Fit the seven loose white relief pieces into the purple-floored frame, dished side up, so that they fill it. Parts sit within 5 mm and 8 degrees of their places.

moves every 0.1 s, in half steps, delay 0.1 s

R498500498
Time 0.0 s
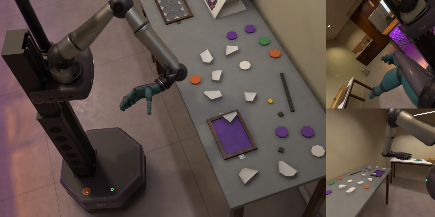C555 R434835487468513406405502532096t515488623i521606624m504606625r487607622l472604602e426774569

B503498500
B511493500
B522485500
B532478500
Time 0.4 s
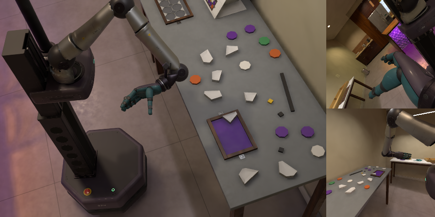C555 R436835486468512406405503532096t515488623i521606624m504606625r487607622l472604602e427774568

B541471500
B549467500
B554463500
B556462500
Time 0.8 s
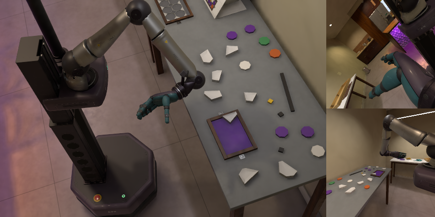C555 R454835474468513406405502532096t515488623i521606624m504606625r487607622l472604602e444775557

B555462501
B553464501
B548467500
B541472500
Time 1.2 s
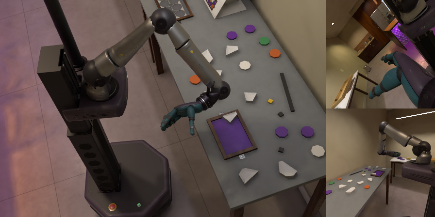C555 R477836459468513406405502532096t515488623i521606624m504606625r487607622l472604602e467774543

B533478500
B523485500
B511492500
hold
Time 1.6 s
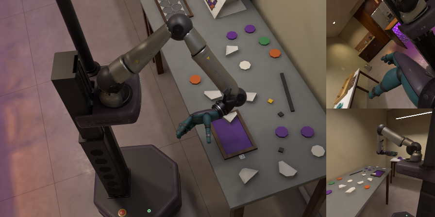C555 R490836451468513406405502532096t515488623i521606624m504606625r487607622l472604602e481774534

hold
R498498502
hold
hold
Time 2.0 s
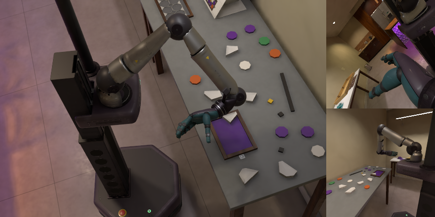C555 R489835452469513406405502532096t515488623i521606624m504606625r487607622l472604602e482774533

hold
hold
hold
Rm500497500
Ri498500500m500480498r500487501l500497502
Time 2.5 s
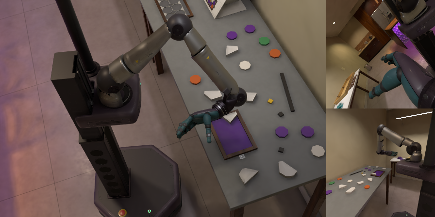C555 R490835452468513406405502532096t515488623i521606624m504606625r487607622l472604602e482774533

Ri496500500m501453483r500460494l502476507
Ri495500500m502445459r502440468l506444494
Rm502463455r503451451l507440465
Ri498500500m501487469r503478455l504465454
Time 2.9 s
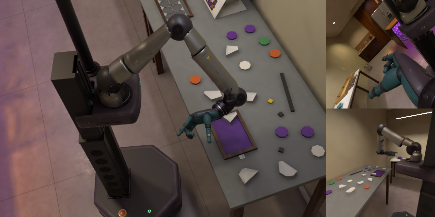C555 R490835451468513406405502532074t515488623i517605624m505549595r488551601l476558604e482774533

Rl501493468
Rl500501487
Rr500500498
R498502500r500500499l501500498
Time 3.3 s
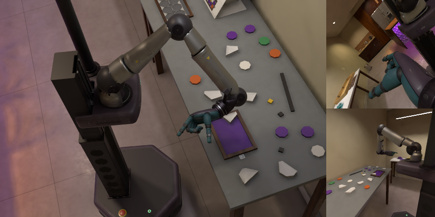C555 R490835452468513406405502532072t515488623i515605624m506544575r490540567l478539562e482774533

R496508500500500494500
R494520504500500488500l500501499
R492534508500502476500
R490550516500504466500
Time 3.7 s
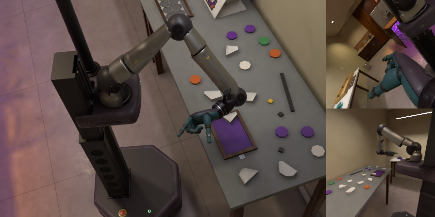C555 R490837452469513406405505532072t515488623i515606624m506544575r490540566l479539560e482774533

R490566524500506454500
R490582534498510444500
R490596544497516432500e490490512
R492610558495524422500
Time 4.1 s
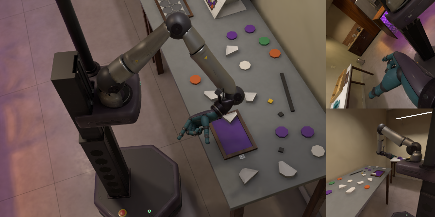C555 R488847456470519407410527535072t515488623i515606624m506544575r490540566l479539560e481773534

R497618572495536412500
R503624586493548404500
R513624602493560398500
R523624614493574394500
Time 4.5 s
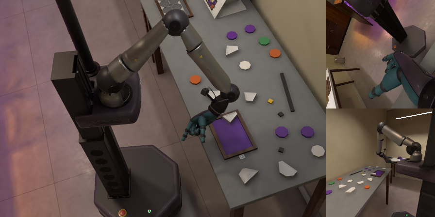C555 R488866467465531412439564547072t515488623i515606624m506544575r490540566l479539560e479771536

R535616626493588392500
R547606630493604390500
R561592631495618392500
R571576625499632394500
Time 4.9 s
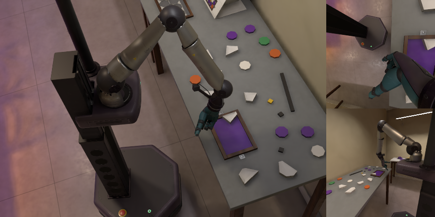C555 R493884486451551429506583555072t515488623i515606624m506544575r490540566l479539560e476768539

R581556615503642398500
R585536595505650402500
R587516573507656406500
R580500549511658410500
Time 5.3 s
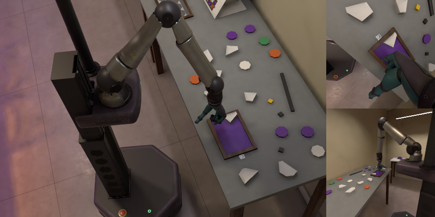C555 R505895505448579469577560523072t515488623i515606624m506544575r490540566l479539560e472765541

R570486525513658416500
R552476504513654420500
R532470488513648426500e474482512
R512468478511638432500e476486514
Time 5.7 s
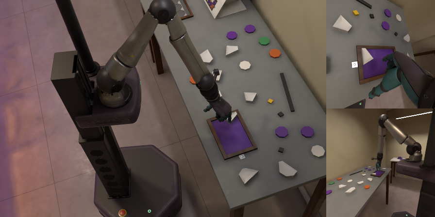C555 R517894512479597507586522453072t515488623i515606624m506544575r490540566l479539560e468761543

R492470472511626436500e478490520
R476472470510612442500
R464474472508600446500
R456476474504588452500
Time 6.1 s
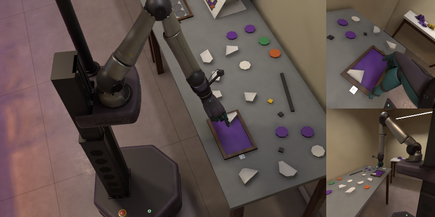C555 R518890508519597514543504410072t515488623i515606624m506544575r490540566l479539560e464759545

R452478476502576458500
R450480478502564462500
R454482480500554468500
R458484482500544472500
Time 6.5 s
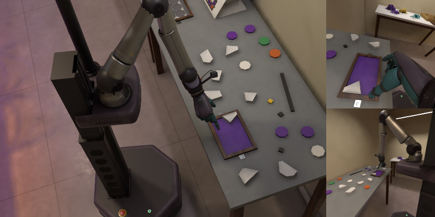C555 R513886505544590502504500400072t515488623i515606624m506544575r490540566l479539560e462759549

R464486486498536478500
R472490488498526484500e496500506
R480492492498516488500
R490496494500508494500
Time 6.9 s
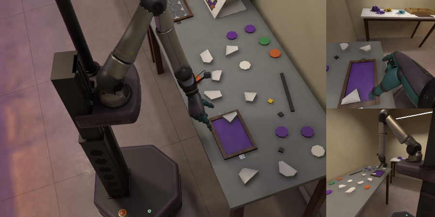C555 R508884503554584492486500401072t515488623i515606624m506544575r490540566l479539560e460759552

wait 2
R498498498
hold
R500498494t500506502i500494502
R508502482500496498500t500512502i500489502
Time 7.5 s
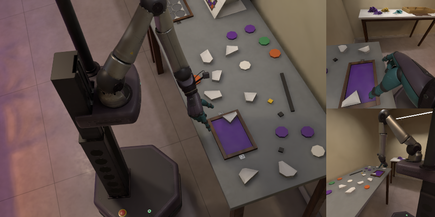C555 R507883502555583491483500401072t515488623i515606624m506544575r490540566l479539560e460759551

R520504464500488496500t500511501i500488501
R535510436498480494500t500504501i500496501r500500499e540526486
R547514412498472492500t500500499i500500499e565524437
R557518394500466492500t500502499i500498499e585524389
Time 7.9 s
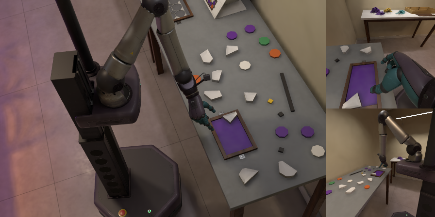C555 R510884498557582493488500401055t515499625i515594626m506544575r490540566l479539560e462761551

R563522383502462490500t500501499i500498499e589524353
R569524377502460488500t500502500i500499500e583528333
R569526377504460488500t500502500i500499500e569534323
R571528375504460488500
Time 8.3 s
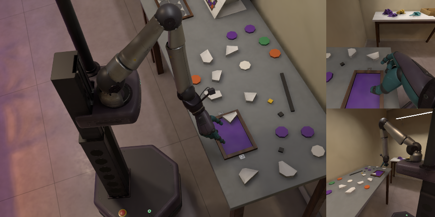C555 R520887482560580503506499400053t515500624i515592625m506544575r490540566l479539560e475765534

R571532375504460488500
R571536375504460488500
R569542377504460488500
R561546387504464490500
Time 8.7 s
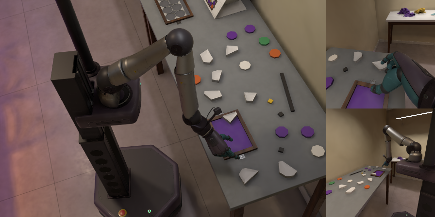C555 R531892465563576517526500403050t515502624i515591625m506544575r490540566l479539560e482771507

R553552402502468490500e507574372
R537548428502476494500e507568410
R524542456e508556442
R512528478e506536470
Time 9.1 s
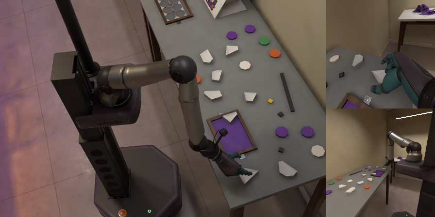C555 R540899450562573529542500409050t515502624i515591625m506544575r490540566l479539560e484781486

R504516492500498498500
hold
hold
hold
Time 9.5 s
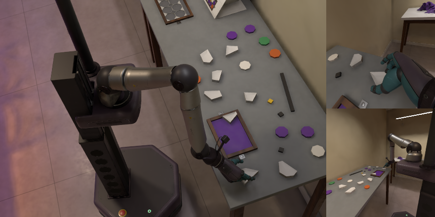C555 R542903447562572531545500411050t515502624i515591625m506544575r490540566l479539560e484786482

R498498500
hold
hold
hold
R496496500
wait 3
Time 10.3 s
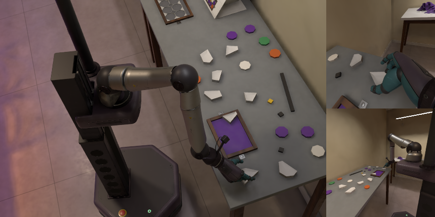C555 R541903447562572531545500411050t515502624i515591625m506544575r490540566l479539560e484785482

hold
R498512502500498500500
R498528502
R498544504
R498552502
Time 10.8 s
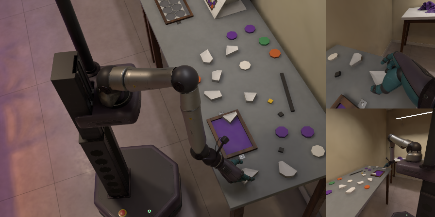C555 R541905447562572532546500411050t515502624i515591625m506544575r490540566l479539560e485787482

R500546502
R498536500
hold
hold
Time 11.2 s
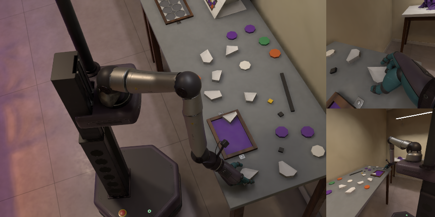C555 R541912447562572532546500411050t515502624i515591625m506544575r490540566l479539560e487793481

hold
R498500502
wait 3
Rt500506500i500493500
Rt500512500i500487500
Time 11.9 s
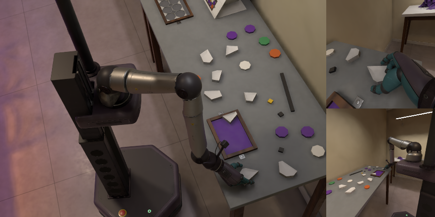C555 R541913447562572532546500411050t515502624i515591625m506544575r490540566l479539560e487794480

Rt500512500i500487500
Rt500511500i500488500
Rt500505500i500501500
Rt500501500i500497500m500500499l500500499
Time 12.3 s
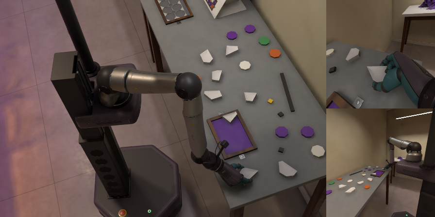C555 R541913447562572532546500411033t515513625i515578626m506544575r490540566l479539560e487794480

Rt500506499i500492499m501500497r500501498l500500498
Rt500508499i501487498r500500497l501500497
Rt500509499m500500497r500500497
R498490500t500512499i501488499m500500497r500500497l501501498
R498482500t501513499m500500497r500500497l500500498
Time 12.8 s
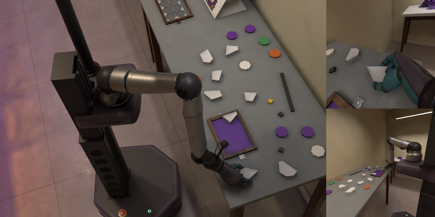C555 R541913447562572532546500411032t515513624i515577625m506544571r491540563l479540557e487794480

R498466500m500500497r500500497l500500498
R498454500i501488498m500500497r500500497l500500498
R498448502e488458512
R498450502m500500497r499501498l500501498
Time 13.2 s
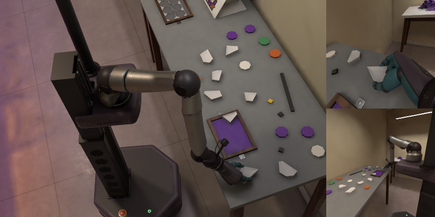C555 R541908447562572532546500411032t515514625i515577625m506544567r491540559l479540554e486791481

R498464502
Rm500500497r500501498l500501498
hold
hold
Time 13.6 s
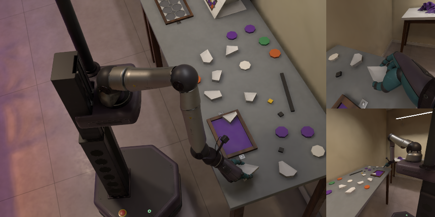C555 R541903447562572532546500411032t515514625i515577625m506544564r490541557l478541552e484786482

Rm500501499r499502499
hold
R498496502
R498484510500494498500
R496472526500486498500
R494464558500466500500
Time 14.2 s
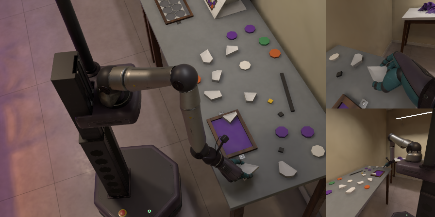C555 R541902448561572532547500412032t515514625i515577625m506545562r490543556l478541551e484785482

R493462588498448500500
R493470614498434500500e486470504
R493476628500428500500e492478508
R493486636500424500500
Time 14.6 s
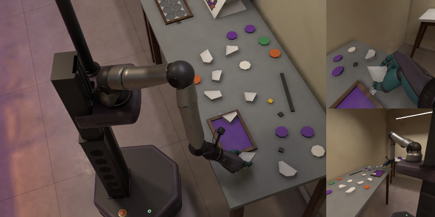C555 R540897461552572546567499426032t515514625i515577625m506545562r490543556l478541551e481780482

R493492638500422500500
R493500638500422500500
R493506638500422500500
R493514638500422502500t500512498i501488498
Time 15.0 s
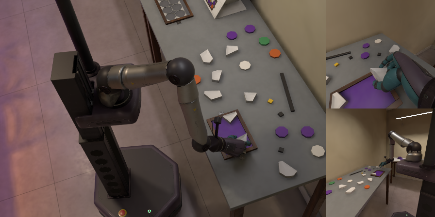C555 R539896482530573562591499458021t516521624i516569624m506545562r490543556l478541551e482778484

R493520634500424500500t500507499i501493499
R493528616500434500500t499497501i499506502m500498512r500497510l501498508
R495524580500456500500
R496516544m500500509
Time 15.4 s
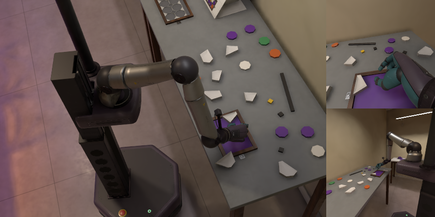C555 R538899502505573568600499494013t515526624i516567625m506543569r490540561l479540556e485782489

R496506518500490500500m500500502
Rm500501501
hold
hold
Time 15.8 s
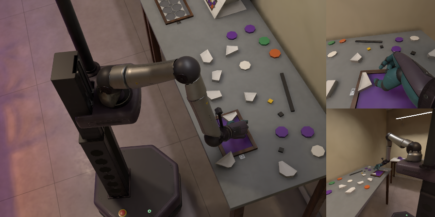C555 R537901505500573568600499501019t515523624i515571625m507544574r490540566l479539559e487784490

R498482498t500492500i500508500
R502464492t500484500i500515500
R512448462504502500500t500486500
R525444428508506500500
R537450394512508500500
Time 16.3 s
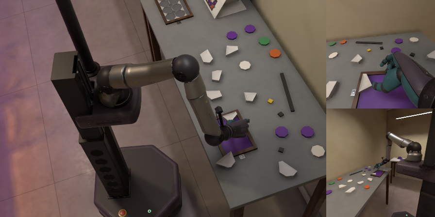C555 R537897504500573569600499501039t515510624i515584626m506544575r490540566l479539559e485781490

R543462374514508502500i500501500
R545476372514508502500
R541488378514508502500
R531500406510506500500
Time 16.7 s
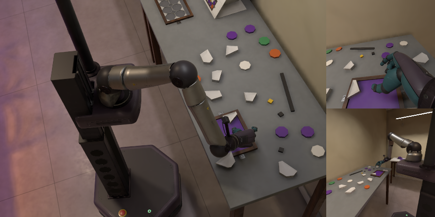C555 R544890488502568573600500497043t515507624i515586626m506544575r490540566l479539559e484783483

R521510434508504500500
R510510464
R504508482
hold
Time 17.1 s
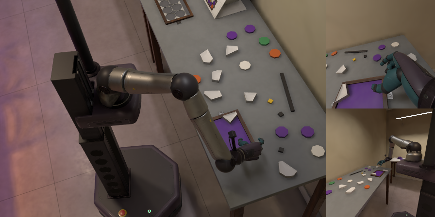C555 R548891475504564576600501495043t515507624i515586626m506544575r490540566l479539559e484791476

hold
hold
hold
R492488498498506500500t500495500i500505500
R480478494496514500500
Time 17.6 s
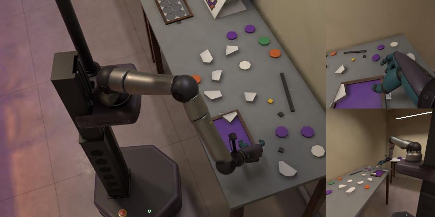C555 R548892474504564577600501495043t515507624i515586626m506544575r490540566l479539559e484792476

R458474484490530500500
R438482477486544500500t500499500
R422494469484554502500
R412508467482558504500
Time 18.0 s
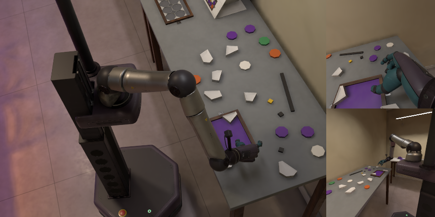C555 R545889472513567573598500483050t515503624i515591626m506544575r490540566l479539559e481784477

R410520465482560508500
R410530467482562510500
R414540469484558510500
R424546473486552510500
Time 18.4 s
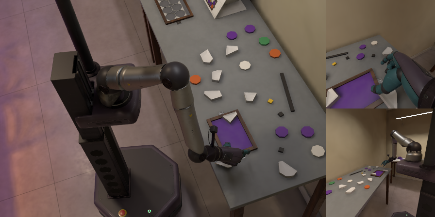C555 R533891466532573560588499453050t515503624i515591626m506544575r490540566l479539559e477775478

R444546478490538508500
R464538486492524506500
R480526494
hold
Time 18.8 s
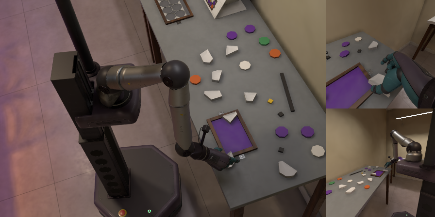C555 R524898462541578547575500434050t515503624i515591626m506544575r490540566l479539559e478776479

R494504500500502500500
hold
R498500500
hold
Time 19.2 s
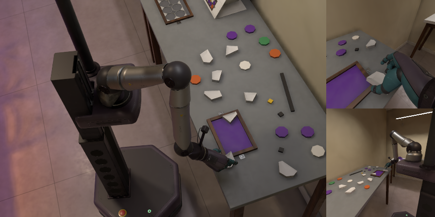C555 R523900462542579545574500433050t515503624i515591626m506544575r490540566l479539559e479777479

hold
R500498496506500504500
R502500494514500510500
R506502490524500516500
R508506486532500520500e482498470
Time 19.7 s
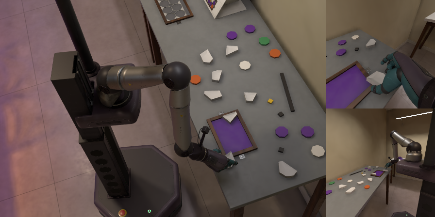C555 R523900462540578547574503432050t515503624i515591626m506544575r490540566l479539559e478777478

R506508484534500522500
R504510486532498522500
R502510488524500518500
R500508492516500512500
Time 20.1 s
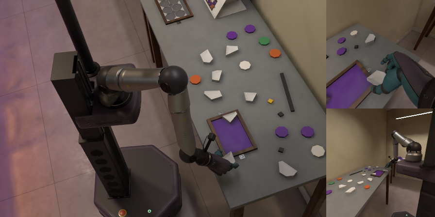C555 R524901460533573560573521435050t515503624i515591626m506544575r490540566l479539559e475777474

R498510496
R496514502504500504500
R492526508
R490538512
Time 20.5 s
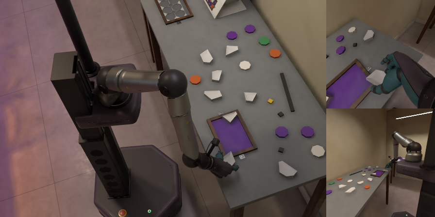C555 R524903459529570565571530436050t515503624i515591626m506544575r490540566l479539559e475779472

R490538512
R492532510
R494520508
hold
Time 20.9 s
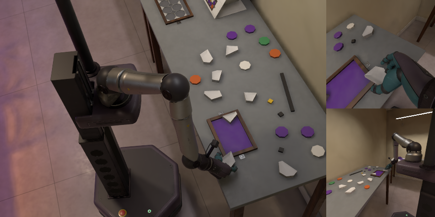C555 R523908461528570565571530437050t515503624i515591626m506544575r490540566l479539559e477783470

R498504502
hold
hold
hold
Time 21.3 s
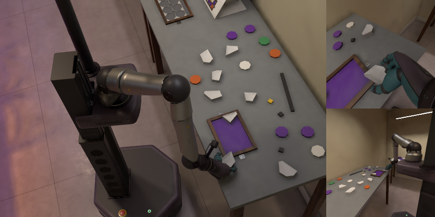C555 R522910461528570565571530437050t515503624i515591626m506544575r490540566l479539559e477784470

Rt500512500i500489500
hold
Rt500511500i500489500
Rt500510500i500489500
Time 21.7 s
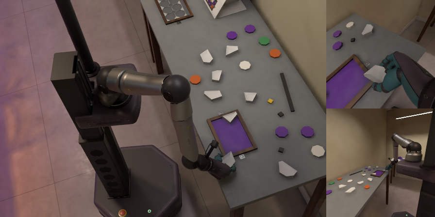C555 R522910461528570565571530437035t515513624i515581626m506544575r490540566l479539559e477784470

Rt500505500i500499500
Rt501502499i501496499m500500499
Rt501506499i501492499m500500497r500501498l500500498
Rt501509499i501488499r500500497
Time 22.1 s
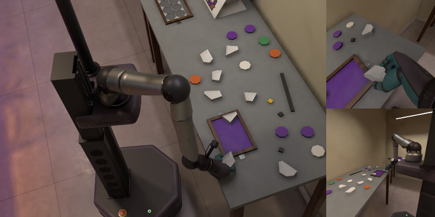C555 R522910461528570565571530437032t515514624i515579625m506544574r490540566l479539559e477784470

R498494502m500500497l501500497
R498488502t501513498i501487498m500500497r500500497
R498474502m500500497r500500497l501501498
R498460502m500500497l500500498
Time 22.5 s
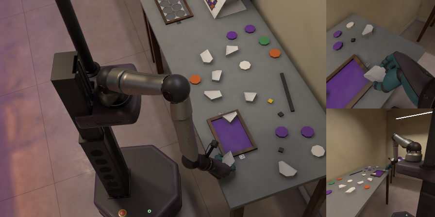C555 R522909461528570565571530437031t515515624i515578625m507544570r490540562l479539556e477783470

R498450500m500500497r500501497l500500498
R498448500
R498456500m500500497r500501497l500501498
hold
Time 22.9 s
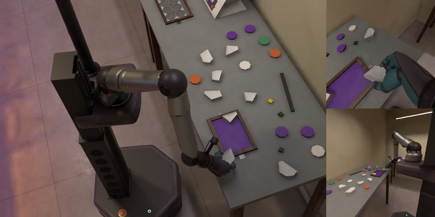C555 R522902461528570565571530437031t515515624i515578625m507544566r490541559l479540554e475778472

Rt500512499m500500497r500501498l500501498
hold
hold
Rt501513499m500501499r500501499l500501499
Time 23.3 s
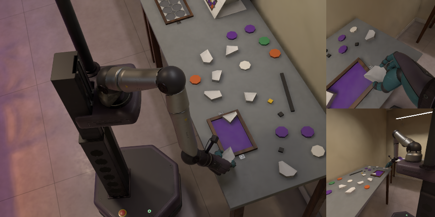C555 R522900461528570565571530437031t514514624i515577625m507544563r490542557l478541552e474775473

hold
R498492504500504498500
R498482510498510498500
R502472524496522498500
R506468540492540500500
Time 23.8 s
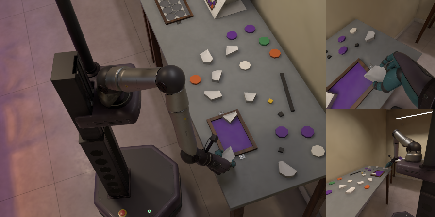C555 R523899462530570564570530435032t514514625i515577625m507545562r490542556l478542551e474775473

R506472556492556502500
R507478564492566506500e527460632
R505486568492570508500
R505490568492572508500
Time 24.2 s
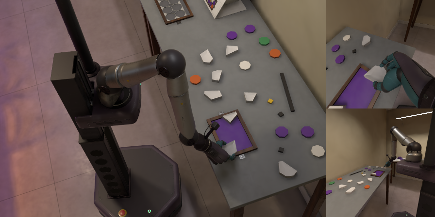C555 R525895469545573551549527417032t514514625i515577625m507545562r490542556l478542551e475768485

R505494568494572508500
R507496568494574508500
R509498566496572508500t503513498r500501500
R511500566496572510500
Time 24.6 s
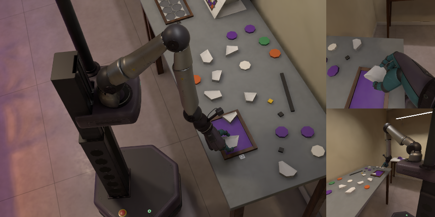C555 R526894478557577529514526404032t514514625i515577625m507545562r490542556l478542551e479766512

R513502568498572510500
R517502570498572508500
R523502576500572506500e414670773
R527500578500570506500t500513498e408686727
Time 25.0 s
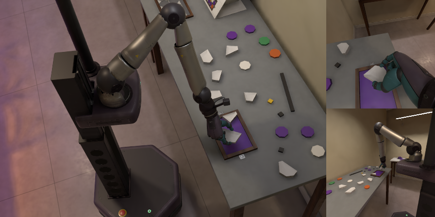C555 R527896486558581506476524406032t516515624i515577625m507545562r490543556l478542551e476775550

R529500578500570506500
R525504572500572508500
R523512570502572508500
R519518566502572510500
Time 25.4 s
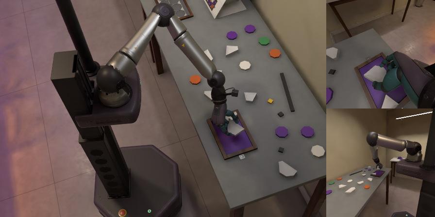C555 R532896497554583486443524422032t515515624i515577625m507545562r490543556l478542551e464801579

R516524560502566510500
R514528552502558510500
R512530538502546508500
R508530524500530506500
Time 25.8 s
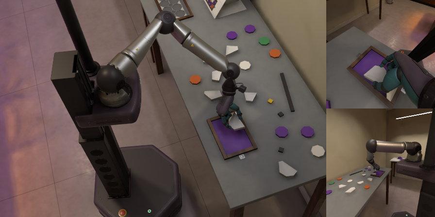C555 R534900506542585470419521446032t515515624i515577625m507545562r490543556l478542551e465814581

R504526512
hold
R498508500502502500500
hold
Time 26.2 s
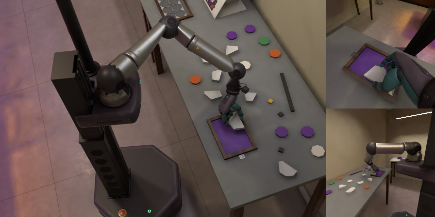C555 R535904508537586466413519454032t515515624i515577625m507545562r490543556l478542551e468818578

hold
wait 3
R498500496
R498500494
hold
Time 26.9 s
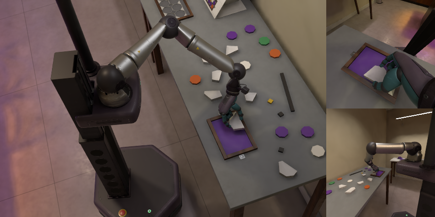C555 R535904508537586466413520454032t515515624i515577625m507545562r490543556l478542551e468818578

hold
hold
hold
R502496500494502504500
R504496504490502510500
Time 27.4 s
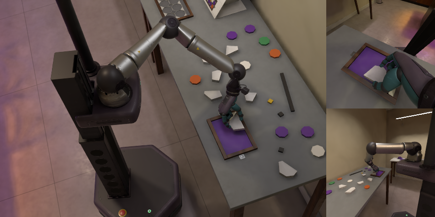C555 R535904507537586466413520454032t515515624i515577625m507545562r490543556l478542551e469818578

R506494506484502516500
R506494508482502518500
R506494506484502518500t500513499
R504496504486502514500
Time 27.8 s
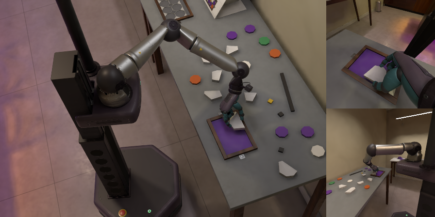C555 R536904508530586459412509454032t515515624i515577625m507545562r490543556l478542551e470822577

R502496502
hold
R498498500498500502500
R498498498
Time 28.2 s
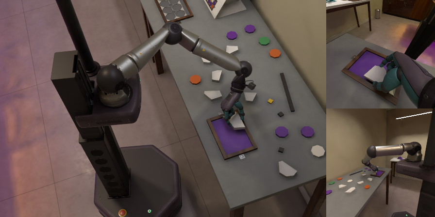C555 R536904509526586455411503454032t514514625i515577625m507545562r490543556l478542551e471825575

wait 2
R498500498
R498504498500502500500
R498508498
R498512496
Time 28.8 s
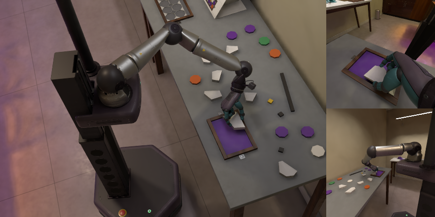C555 R536904509525586455411502454032t514514625i515577625m507545562r490543556l478542551e471825575

R498514498
R498516498
R498516498
R498516498
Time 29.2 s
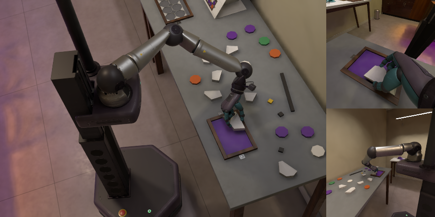C555 R536906509525586455411502455032t514514625i515577625m507545562r490543556l478542551e472826574

R498514498
R498514498
R500514498
R500512502
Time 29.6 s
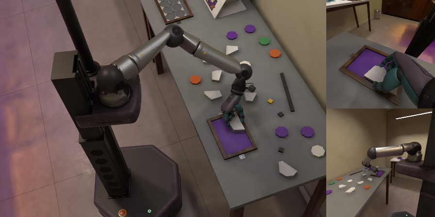C555 R536908509525586454411502455032t514514625i515577625m507545562r490543556l478542551e472828574

R500508504
hold
R498502502
hold
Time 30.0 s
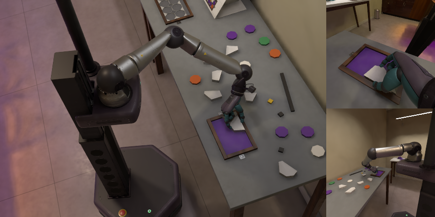C555 R536910509525586454411502455032t515514625i515577625m507545562r490543556l478542551e472829573

hold
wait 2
R500502500502498500500
R500502500502496500500
hold
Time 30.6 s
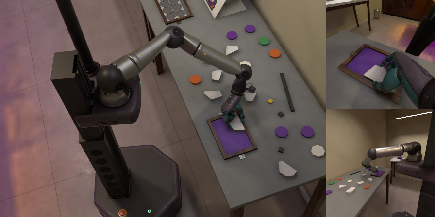C555 R536910509525586455411502455032t515515625i515578625m507545562r490543556l478542551e472829574

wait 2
Rt500510499i501489499
R498500498t499504500i500495500
R498498498t500499500i500501500
R498494498t500497500i500502500
R498480498t500495500i500504500
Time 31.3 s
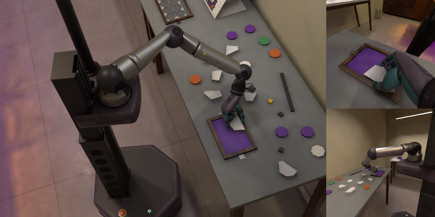C555 R536910510526586456411502454033t516514625i515579626m507545562r490543556l478542551e472829574

R498464500500496500500t499491500i500509500m500499504r500498503l500499503
R492450506500476500500i500507500m500498507r500497504e462472538
R486448512498452498500t499496500m500499508r500498506l501498506
R480454518498432498500m500500506l500499503
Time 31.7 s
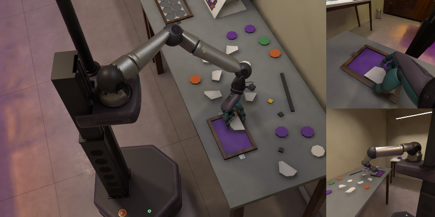C555 R536906510527586456413502451044t515506625i515587626m507544566r490541559l478541553e471826576

R476462520498422498500m500500505l500500503
R476470520498420498500r500500502l500500502
R476478520496418498500r500500502
R478482520496418498500r500500502
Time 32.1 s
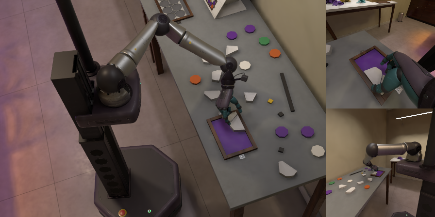C555 R534900513541585469436503423046t515505625i515588626m507543574r490540563l478540557e457820587

R478484520498416498500r500500502l501500501
R480486520498416498500
R480488520498418496500
R480490520498418496500l500499501
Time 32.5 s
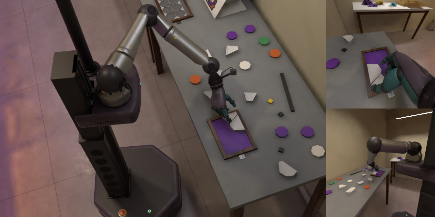C555 R532898517552585489474503403046t515505625i515588626m507543574r490540565l479540559e446811592

R482490518498418496500
R482490518500416496500
R484490520500416496500
R486490522502416496500e585404401
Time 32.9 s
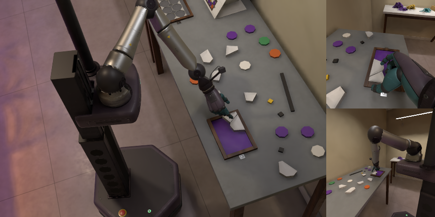C555 R529897521553584510517501401046t515505625i515588626m507543574r490540566l479539560e449795587

R488492526502416496500
R488492526504416496500
R486494528504416498500
R486496526506416498500e573488417
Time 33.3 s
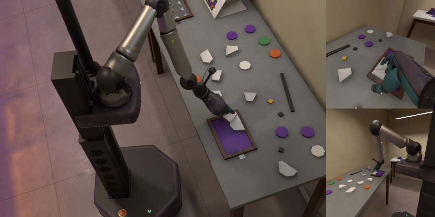C555 R527896525545584531557500418046t515505625i515588626m507543574r490540566l479539560e461782573

R488496524506416498500e567502427
R488498524506416498500
R490498522504416500500
R490498522504416500500e552522446
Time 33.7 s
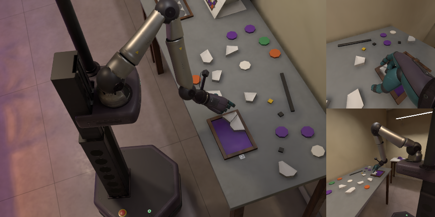C555 R525895530528583549586501450046t515505625i515588626m507543574r490540566l479539560e471781562

R490498522504416500500e546528452
R492500522504416500500e542532462
R492502524502416500500e538536466
R492502524502416500500e534538472
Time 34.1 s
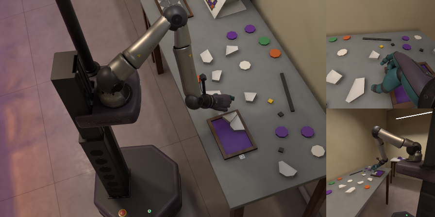C555 R523895535504582558600501491046t515505625i515588626m507543574r490540566l479539560e478784554

R492502526502416500500e528540480
R490502526502416500500e524540486
R490504528502418502500e522544490
R490504530502418502500e520544492
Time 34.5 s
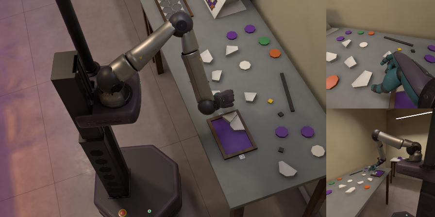C555 R521896539479581555594501534046t515505625i515588626m507543574r490540566l479539560e483790551

R490504532504418502500e516544498
R490504534504416502500e514548502
R488506534502416502500e510550508
R488508534502416502500e508554512
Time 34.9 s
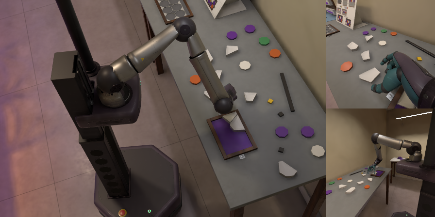C555 R519896544457580542571501571046t515505625i515588626m507543574r490540566l479539560e485796551

R486510534502418502500
R484512536502418502500
R484516536502418502500
R486518534502424502500
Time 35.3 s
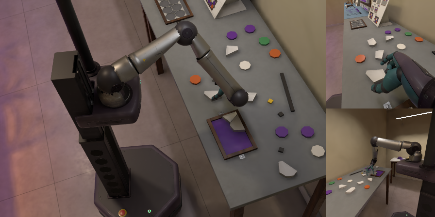C555 R517898549443580520534501594046t515505625i515588626m507543574r490540566l479539560e486804553

R486522530502432502500
R488524522502448502500
R490524516500462500500
R494518508500478500500
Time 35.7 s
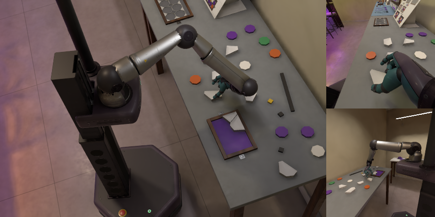C555 R515901553439579498497500600046t515505625i515588626m507543574r490540566l479539560e486811555

hold
R498504500
hold
hold
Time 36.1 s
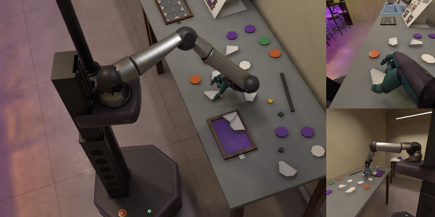C555 R515904554439579492488500599046t515505625i515588626m507543574r490540566l479539560e486814556

R498512498
R498524498500502500500
R498538496
R498544498
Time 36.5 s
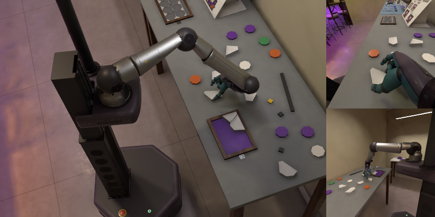C555 R515906554439579492488500599046t515505625i515588626m507543574r490540566l479539560e486815556

R498540498
R498530498
R498518498
hold
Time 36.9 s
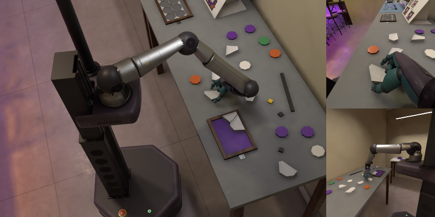C555 R515912554439579493488500599046t515505625i515588626m507543574r490540566l479539560e487820555

hold
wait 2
Rt500503500i500495500
Rt500509500i500489500
Rt500509500i500489500
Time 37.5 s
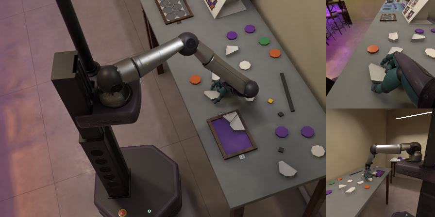C555 R515912554439579493488500599044t515506625i515587626m507543574r490540566l479539560e487821554

Rt500509500i500488500
Rt500508500i500493500
Rt500504500i500499500
Rt500501499i500496499
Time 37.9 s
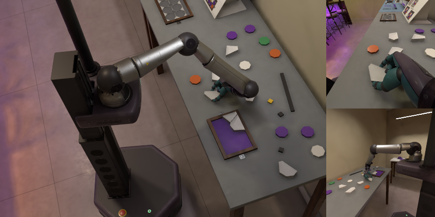C555 R515912554439579493488500599029t515515625i515575626m507543574r490540566l479539560e487821554

Rt501505499i501491498m500500497r500500498l500501498
Rt501508499i501487498r500500497l501500497
R498492498t501510499i501490498m500500497l501501497
R498482498t501513498i501488498m500500497r500500497l501501497
R498466498t501514498m500500497r500500497
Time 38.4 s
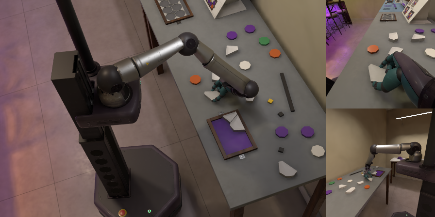C555 R515912554439579493488500599029t515514625i515572625m507543571r490540563l479539557e487821554

R498454498t501513498m500500497r500500497l500500498
R500448498m500500497r500500497l500500498
R498450498
R498462498i502487498m500500497r500501497l500501498
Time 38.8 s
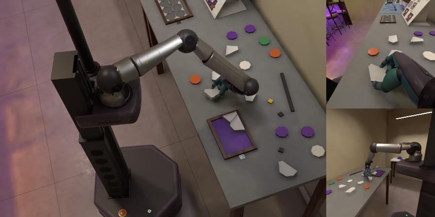C555 R515907554439579493488500599028t515515624i515573625m507543567r491540560l479540554e486816555

hold
hold
Rm500501498r499501499l500501499
hold
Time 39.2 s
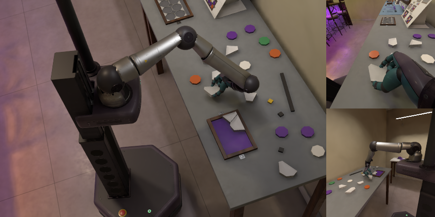C555 R515903554439579493488500599028t515515624i515573626m507543564r491541557l479541552e486813556

hold
R500488494502508500500m500501500r500502499
R500480486502520500500
R502472476500538500500
R502472464500556500500
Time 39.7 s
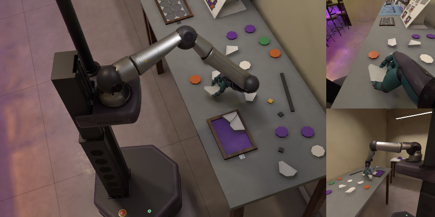C555 R515901554439579495491500600029t515515624i515573626m507545563r490543556l478542551e486812556

R502474458500570500500
R500480454500576500500
R500484454500578500500e502456480
R500486454500578500500
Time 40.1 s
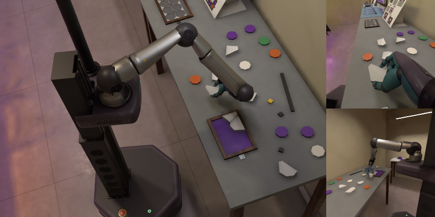C555 R515898549440579514523500597029t515515624i515573626m507545563r490543556l478542551e486805553

R498490454500580500500
R498492454500580500500
R496492454500580500500
R496494454500580500500
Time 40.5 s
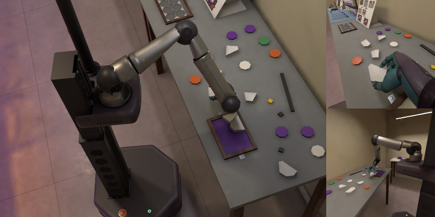C555 R516896543451579538560500580029t515515624i515573626m507545563r490543556l478542551e486798550

R496494456500580500500e494464488
R494496456500580500500e492468492
R494498458500578500500
R494498458500578500500
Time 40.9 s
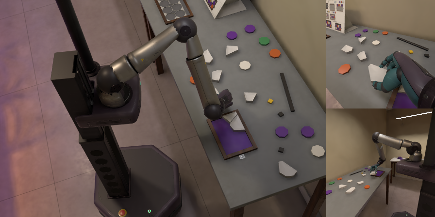C555 R516896538470578554588500548029t515515624i515573626m507545563r490543556l478542551e486792547

R494498460500578500500
R492500460500580502500e484470508
R492500462500580502500e482474514
R492502464500580502500e478476524
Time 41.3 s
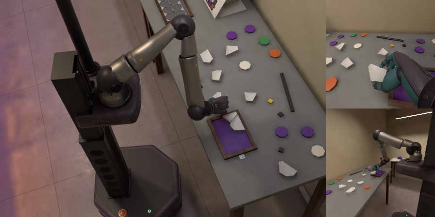C555 R517895532495578562600500509029t515515624i515573626m507545563r490543556l478542551e484787546

R492502464498580500500
R492504464498580500500
R492504466498580500500
R494504466500580500500e466484544
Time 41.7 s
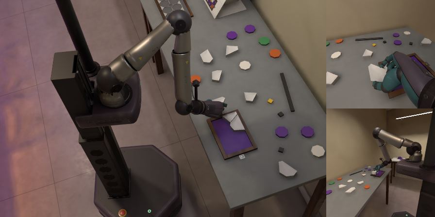C555 R517896527520579559595500468029t515515624i515573626m507545563r490543556l478542551e481784550

R494506468500580500500e462488552
R494508468500580500500e456492560
R496508470500580500500e453494564
R496512470500580500500e449500568
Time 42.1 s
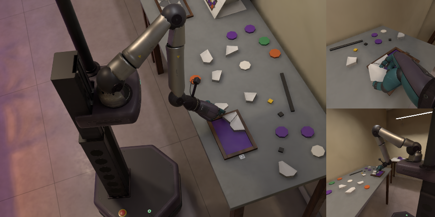C555 R517897521542579545573500432029t515515624i515573626m507545563r490543556l478542551e476782556

R498514472500578500500e445508574
R498518474500576500500e441522581
R498520480500568500500
R498524484500558500500
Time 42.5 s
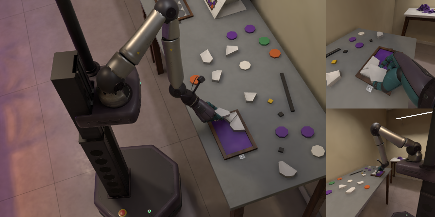C555 R518899516556579525540500408029t515515624i515573626m507545563r490543556l478542551e468782567

R500526490502542500500
R502526494502528500500
R500520498
hold
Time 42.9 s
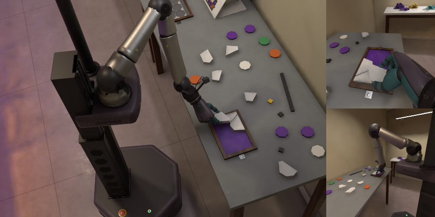C555 R518903513561579510515500401029t515515624i515573626m507545563r490543556l478542551e462788576

R498504498
hold
hold
R498500496
R498504496498500500500
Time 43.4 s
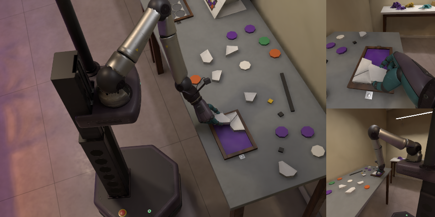C555 R518904513561579508512501401029t515515624i515573626m507545563r490543556l478542551e462790577

R498508496
R498512496
R498512498
R500512498
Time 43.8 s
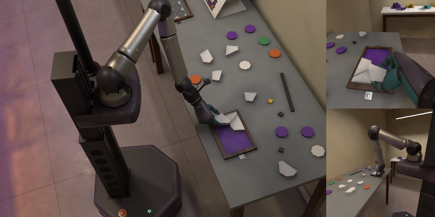C555 R518905513561579507512500401029t515515624i515573626m507545563r490543556l478542551e462792578

R502510498
R502508498
R502508498
R500508498
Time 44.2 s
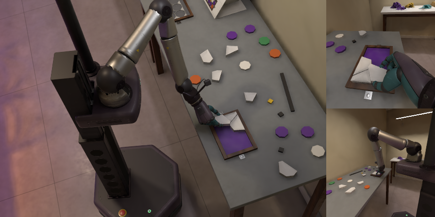C555 R518907513561579507512500401029t515515624i515573626m507545563r490543556l478542551e463794578

R500510498
R500512498
R500512498
R498512498
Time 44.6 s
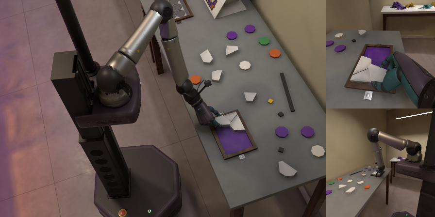C555 R519909513561579507512500401029t515515624i515573626m507545563r490543556l478542551e463795578

R498510498t500512499i501487497
hold
hold
hold
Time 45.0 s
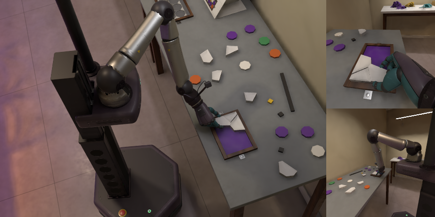C555 R519911513561579507512500401029t515514624i515572625m507545563r490543556l478542551e464797578

hold
Rt500506500i501494499
R498498500t500499500i500499500
Rt500498500i500502500
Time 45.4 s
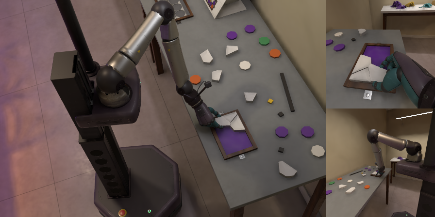C555 R519911513561579507512500401030t515514625i515573625m507545563r490543556l478542551e464797578

R498494500t500496500i500504500
R498480498t499490500i500513500m500499503r500499502l500499501e486486508
R500464504500498500500t500484500i501520500m500499507r500496504l501498505
R506448532500486498500t500490500m500498507r500499505l500499503
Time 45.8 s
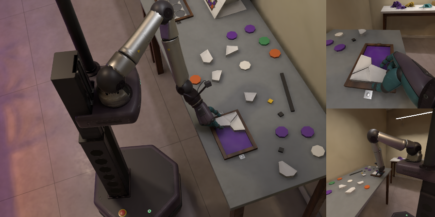C555 R519909513561579507512500401042t515506625i515583626m507544565r490543557l478541552e464796578

R515438568500472496500i500507499m500500506r500499503l501498503
R521444604502458494500m500500504r500501504l501498503
R525454626502448494500m500500503
R529468638504444492500r500500503l500500502e472458498
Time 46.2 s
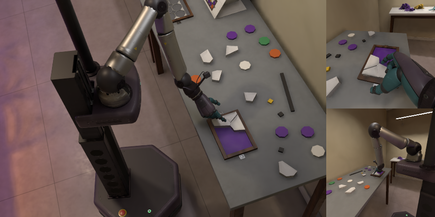C555 R521901524561578516526500403055t515499625i515594625m507544573r490541562l479539557e458788579

R531476642504442492500r500500502e478470498
R533482644506440492500l500500501e486478498
R533484646506440492500r500499501l500500501e496482492
R533488646506440494500m500500501r500499501l500500501e504486490
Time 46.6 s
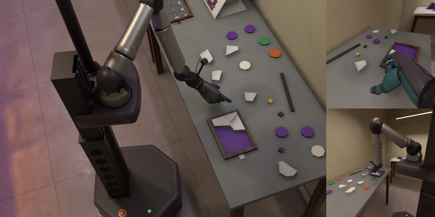C555 R526898546556575535553500415055t515499625i515594625m507543574r490541565l479539559e454783579

R533490648508440494500r500499501e512490486
R533494646508440494500
R535496646508440494500
R535498646508440494500
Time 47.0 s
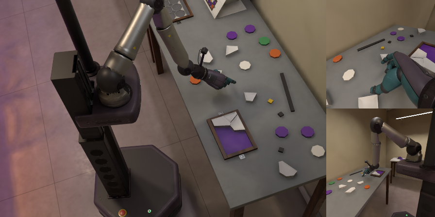C555 R531896569544573553577500436055t515499625i515594625m507543574r490540566l478539559e455781577

R535502646508440496500e540514478
R535504646508440496500e544520476
R535508646510440498500e550530476
R537512646510442498500
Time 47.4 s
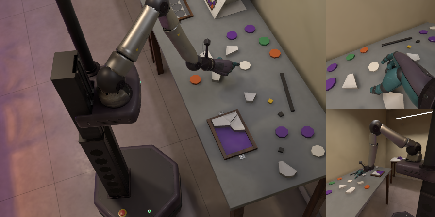C555 R536897592527569567593500463055t515499625i515594625m507543575r490540566l478539559e460782574

R537518642510442498500
R535524632508446498500
R531530616506452500500
R523532584504466500500
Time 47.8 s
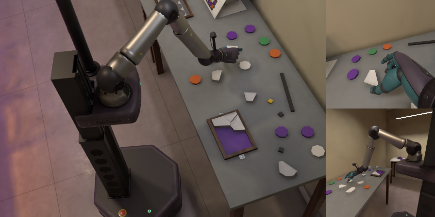C555 R541900614506566575600501492055t515499625i515594625m507543575r490540566l478539559e469788570

R514530552504478500500
R508522524
hold
R500504502
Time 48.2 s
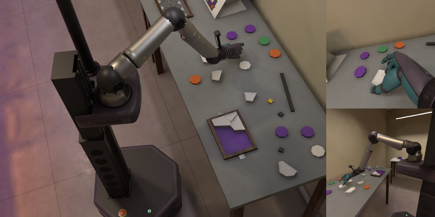C555 R543904623497565576600501504055t515499625i515594625m507543575r490540566l478539559e475796567

hold
hold
R500510500e498516508
R500522500
R500536500
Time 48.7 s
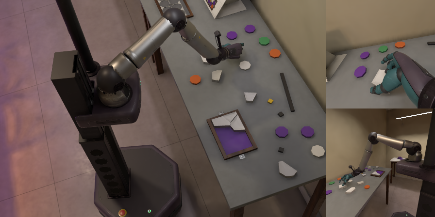C555 R543905624496564576600501504055t515499625i515594625m507543575r490540566l478539559e475797567

R498540498500500498500
R498538498
R498528498
R498516498
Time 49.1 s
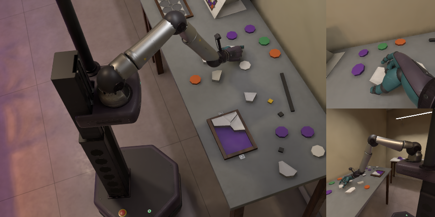C555 R543910624496565576600500505055t515499625i515594625m507543575r490540566l478539559e476803568

hold
hold
hold
hold
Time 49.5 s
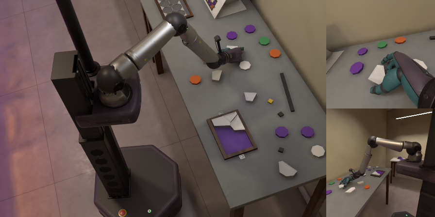C555 R543913624497565576600500504055t515499625i515594625m507543575r490540566l478539559e476805568

Rt500510500i500486501
hold
Rt500510500i501488500
Rt500509500i501491500
Rt500499500i500499500
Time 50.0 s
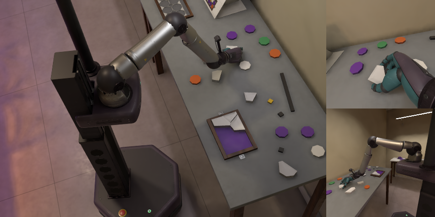C555 R543913624497565576600500504039t515508625i515581626m507543575r490540566l478539559e476805568

Rt500503500i500495500m500500499r500500499
Rt500508500i500490499m500500497r500500497l501501497
Rt501511499i501489498
R498494498t501512499i501488498m500500497r500500497
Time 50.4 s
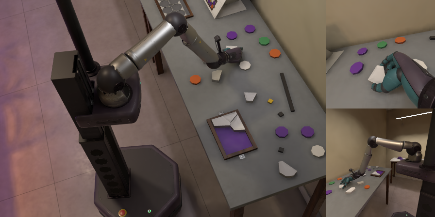C555 R543913624497565576600500504038t515508625i515579626m507543572r490540564l479539557e476805568

R498486498t500513499m500500497r500500497l500500498
R498474498m500500497r500500497l500500498
R498460498t501512499m500500497r500500497l500500498
R498452498m500500497r500500497l500501498
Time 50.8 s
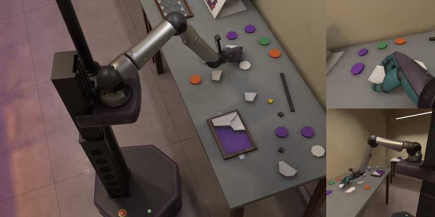C555 R543911624497565576600500504037t515509624i515579625m507543569r490540560l479540555e476804568

R498446498
R498456498m500500497r500501498l500501498e492464496
R498470498e494478498
R498484498e496492502
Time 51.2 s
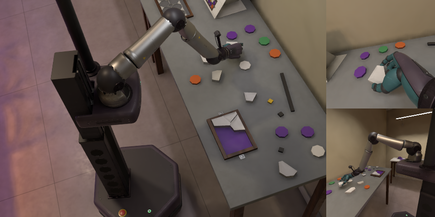C555 R543904624497565576600500504037t515509624i515579625m507544565r491540558l478541552e475798567

Rm500501498r499501499l500501499e500498500
hold
hold
Rr500502499
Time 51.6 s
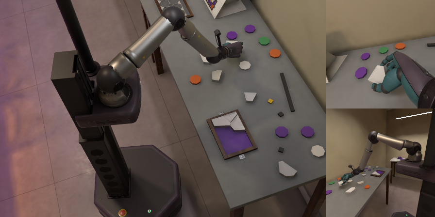C555 R543903624497565576600500504038t515509624i515579625m507544563r490541556l478542551e475796567

R498492490500504500500
R498482476500512500500
R496474450500526500500
R491470416502546500500e456458528
R489472386500562500500e440458540
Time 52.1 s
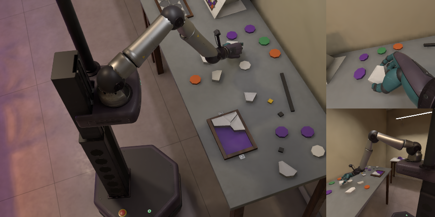C555 R543901621500565576600500500038t515509624i515579625m507544563r490543556l478542551e473794567

R487476366500572500500e432466549
R489480358500578500500e430476551
R489484356500580500500e432486551
R489488356500580500500e434496551
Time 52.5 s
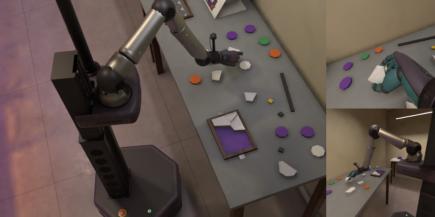C555 R543898604525564572594500467038t515509624i515579625m507544563r490543556l478542551e465788573

R489490358500580500500
R491492360500580500500
R491494360500582500500
R491496362500582500500
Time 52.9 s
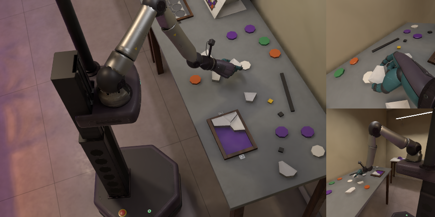C555 R542896582552565556573501432038t515509624i515579625m507544563r490543556l478542551e456787580

R493496364500582500500
R493498366500580500500
R495500366500580500500
R495504366500580500500
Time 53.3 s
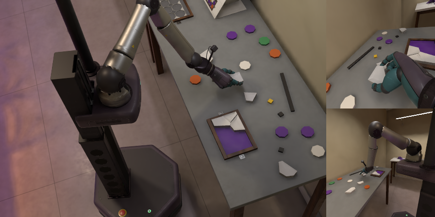C555 R542895560570564530539500408038t515509624i515579625m507544563r490543556l478542551e449790586

R495506364500582502500
R495508364500582502500
R497506364500582502500
R499508364500580502500e591506419
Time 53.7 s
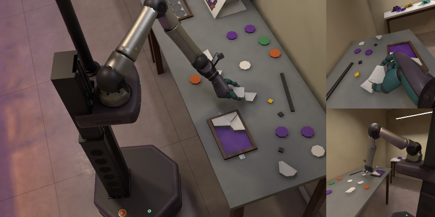C555 R542896539577564499499500400038t515509624i515579625m507544563r490543556l478542551e459789579

R501508364500580502500e589516417
R501510364502580502500
R503510366502580500500
R503514364502578500500
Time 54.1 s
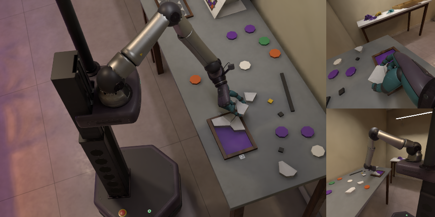C555 R542897518569564468458500409038t515509624i515579625m507544563r490543556l478542551e473790566

R505518366500578500500
R505520374500572500500
R505524390500564500500e565562393
R501526414500548500500e551556408
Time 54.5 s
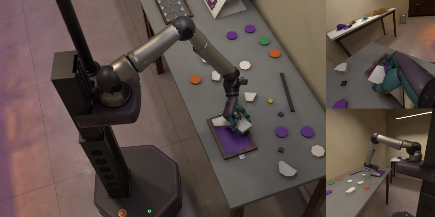C555 R543900497551564443426500433038t515509624i515579625m507544563r490543556l478542551e486797551

R500528442500532500500e533548436
R500522466500518500500
hold
hold
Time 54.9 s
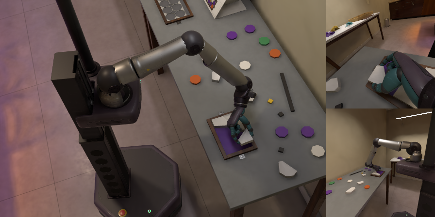C555 R543904486538565434413500451038t515509624i515579625m507544563r490543556l478542551e492805539

hold
hold
R498500498
R496502498
R494504498
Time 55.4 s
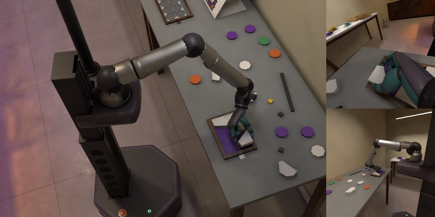C555 R543905485537565433412500452038t515509624i515579625m507544563r490543556l478542551e492806539

R494508498
R494510498
R496514498
R498514498
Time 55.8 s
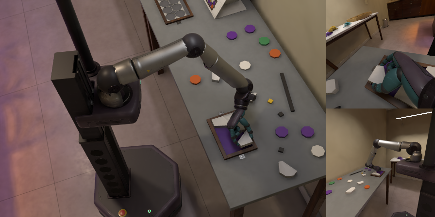C555 R542906485537565433412500452038t515509624i515579625m507544563r490543556l478542551e492806539

R498516498
R498516498
R498516498
R498514498
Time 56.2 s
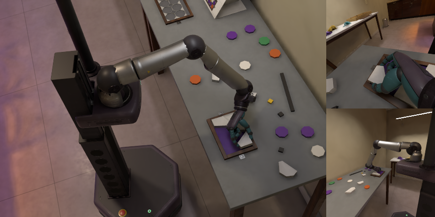C555 R542909485537565433412500452038t515509624i515579625m507544563r490543556l478542551e493809538

R500512498e508514482
R502510496e508512480
R504506496e508512482
Re504506488
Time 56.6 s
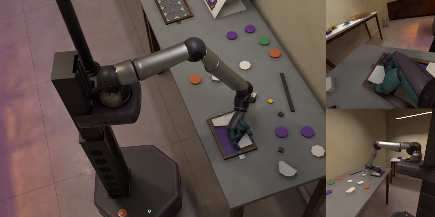C555 R542911485537565433412500452038t515509624i515579625m507544563r490543556l478542551e494810537

hold
R498500498
hold
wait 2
R498498498t499509500i501491499
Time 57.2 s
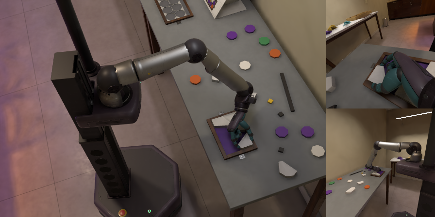C555 R543911485537565433412500452038t516509624i515579625m507544563r490543556l478542551e494811535

Rt500504500i501496500
R498496498t500499500i500501500
R498494498t500497500i500503500
R498480498t500495500i500505500
R500466496502498500500t500486500i500518500m500499505r500499502l500500502
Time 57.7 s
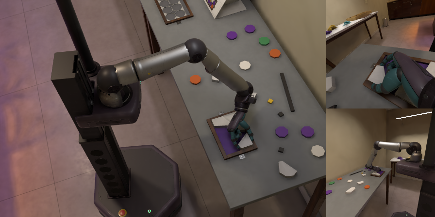C555 R543911485537565433412500452041t516507624i515581625m507544563r490543556l478542551e494810535

R514446484506484502500t499485500i500520500m500498507r500498506l501498505
R528432468510468506500t499491499m500499507r500499504l500499503
R544432452514452510500m500500506r500497504l501498505
R552442442516442514500r500498504
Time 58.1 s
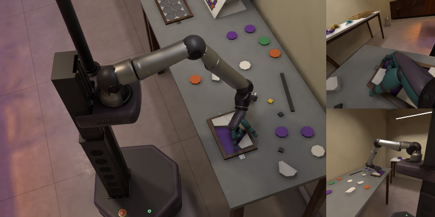C555 R545905483540566437415501447065t515492624i515601625m507543570r490541560l478540555e493803535

R557458438516436516500m500501503e488430462
R561468435514434518500l500500502e490444456
R561476435514432520500r500501502e494456450
R563482433512432520500
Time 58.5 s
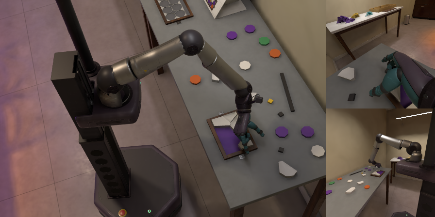C555 R554898475551574457436500424065t515492624i515602625m507544574r490539564l479539559e491791529

R563486433510432522500
R563492433508432522500
R565494435506432522500
R567500435506432522500
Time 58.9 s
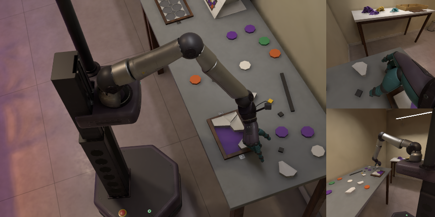C555 R564896466553582480466500406066t515492624i515602625m507544574r490540566l479539559e491786519

R569506437504432524500
R569512437502432524500
R566520441498436520500
R558528448498444518500
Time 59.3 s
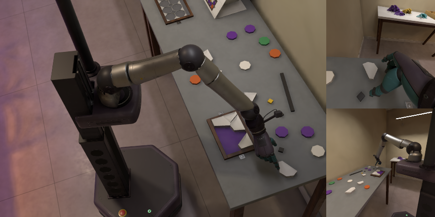C555 R574897458545589501501500400066t515492624i515602625m507544574r490540566l479539559e491787504

R542532460498458512500
R526532474498474508500
R514522486
hold
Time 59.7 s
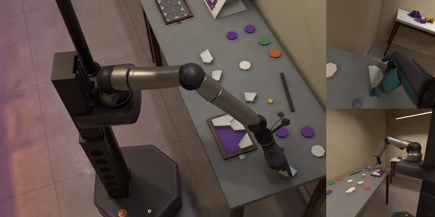C555 R581902451536593510526500403066t515492624i515602625m507544574r490540566l479539559e490794489

hold
hold
hold
hold
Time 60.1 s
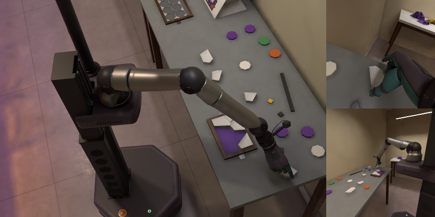C555 R582903450536593511528500404066t515492624i515602625m507544574r490540566l479539559e490796488

hold
R496500502
R496500504
hold
R498498502
hold
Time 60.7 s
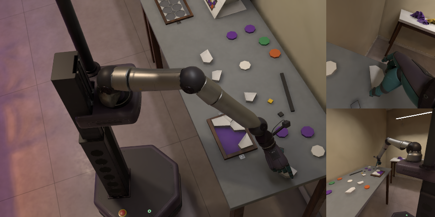C555 R582904451536593511528500404066t515492624i515602625m507544574r490540566l479539559e491796488

hold
R498510500500498498500
R500524500
R500538500
R500542500500498500500e512538512
R498538500e510534510
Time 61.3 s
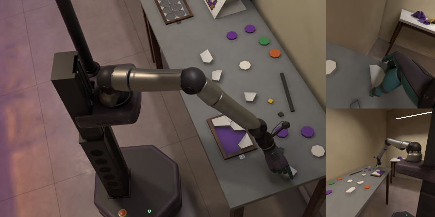C555 R582906451536593511529500404066t515492624i515602625m507544574r490540566l479539559e491799489

R498528502e508528506
R498518502
hold
R498502500
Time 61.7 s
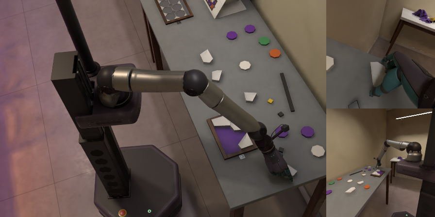C555 R582912451536593511529500404066t515492624i515602625m507544574r490540566l479539559e493803490

hold
hold
Rt500515501i500486501
hold
Rt500512500i500489500
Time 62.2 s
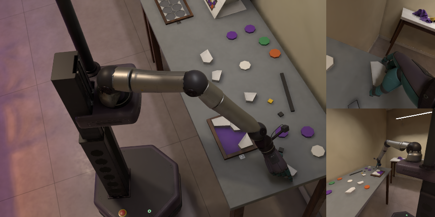C555 R582912451536593511529500404060t515496624i515598626m507544574r490540566l479539559e493803490

Rt500499500i500501500
Rt500502500i500497500m500500499
Rt501507501i501492501m500500497r500500497l500500498
Rt501511500i501489500l501500497
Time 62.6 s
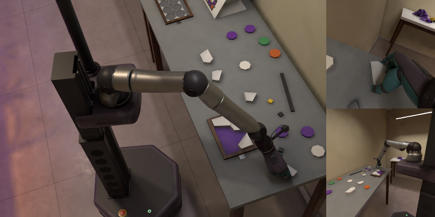C555 R582912451536593511529500404048t515503625i515590626m507544574r490540566l479539559e493803490

Rm500500497r500500497
R498494500t500512500i500490500m500500497r500500497l501501497
R498486500m500500497r500500497
R498474500m500500497r500500497l500500498
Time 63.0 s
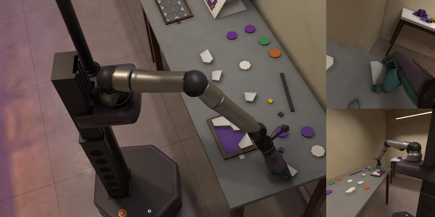C555 R582912451536593511529500404047t515505625i515589626m507544569r490540561l479540555e493803490

R498458500i501489500m500500497r500500497l500500498
R496450502
R496448502t501511500m500500497r500501498l500501498
R496456500
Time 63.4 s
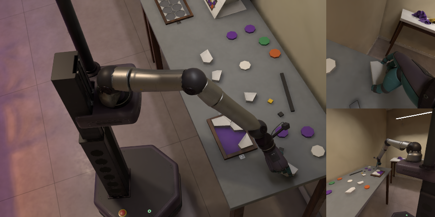C555 R582907451536593511529500404046t514505625i515589626m507544566r490540558l479540553e492800489

R496472500
R498484500m500501498r499501499l500501499
hold
hold
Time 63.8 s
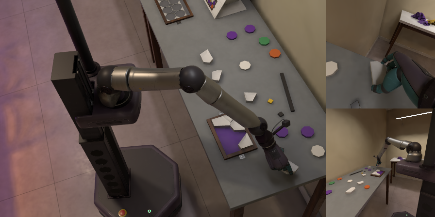C555 R582902451536593511529500404047t515505625i515589626m507545563r490541557l478542552e490795488

Rt502511500r500502499
hold
R494490504500504498500
R488480510500510498500
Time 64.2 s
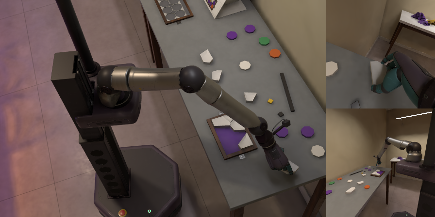C555 R582902451536593511529500404047t516505625i515589626m507545562r490543556l478542551e490795488

R472470526500524500500
R454466546500540500500
R439468563500556500500e503456582
R429472573500566500500
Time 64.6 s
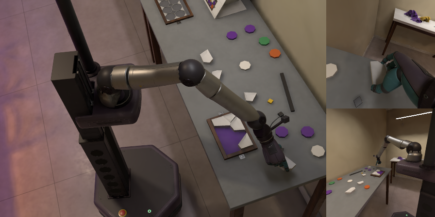C555 R579898455537593507517500401047t516505625i515589626m507545562r490543556l478542551e490791493

R425480577500570500500
R423488577500572500500
R423492577500574500500
R421496579500574502500
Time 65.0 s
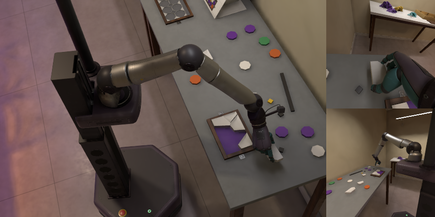C555 R568895465538592493481500402047t516505625i515589626m507545562r490543556l478542551e490785505

R423500579500574502500t499512500
R423502579500574502500e506516548
R425506579500574502500
R425510579502574500500
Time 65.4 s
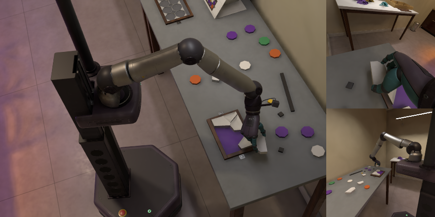C555 R557895476533592480446500416047t514505625i515589626m507545562r490543556l478542551e491785513

R427514579502572500500t502511500
R427520577502572500500e512532510
R433526569500566502500e514538492
R440532560500558502500e516544476
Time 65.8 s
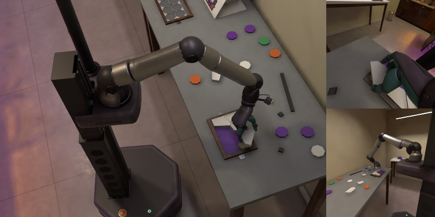C555 R546897488524592469419501441047t515505625i515589626m507545562r490543556l478542551e492788517

R454534544500546502500e514542474
R470532528502530500500
R482526514
hold
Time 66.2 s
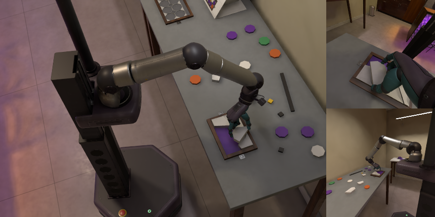C555 R539902494515592465408501462047t515505625i515589626m507545562r490543556l478542551e494794514

hold
hold
R498500500
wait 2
R498500500
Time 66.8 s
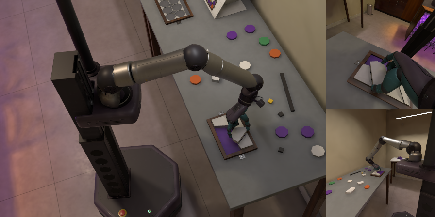C555 R538904495515593465407501463047t515505625i515589626m507545562r490543556l478542551e494796514

R498502502
R498506502500500502500
R498510502
R498514500
R498514498
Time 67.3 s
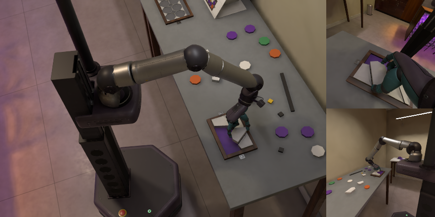C555 R538905495514593465407500463047t515505625i515589626m507545562r490543556l478542551e494797514

R498514498
R498514498
R498516498
R498516498
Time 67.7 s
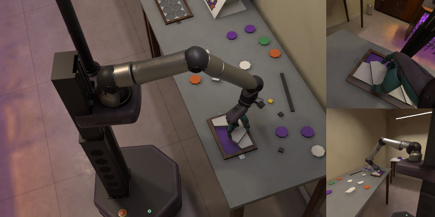C555 R538908495514593465407500463047t515505625i515589626m507545562r490543556l478542551e495799514

R498514500
R500510500500498498500
R502506502
R502504500
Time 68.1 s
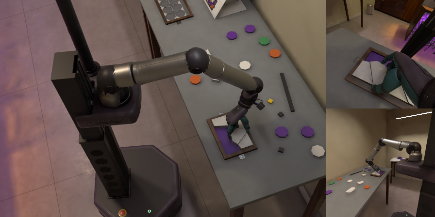C555 R538910495514593465407500463047t515505625i515589626m507545562r490543556l478542551e495801514

R500502500
hold
hold
hold
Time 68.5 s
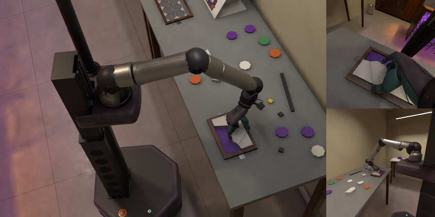C555 R539911496515593465407501463047t516505625i515589625m507545562r490543556l478542551e495801514

hold
R498500498
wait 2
Rt500506500i500494500
R498498498t500501500i500499500
R498496498t500498500i500502500
R498492498t500496500i500504500
R498480498t500491500i500509500m500499502r500499502l500499501
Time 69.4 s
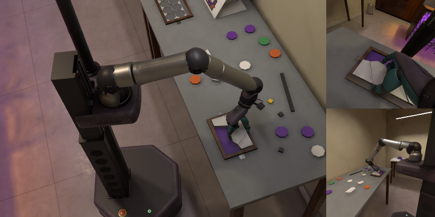C555 R539911496515593465407501463049t516504624i515591625m507545562r490543556l478542551e495801514

R496464504500498500500t500490500i500509500m500499506r500498504l501498503
R488448534498484500500t500494500i500505500r500497505l501497504
R479438570494466498500m500500506r500499506l501499505
R467444606492450496500m500500506
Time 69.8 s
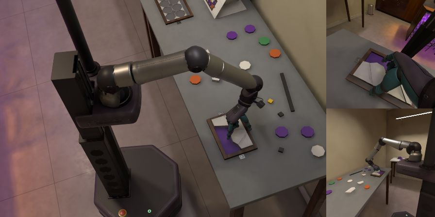C555 R538907496515593465408501461064t515493625i515601625m507544568r490541560l479540554e495797515

R459454628490440494500r500500504l500500503e461424598
R455466638490436492500e457436606
R455474640490434490500m500500501l500500502e453446608
R455480642492432490500r500500501e451456604
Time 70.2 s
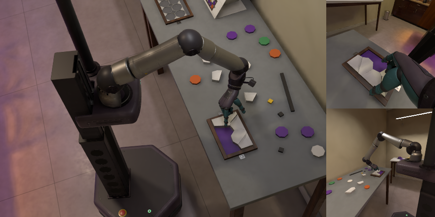C555 R534899514527590467422500437063t515494625i515600625m507544573r490540565l479539558e489786527

R455484642492432490500
R453486642494432488500
R453488642494432488500
R455490640496432488500
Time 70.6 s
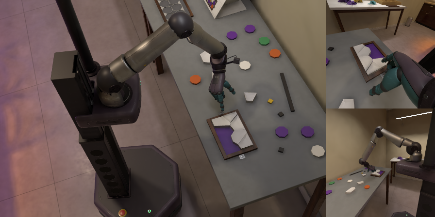C555 R528896536542587475449500414063t515494625i515600625m507544574r490540566l479539560e482779543

R455494640496432488500
R457496640498430486500
R457498640500430486500
R457500640502430486500e437498577
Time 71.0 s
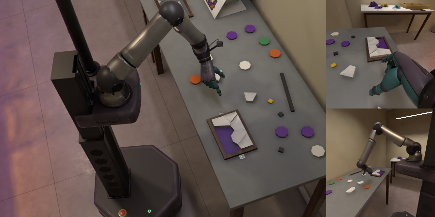C555 R522895558554584490482500402063t515494625i515600625m507544574r490540566l479539560e474777555

R457502640502430486500
R457504640502430486500
R457508638504432486500
R459512638506432486500
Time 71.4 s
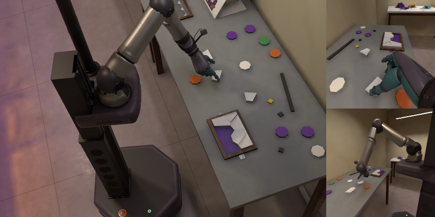C555 R517895580560579512519501402063t515494625i515600625m507544574r490540566l479539560e464777567

R461516636506432488500
R465524626506436488500
R469530610506444490500
R477532582506458492500
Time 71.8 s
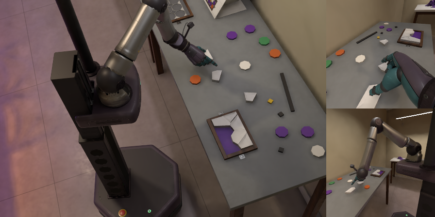C555 R511898602557575534552500414063t515494625i515600625m507544574r490540566l479539560e458780575

R484530552504472496500
R490520526
hold
hold
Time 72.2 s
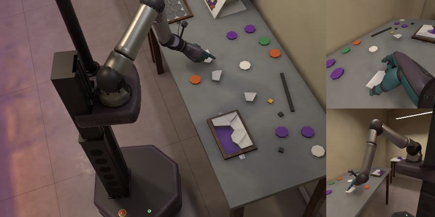C555 R508902613551573546567500425063t515494625i515600625m507544574r490540566l479539560e455785579

R498500500
hold
hold
R500512500502500498500
R500526500
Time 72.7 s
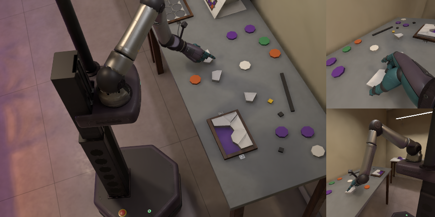C555 R508903614551572547567500426063t515494625i515600625m507544574r490540566l479539560e455785580

R500540500
R500546498
R498542498
R498532498
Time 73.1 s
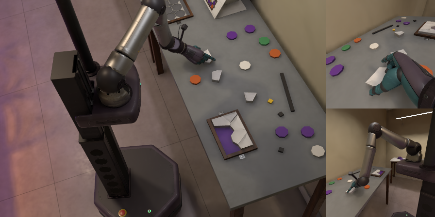C555 R508908614551572547567500426063t515494625i515600625m507544574r490540566l479539560e456790581

hold
R498508498
hold
hold
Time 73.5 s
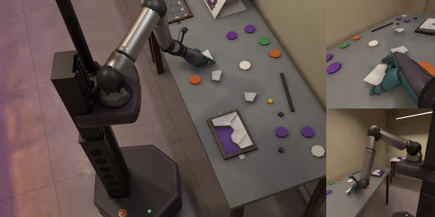C555 R508912614551572547567500426063t515494625i515600625m507544574r490540566l479539560e456794583

hold
hold
hold
R500498496
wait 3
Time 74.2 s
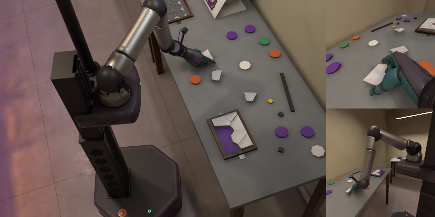C555 R509912614551572547567500426063t515494625i515600625m507544574r490540566l479539560e456794583

hold
Rt500511500i500490500
hold
Rt499509499i500491499
Rt499509499i500490499
Rt500501500i500499500
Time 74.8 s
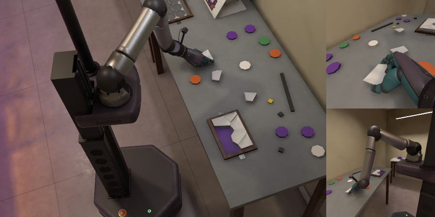C555 R509912614551572547567500426047t515504625i515590625m507544574r490540566l479539560e457794583

Rt501505501i500496501m500500499r500500499l500500499
Rt501510501i501491501m500500497r500500497l501500497
Rt501511500i501489500
R498492498t500511500m500500497r500500497l501501497
R498486498m500500497r500500497
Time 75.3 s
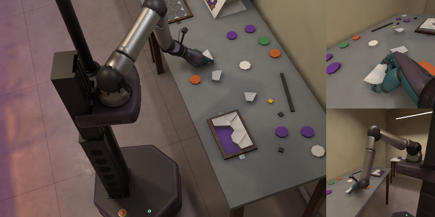C555 R509912614551572547567500426045t515506625i515588626m507544571r490540563l479539557e457794583

R498472498m500500497r500500497l500500498
R498460498m500500497r500500497l500500498
R498450498
R498448498m500500497r500501497l500501498e488458490
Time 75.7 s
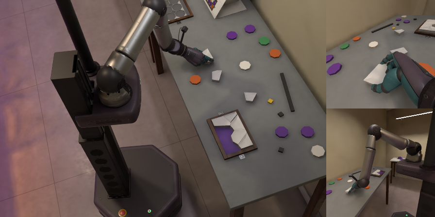C555 R509909614551572547567500426045t515506625i515588626m507544568r490540560l479540554e456791582

R498456498
R498470498t501511500m500500497l500501498
R498484498m500501498r499501499
hold
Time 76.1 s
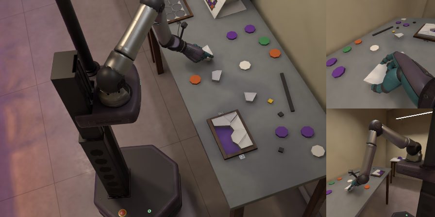C555 R508903614551572547567500426045t515506625i515588626m507544564r490541557l479541552e455785580

hold
Ri500490500r500501499
hold
R500492490500498500500
R500482478500494500500
R506472448500486498500
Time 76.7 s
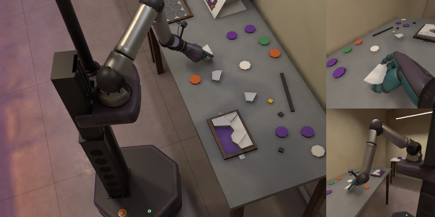C555 R509902614551572547568500426045t515506625i515588625m507545563r490542556l478541551e455785580

R511466412500476498500
R517468378500466500500
R519472356500458500500
R519480346500456502500
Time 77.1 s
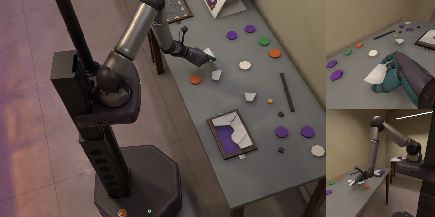C555 R511897601546571553576500435045t515506625i515588625m507545563r490542556l478541551e456778575

R517486342500454502500
R515490342500454502500
R515494344500452502500
R515496344500452502500
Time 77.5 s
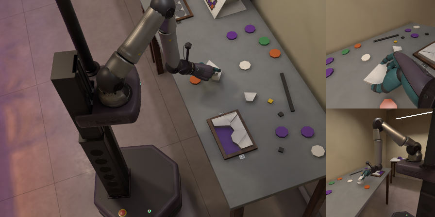C555 R514895578532572562589499455045t515506625i515588625m507545563r490542556l478541551e467773561

R515496346502452502500e577508363
R515498344502452500500e567512363
R515500344502452500500e557518368
R517504344500452500500e549522372
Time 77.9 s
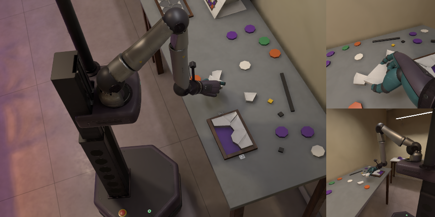C555 R516895556516572568597500478045t515506625i515588625m507545563r490542556l478541551e479774541

R517506344500452502500e543528378
R517508342500452502500e537536388
R517510342500452502500e535546396
R517514344500452502500
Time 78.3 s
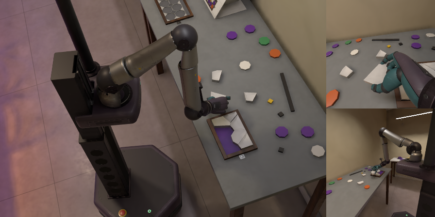C555 R519896533499572570600500502045t515506625i515588625m507545563r490542556l478541551e486777523

R517518348500454502500
R515522360498458502500
R511526380498464500500
R507528410500472500500
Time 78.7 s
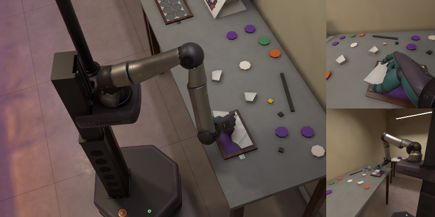C555 R521898510482572567597500525045t515506625i515588625m507545563r490542556l478541551e491786508

R504530442500482500500
R502524468
hold
hold
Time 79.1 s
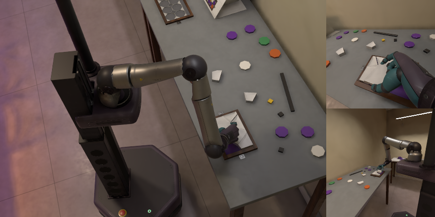C555 R522903501475572565594501535045t515506625i515588625m507545563r490542556l478541551e493795500

hold
R498500500
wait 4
R498500502
hold
hold
R498500502500498500500
R500502502
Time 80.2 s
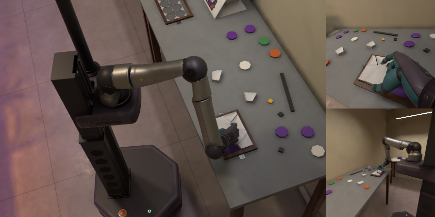C555 R522904500475572565594501535045t515506625i515588625m507545563r490542556l478541551e493796500

R500506502
R500508504500498500500
R500510502
R500512502500498500500
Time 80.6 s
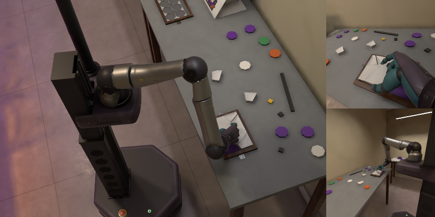C555 R522904501475572565593501536045t515506625i515588625m507545563r490542556l478541551e493796500

R500512500
R500512500
R500510500
R500508502
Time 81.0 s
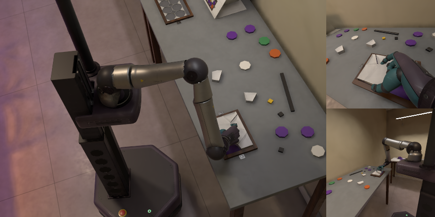C555 R523906501474572565593501537045t515506625i515588625m507545563r490542556l478541551e494798500

R502506504
R502504504
R502502504
hold
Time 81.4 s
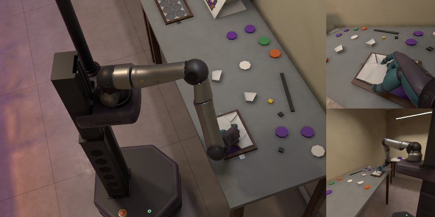C555 R523908501474572565593501537045t515506625i515588625m507545563r490542556l478541551e494799500

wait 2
Rt501508500i500492500
Rt500503500i500497500
R500496500t500499500i500501500
R498492500t500497500i500503500
R498480500t500495500i500505500
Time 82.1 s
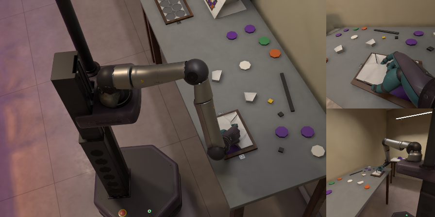C555 R523908502474572565593501537047t515505625i514588625m507545563r490542556l478541551e494800500

R496466506t500494500i500507500m500499505r500500503l500499502
R496448530500506500500m500498507r500499504l500498505
R493438562500514500500m500499507r500500505l500499504
R491440596500522498500m500500506r500499505
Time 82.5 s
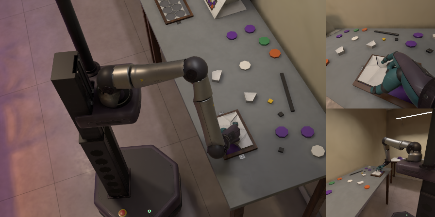C555 R523904502474572565593501536056t515498625i514596625m507543568r490542559l478540554e493796501

R489452620500526498500r500500503l501500502e475422580
R487466634500528500500r500500502e473432586
R487476640500530500500r500500502l500500502e471440588
R487484642500530500500m499500501l500500502e471450584
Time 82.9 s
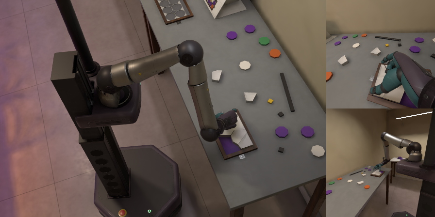C555 R523896518483572567597500525057t515498625i514596625m507543573r490542563l479540557e490784512

R485490642500530500500e471458584
R485496642500530500500m500500501r500499501e471468586
R485500642500530500500e469476590
R485504642500532500500r500499501l501499501e467484594
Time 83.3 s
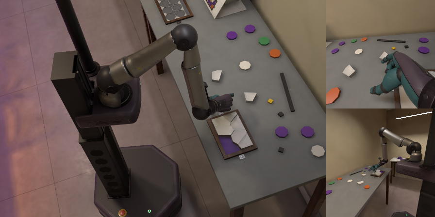C555 R522894540494572569600500509057t515498625i514596625m506543574r490541565l478540559e485777525

R485508640500532500500e465492600
R485514640500532500500e463502606
R485520638500530500500e461512610
R487530626500528500500e465524606
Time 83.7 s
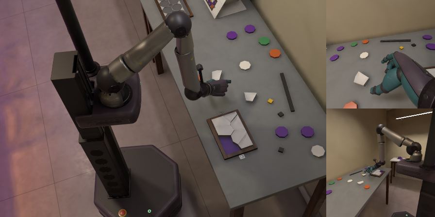C555 R521895562505572569600500493057t515498625i514596625m506543575r490540566l479539560e480775539

R487536610500524500500e469534596
R491538578500518500500
R492534550500512500500
R496524522
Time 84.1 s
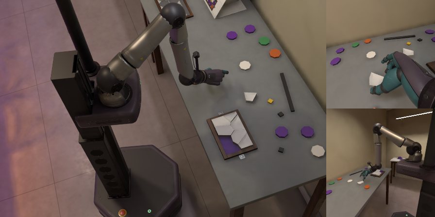C555 R520900580514572568598500480057t515498625i514596625m506543575r490540566l479539560e476779554

hold
hold
hold
hold
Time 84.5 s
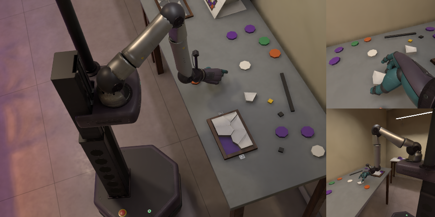C555 R519904583516572568597500477057t515498625i514596625m506543575r490540566l479539560e475782557

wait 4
R500496496
hold
hold
R498498498
hold
hold
R496512498
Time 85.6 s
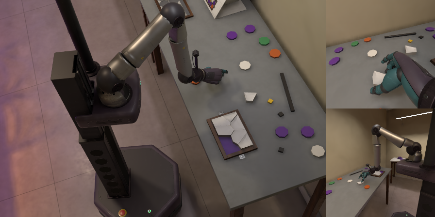C555 R520903583516572568597500477057t515498625i514596625m506543575r490540566l479539560e475782557

R494526496
R494540496
R496546496
R498542498
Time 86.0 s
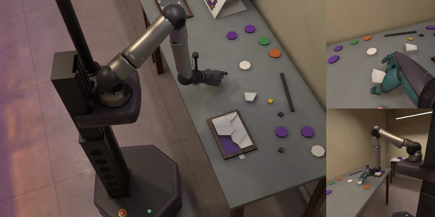C555 R519907583516572568597500477057t515498625i514596625m506543575r490540566l479539560e477784558

R498532498
R500518498
hold
hold
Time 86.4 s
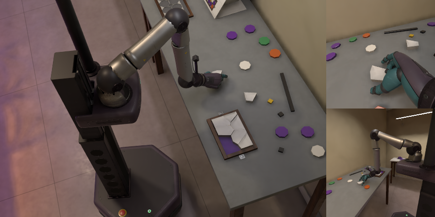C555 R519912583516572568597500477057t515498625i514596625m506543575r490540566l479539560e479790558

hold
R498500498
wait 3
Rt500510500i500488500
hold
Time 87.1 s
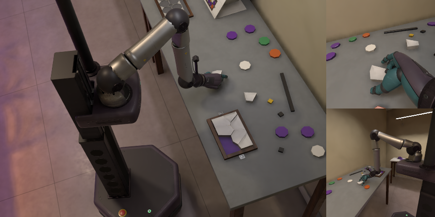C555 R519913582516572568597500477056t515498625i514596625m506543575r490540566l479539560e479791558

Rt500510500i500490500
Rt500509500i500489500
Rt500509500i500488500
Rt500509500i500488500
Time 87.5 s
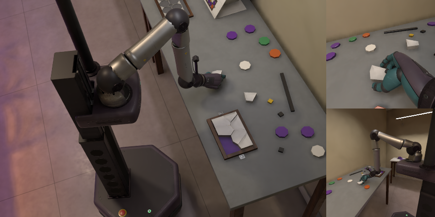C555 R519913582516572568597500477034t515512625i514579626m506543575r490540566l479539560e479791558

Rt500509500i500492500
Rt500509500i500494500
Rt501501499i501495499m500500499
Rt501504499i502491498m500500498r500500498l500501498
Rt501509498i502487497m500500497r500500497l501500497
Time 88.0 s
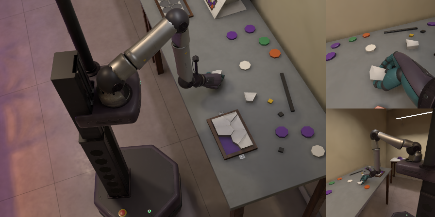C555 R519913582516572568597500477025t515518625i514572626m506543574r490540566l479539560e479791558

Rt501511498m500500497r500500497l501500497
R498494498t501514498i501488498m500500497r500500497l501500497
R498486498t501513498m500500497r500500497
R498474498m500500497r500500497l500500498
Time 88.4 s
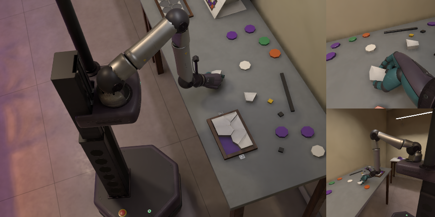C555 R519913582516572568597500477024t515517624i515570625m507543570r490540563l479539556e479791558

R498460498m500500497r500500497l500500498e484464500
R498450498
R498448498i502487497m500500497r500501497l500501498
R498456498
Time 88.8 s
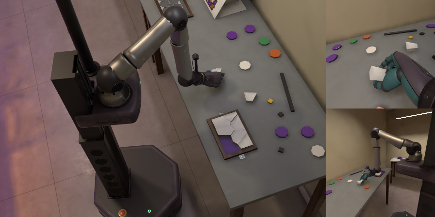C555 R519908582516572568597500477024t515517624i515570626m507543567r490540559l479539554e477786558

R498470498
Rm500501498r499501499l500501499
hold
hold
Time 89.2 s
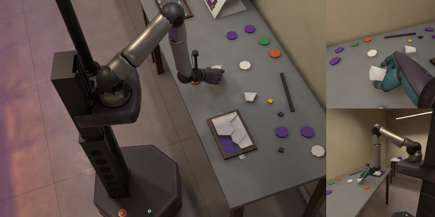C555 R519903582516572568597500477024t515517624i515570626m507544564r490541557l479540552e475781557

Rt501512498m500501499r500501499l500501499
hold
R498492492500502498500
R498482478500506498500
R500472448500514500500
R503468412500524500500
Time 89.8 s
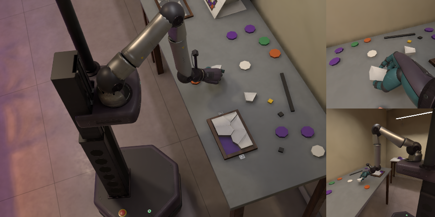C555 R519902582517572567597500476025t515517624i515570626m507545562r490542556l478542551e475780557

R507468378500532500500e506472460
R507474358500536500500e512480456
R507480348500540500500e518486452
R507486344500542500500e522494450
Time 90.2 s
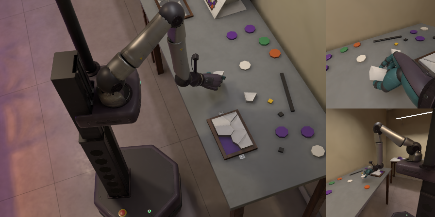C555 R520897567526572564593500463025t515517624i515570626m507545562r490542556l478542551e475776552

R507490342500542500500e526498448
R507492344500542500500e526502446
R507496344500542500500e528506442
R509498344500542500500e528508440
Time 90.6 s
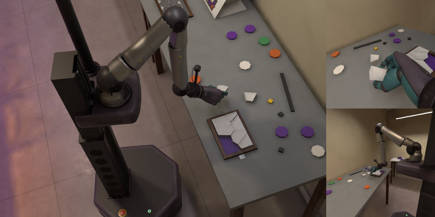C555 R522896543539572557583500444025t515517624i515570626m507545562r490542556l478542551e479775544

R509502342500542500500e527512438
R507504342500542500500e527514438
R507506344500542500500e525516436
R507508344500542500500e525518436
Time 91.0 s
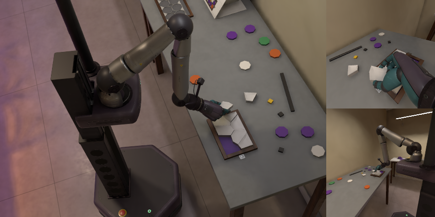C555 R524896519550572548569500427025t515517624i515570626m507545562r490542556l478542551e483777534

R509512346500542500500e523520434
R509516348500542500500e523524436
R509522362500538500500e522530440
R507526380500532500500e522534448
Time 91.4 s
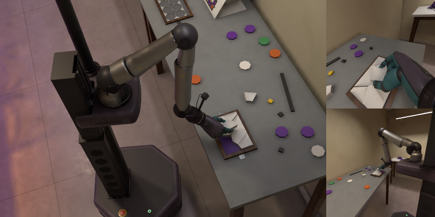C555 R526898496559572536552500414025t515517624i515570626m507545562r490542556l478542551e487779524

R503530408500524500500e520536460
R502530440500516500500
R500524468500510500500
R500516486
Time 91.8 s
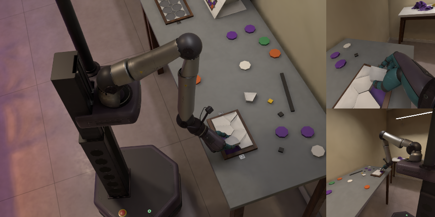C555 R527902480564572527539501408025t515517624i515570626m507545562r490542556l478542551e490784517

hold
R498502498
hold
hold
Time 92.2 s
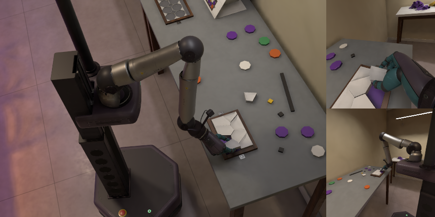C555 R528904478564572526536501407025t515517624i515570626m507545562r490542556l478542551e491787516

R498500500t502512498r500501500
R498504500
R500510500
R500512500
R500514500
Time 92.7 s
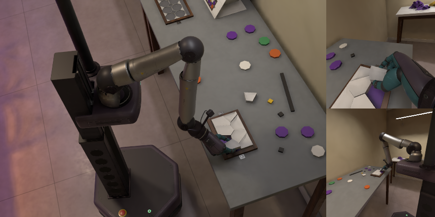C555 R528905478564572526537501407025t516517624i515570626m507545562r490543556l478542551e491787516

R498512502
R498510502
R500508504
R502508502
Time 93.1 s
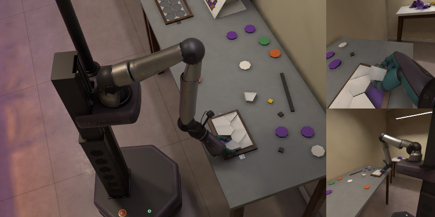C555 R528907478564572526537501407025t516517624i515570626m507545562r490543556l478542551e492789516

R500510502
R500512500
R498512500
R498512500
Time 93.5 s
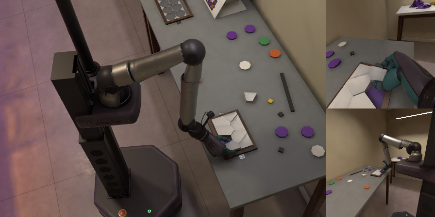C555 R528909478564572526537501407025t516517624i515570626m507545562r490543556l478542551e492791516

R498512500
R498510500
hold
hold
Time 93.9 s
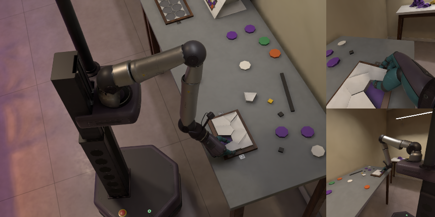C555 R528911479564572526537501407025t516517624i515570626m507545562r490543556l478542551e493793516

hold
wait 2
Rt500506500i500494499
Rt500501500i500500501
R498498498t500498500i500502500
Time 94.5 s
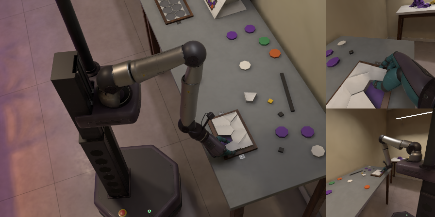C555 R528911479565572526537500407026t516517624i515570626m507545562r490543556l478542551e493793516

R498494498t500496500i500505500
R500482498t500491500i500514499m500499503r500499502l500499501
R500464504t500486500i500520499m500499506r500499504l501497503
R510444530498508500500t500493499i500513499l500499504e474440546
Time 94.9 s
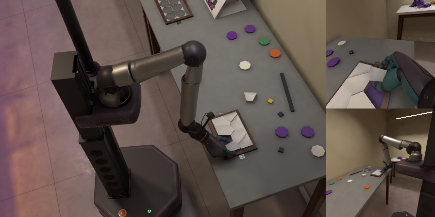C555 R528910479564572526537500407034t515512625i515576626m507545563r490542557l478542551e493792516

R523432562498516502500t500498500i500505500m500500506r500499506l500499503e459424586
R537434598498524504500i500499500m500500505l501499505e447424626
R545446622498528506500m500499505r500499505
R549460634498532506500r500500502l501500504
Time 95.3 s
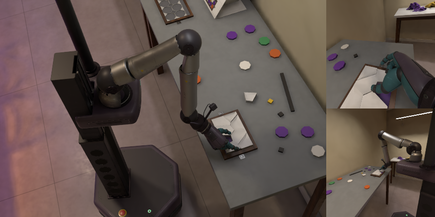C555 R531902485565573521531500405047t515504625i515589625m507544571r490541563l478539556e488783526

R549472638500532506500r500500502l500500501
R549480640500532504500l500500501e429498643
R549488638502532504500e447500596
R549494638502532504500e470504552
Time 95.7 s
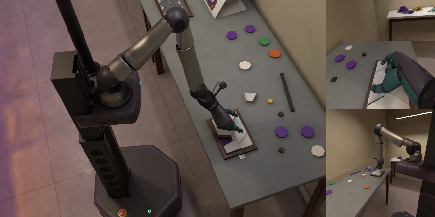C555 R539896504566575509515499401046t515505625i515588625m507543574r490541566l479539559e478778549

R549500640502534506500
R549508640502534508500
R549514642502536508500
R545524632502534508500
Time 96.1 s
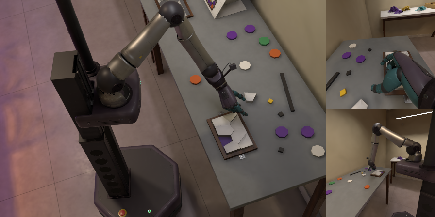C555 R547895525565576498498499400046t515505625i515588625m507543574r490541566l479539560e475779555

R541532620502530508500
R531538592502524506500
R518538560
R508530532502508502500
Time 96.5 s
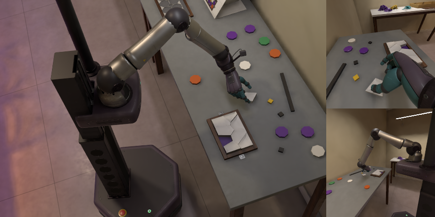C555 R554900543561578488482499402046t515505625i515588625m507543574r490541566l479539560e480789557

hold
hold
hold
R500498498500500500500
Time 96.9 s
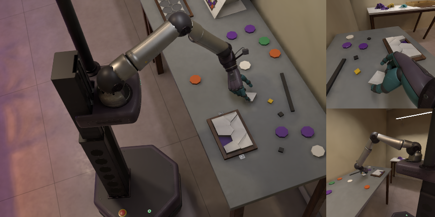C555 R555904547560579487478500402046t515505625i515588625m507543574r490541566l479539560e481795558

hold
hold
R498500498
R498512498
R498524496
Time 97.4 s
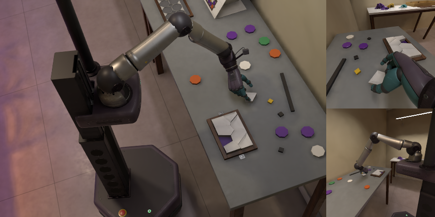C555 R556904547560579486478500402046t515505625i515588625m507543574r490541566l479539560e481795557

R498536496
R498542496e506540510
R498538498
R498530498
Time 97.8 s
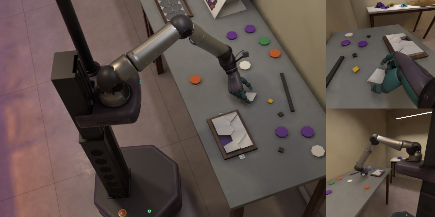C555 R556909547560579486478500402046t515505625i515588625m507543574r490541566l479539560e482799558

hold
R498508498
hold
hold
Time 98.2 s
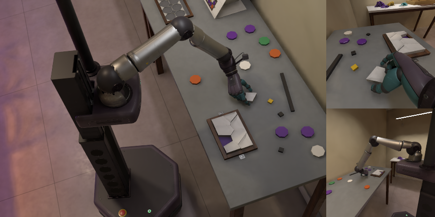C555 R556912547560579486478500402046t515505625i515588625m507543574r490541566l479539560e482802559

hold
Rt500510500i500487500
hold
Rt500509500i500488500
Rt500509500
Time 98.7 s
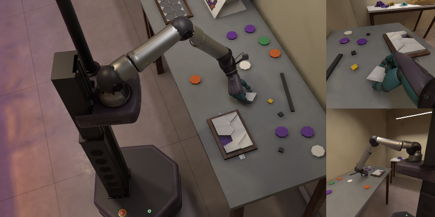C555 R556912547560579486478500402032t515513625i515577625m507543574r490541566l479539560e482802559

Rt500498500i500499500
Rt500501499i500495499m500500499r500500499l500500499
Rt500506499i501490499m500500497r500500497l500500498
Rt500510498i501490498l501500497
R498494498t501511499m500500497r500500497
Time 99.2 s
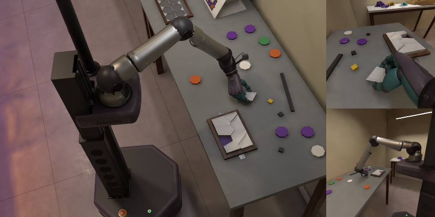C555 R556912547560579486478500402030t515513624i515573625m507543572r490541564l479539558e482802559

R498486498t501514499i501488498m500500497r500500497l501501497
R498474498t501513499m500500497r500500497
R498460498m500500497r500500497l500500498
R498452498m500500497r500500497l500500498
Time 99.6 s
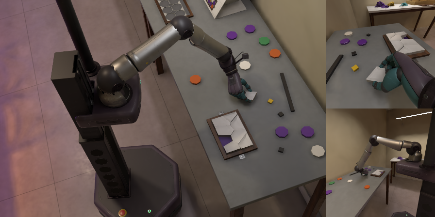C555 R556910547560579486478500402029t515515625i515574625m507543568r490541561l479540555e482801559

R498448498
R498456498m500500497r500501497l500501498
hold
hold
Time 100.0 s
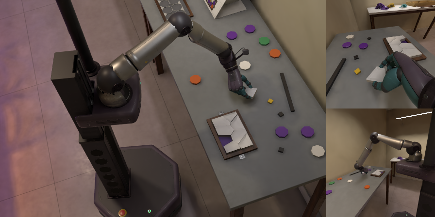C555 R556903547560579487479500402029t515515625i515574625m507543565r490541557l479540552e481795558

Rm500501499r499501499l500501499
hold
hold
R494486490500494500500
R488474478500484498500
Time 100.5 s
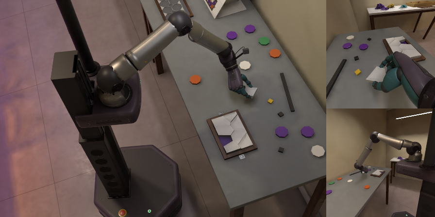C555 R556902547560579487479500402029t515515625i515574625m507544563r490542556l478541551e481794557

R478466456500464498500
R467466438500446498500e458418502
R459470422500434500500e450422512
R453478418500428500500e442444534
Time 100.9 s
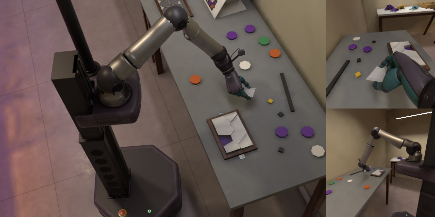C555 R553898542563578498497499400029t515515625i515573625m507544563r490542556l478541551e478786557

R453484420500434502500e456464530
R453492428500442504500e486470494
R457496434498448506500e521466436
R461498432500446504500e551460372
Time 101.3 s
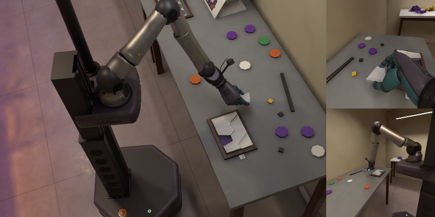C555 R547895531560578518531499405029t515515625i515573625m507544563r490542556l478541551e471778560

R463498432500440502500e563458323
R463496430502432500500e558466300
R461494430504426500500
R461496426504422498500
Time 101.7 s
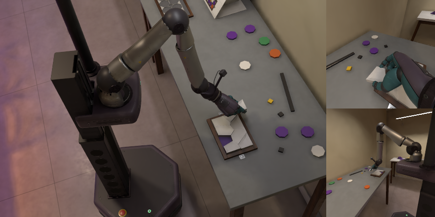C555 R542896521550580534558499418029t515515625i515573625m507544563r490542556l478541551e479772539

R459496424504420498500
R457500422502420498500
R457502420502420498500e495510336
R459506418500422498500e491520358
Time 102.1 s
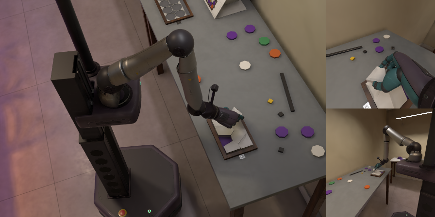C555 R535896511533579552585499447029t515515625i515573625m507544563r490542556l478541551e483771510

R459508416500422500500e489526378
R459514418500422500500e495538400
R461516420500422500500
R463524426500428500500
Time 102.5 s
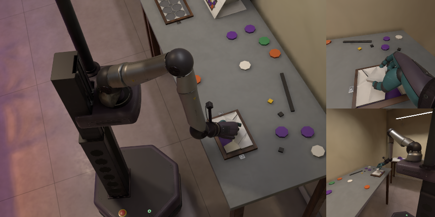C555 R529897499510579561599499485029t515515625i515573625m507544563r490542556l478541551e481774491

R467528436500436500500
R472530452500452500500
R480530468500468500500
R488524484
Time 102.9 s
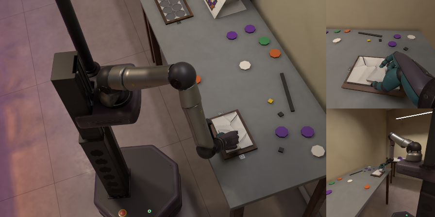C555 R524901490491579561599499516029t515515625i515573625m507544563r490542556l478541551e483782482

hold
hold
hold
hold
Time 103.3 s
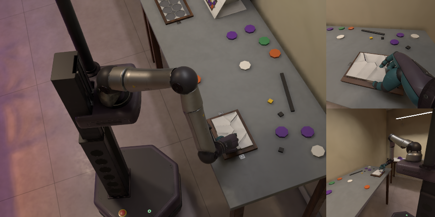C555 R523904488488579560598499521029t515515625i515573625m507544563r490542556l478541551e484786480

hold
hold
hold
R498500502
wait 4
R500500502
R502504502500498502500
R502508502
R500512500
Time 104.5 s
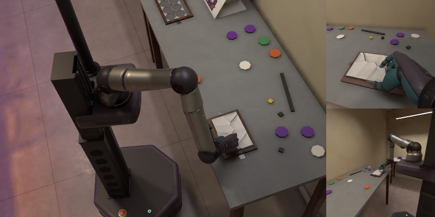C555 R523904489487579560598499522029t515515625i515573625m507544563r490542556l478541551e484786481

R500512500
R498512500
R500510502
R504508502t500512499m500501499r500501499l500501500
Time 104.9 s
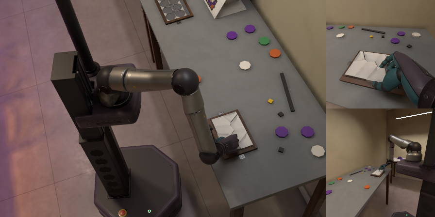C555 R523906489486579560598500522029t515515625i515573625m507544563r490542556l478541551e485788480

R508506502
R510504502
R508502502
hold
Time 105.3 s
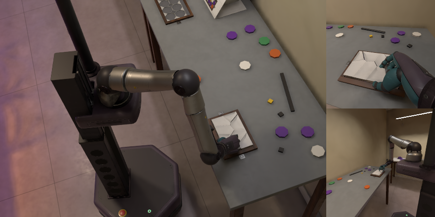C555 R524908489486579560598500522030t515514625i515573625m507545562r490543556l478542551e485790480

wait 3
Rt500506499i501494499
Rt500499500i500501500
R498496502t500498500i500502500
R498492502t500496500i500504500
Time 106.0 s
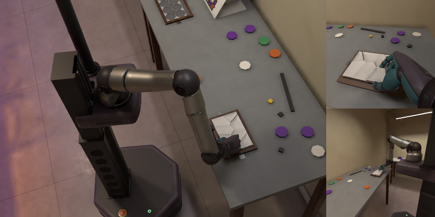C555 R525908489486579560598500522031t515513625i515574625m507545562r490543556l478542551e486790481

R498480502t500490500i500512500m500499503r500499502l500499502
R496466496500502500500t500493500m500498507r500499504l500499503
R488442478502514500500t500498500i500507500m500499508r500497505l501498505
R476424454504528500500m500499507r500499506l501499503
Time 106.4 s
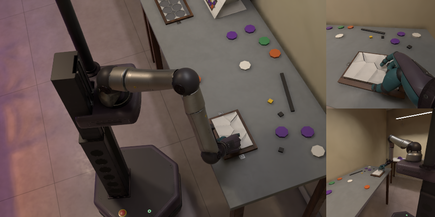C555 R525906489487579560598500522044t514505625i515585626m507544566r490542558l478541553e485788481

R463416426506544500500m500500505r500500504l501498503
R455418408508556500500t500501500r500501503l501499503
R449426396510564500500r500500502
R447434392512566500500r500500502l500500502
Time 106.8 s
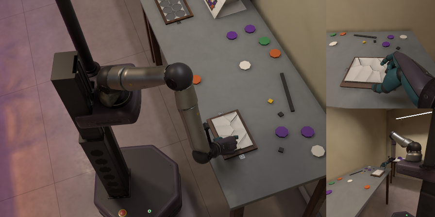C555 R521894481498577563600499504043t515507625i515587626m507543573r490541564l479539557e479778479

R447446394510566498500
R451458402510560498500r500500501
R459476422508548498500
R470492446506534498500
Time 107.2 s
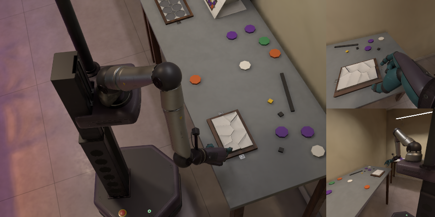C555 R515885465521574564595500470043t515507625i515587626m507543574r490541566l478539559e470770473

R482500470502520498500
hold
R496500496500504500500
hold
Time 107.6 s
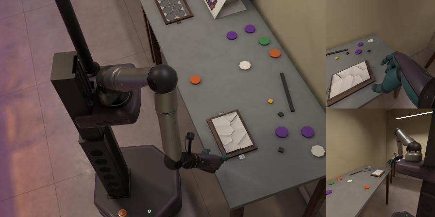C555 R512884458531572562590500456043t515507625i515587626m507543574r490541566l478539559e467769470

hold
hold
hold
hold
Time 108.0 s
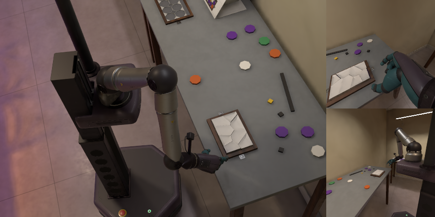C555 R512884457531572562590500456043t515507625i515587626m507543574r490541566l478539559e467769470

hold
hold
hold
hold
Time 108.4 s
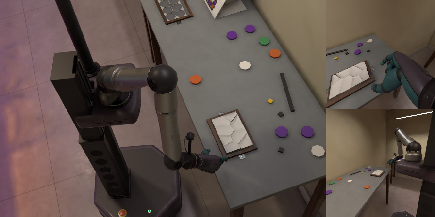C555 R512884457531572562590500456043t515507625i515587626m507543574r490541566l478539559e467769470

done
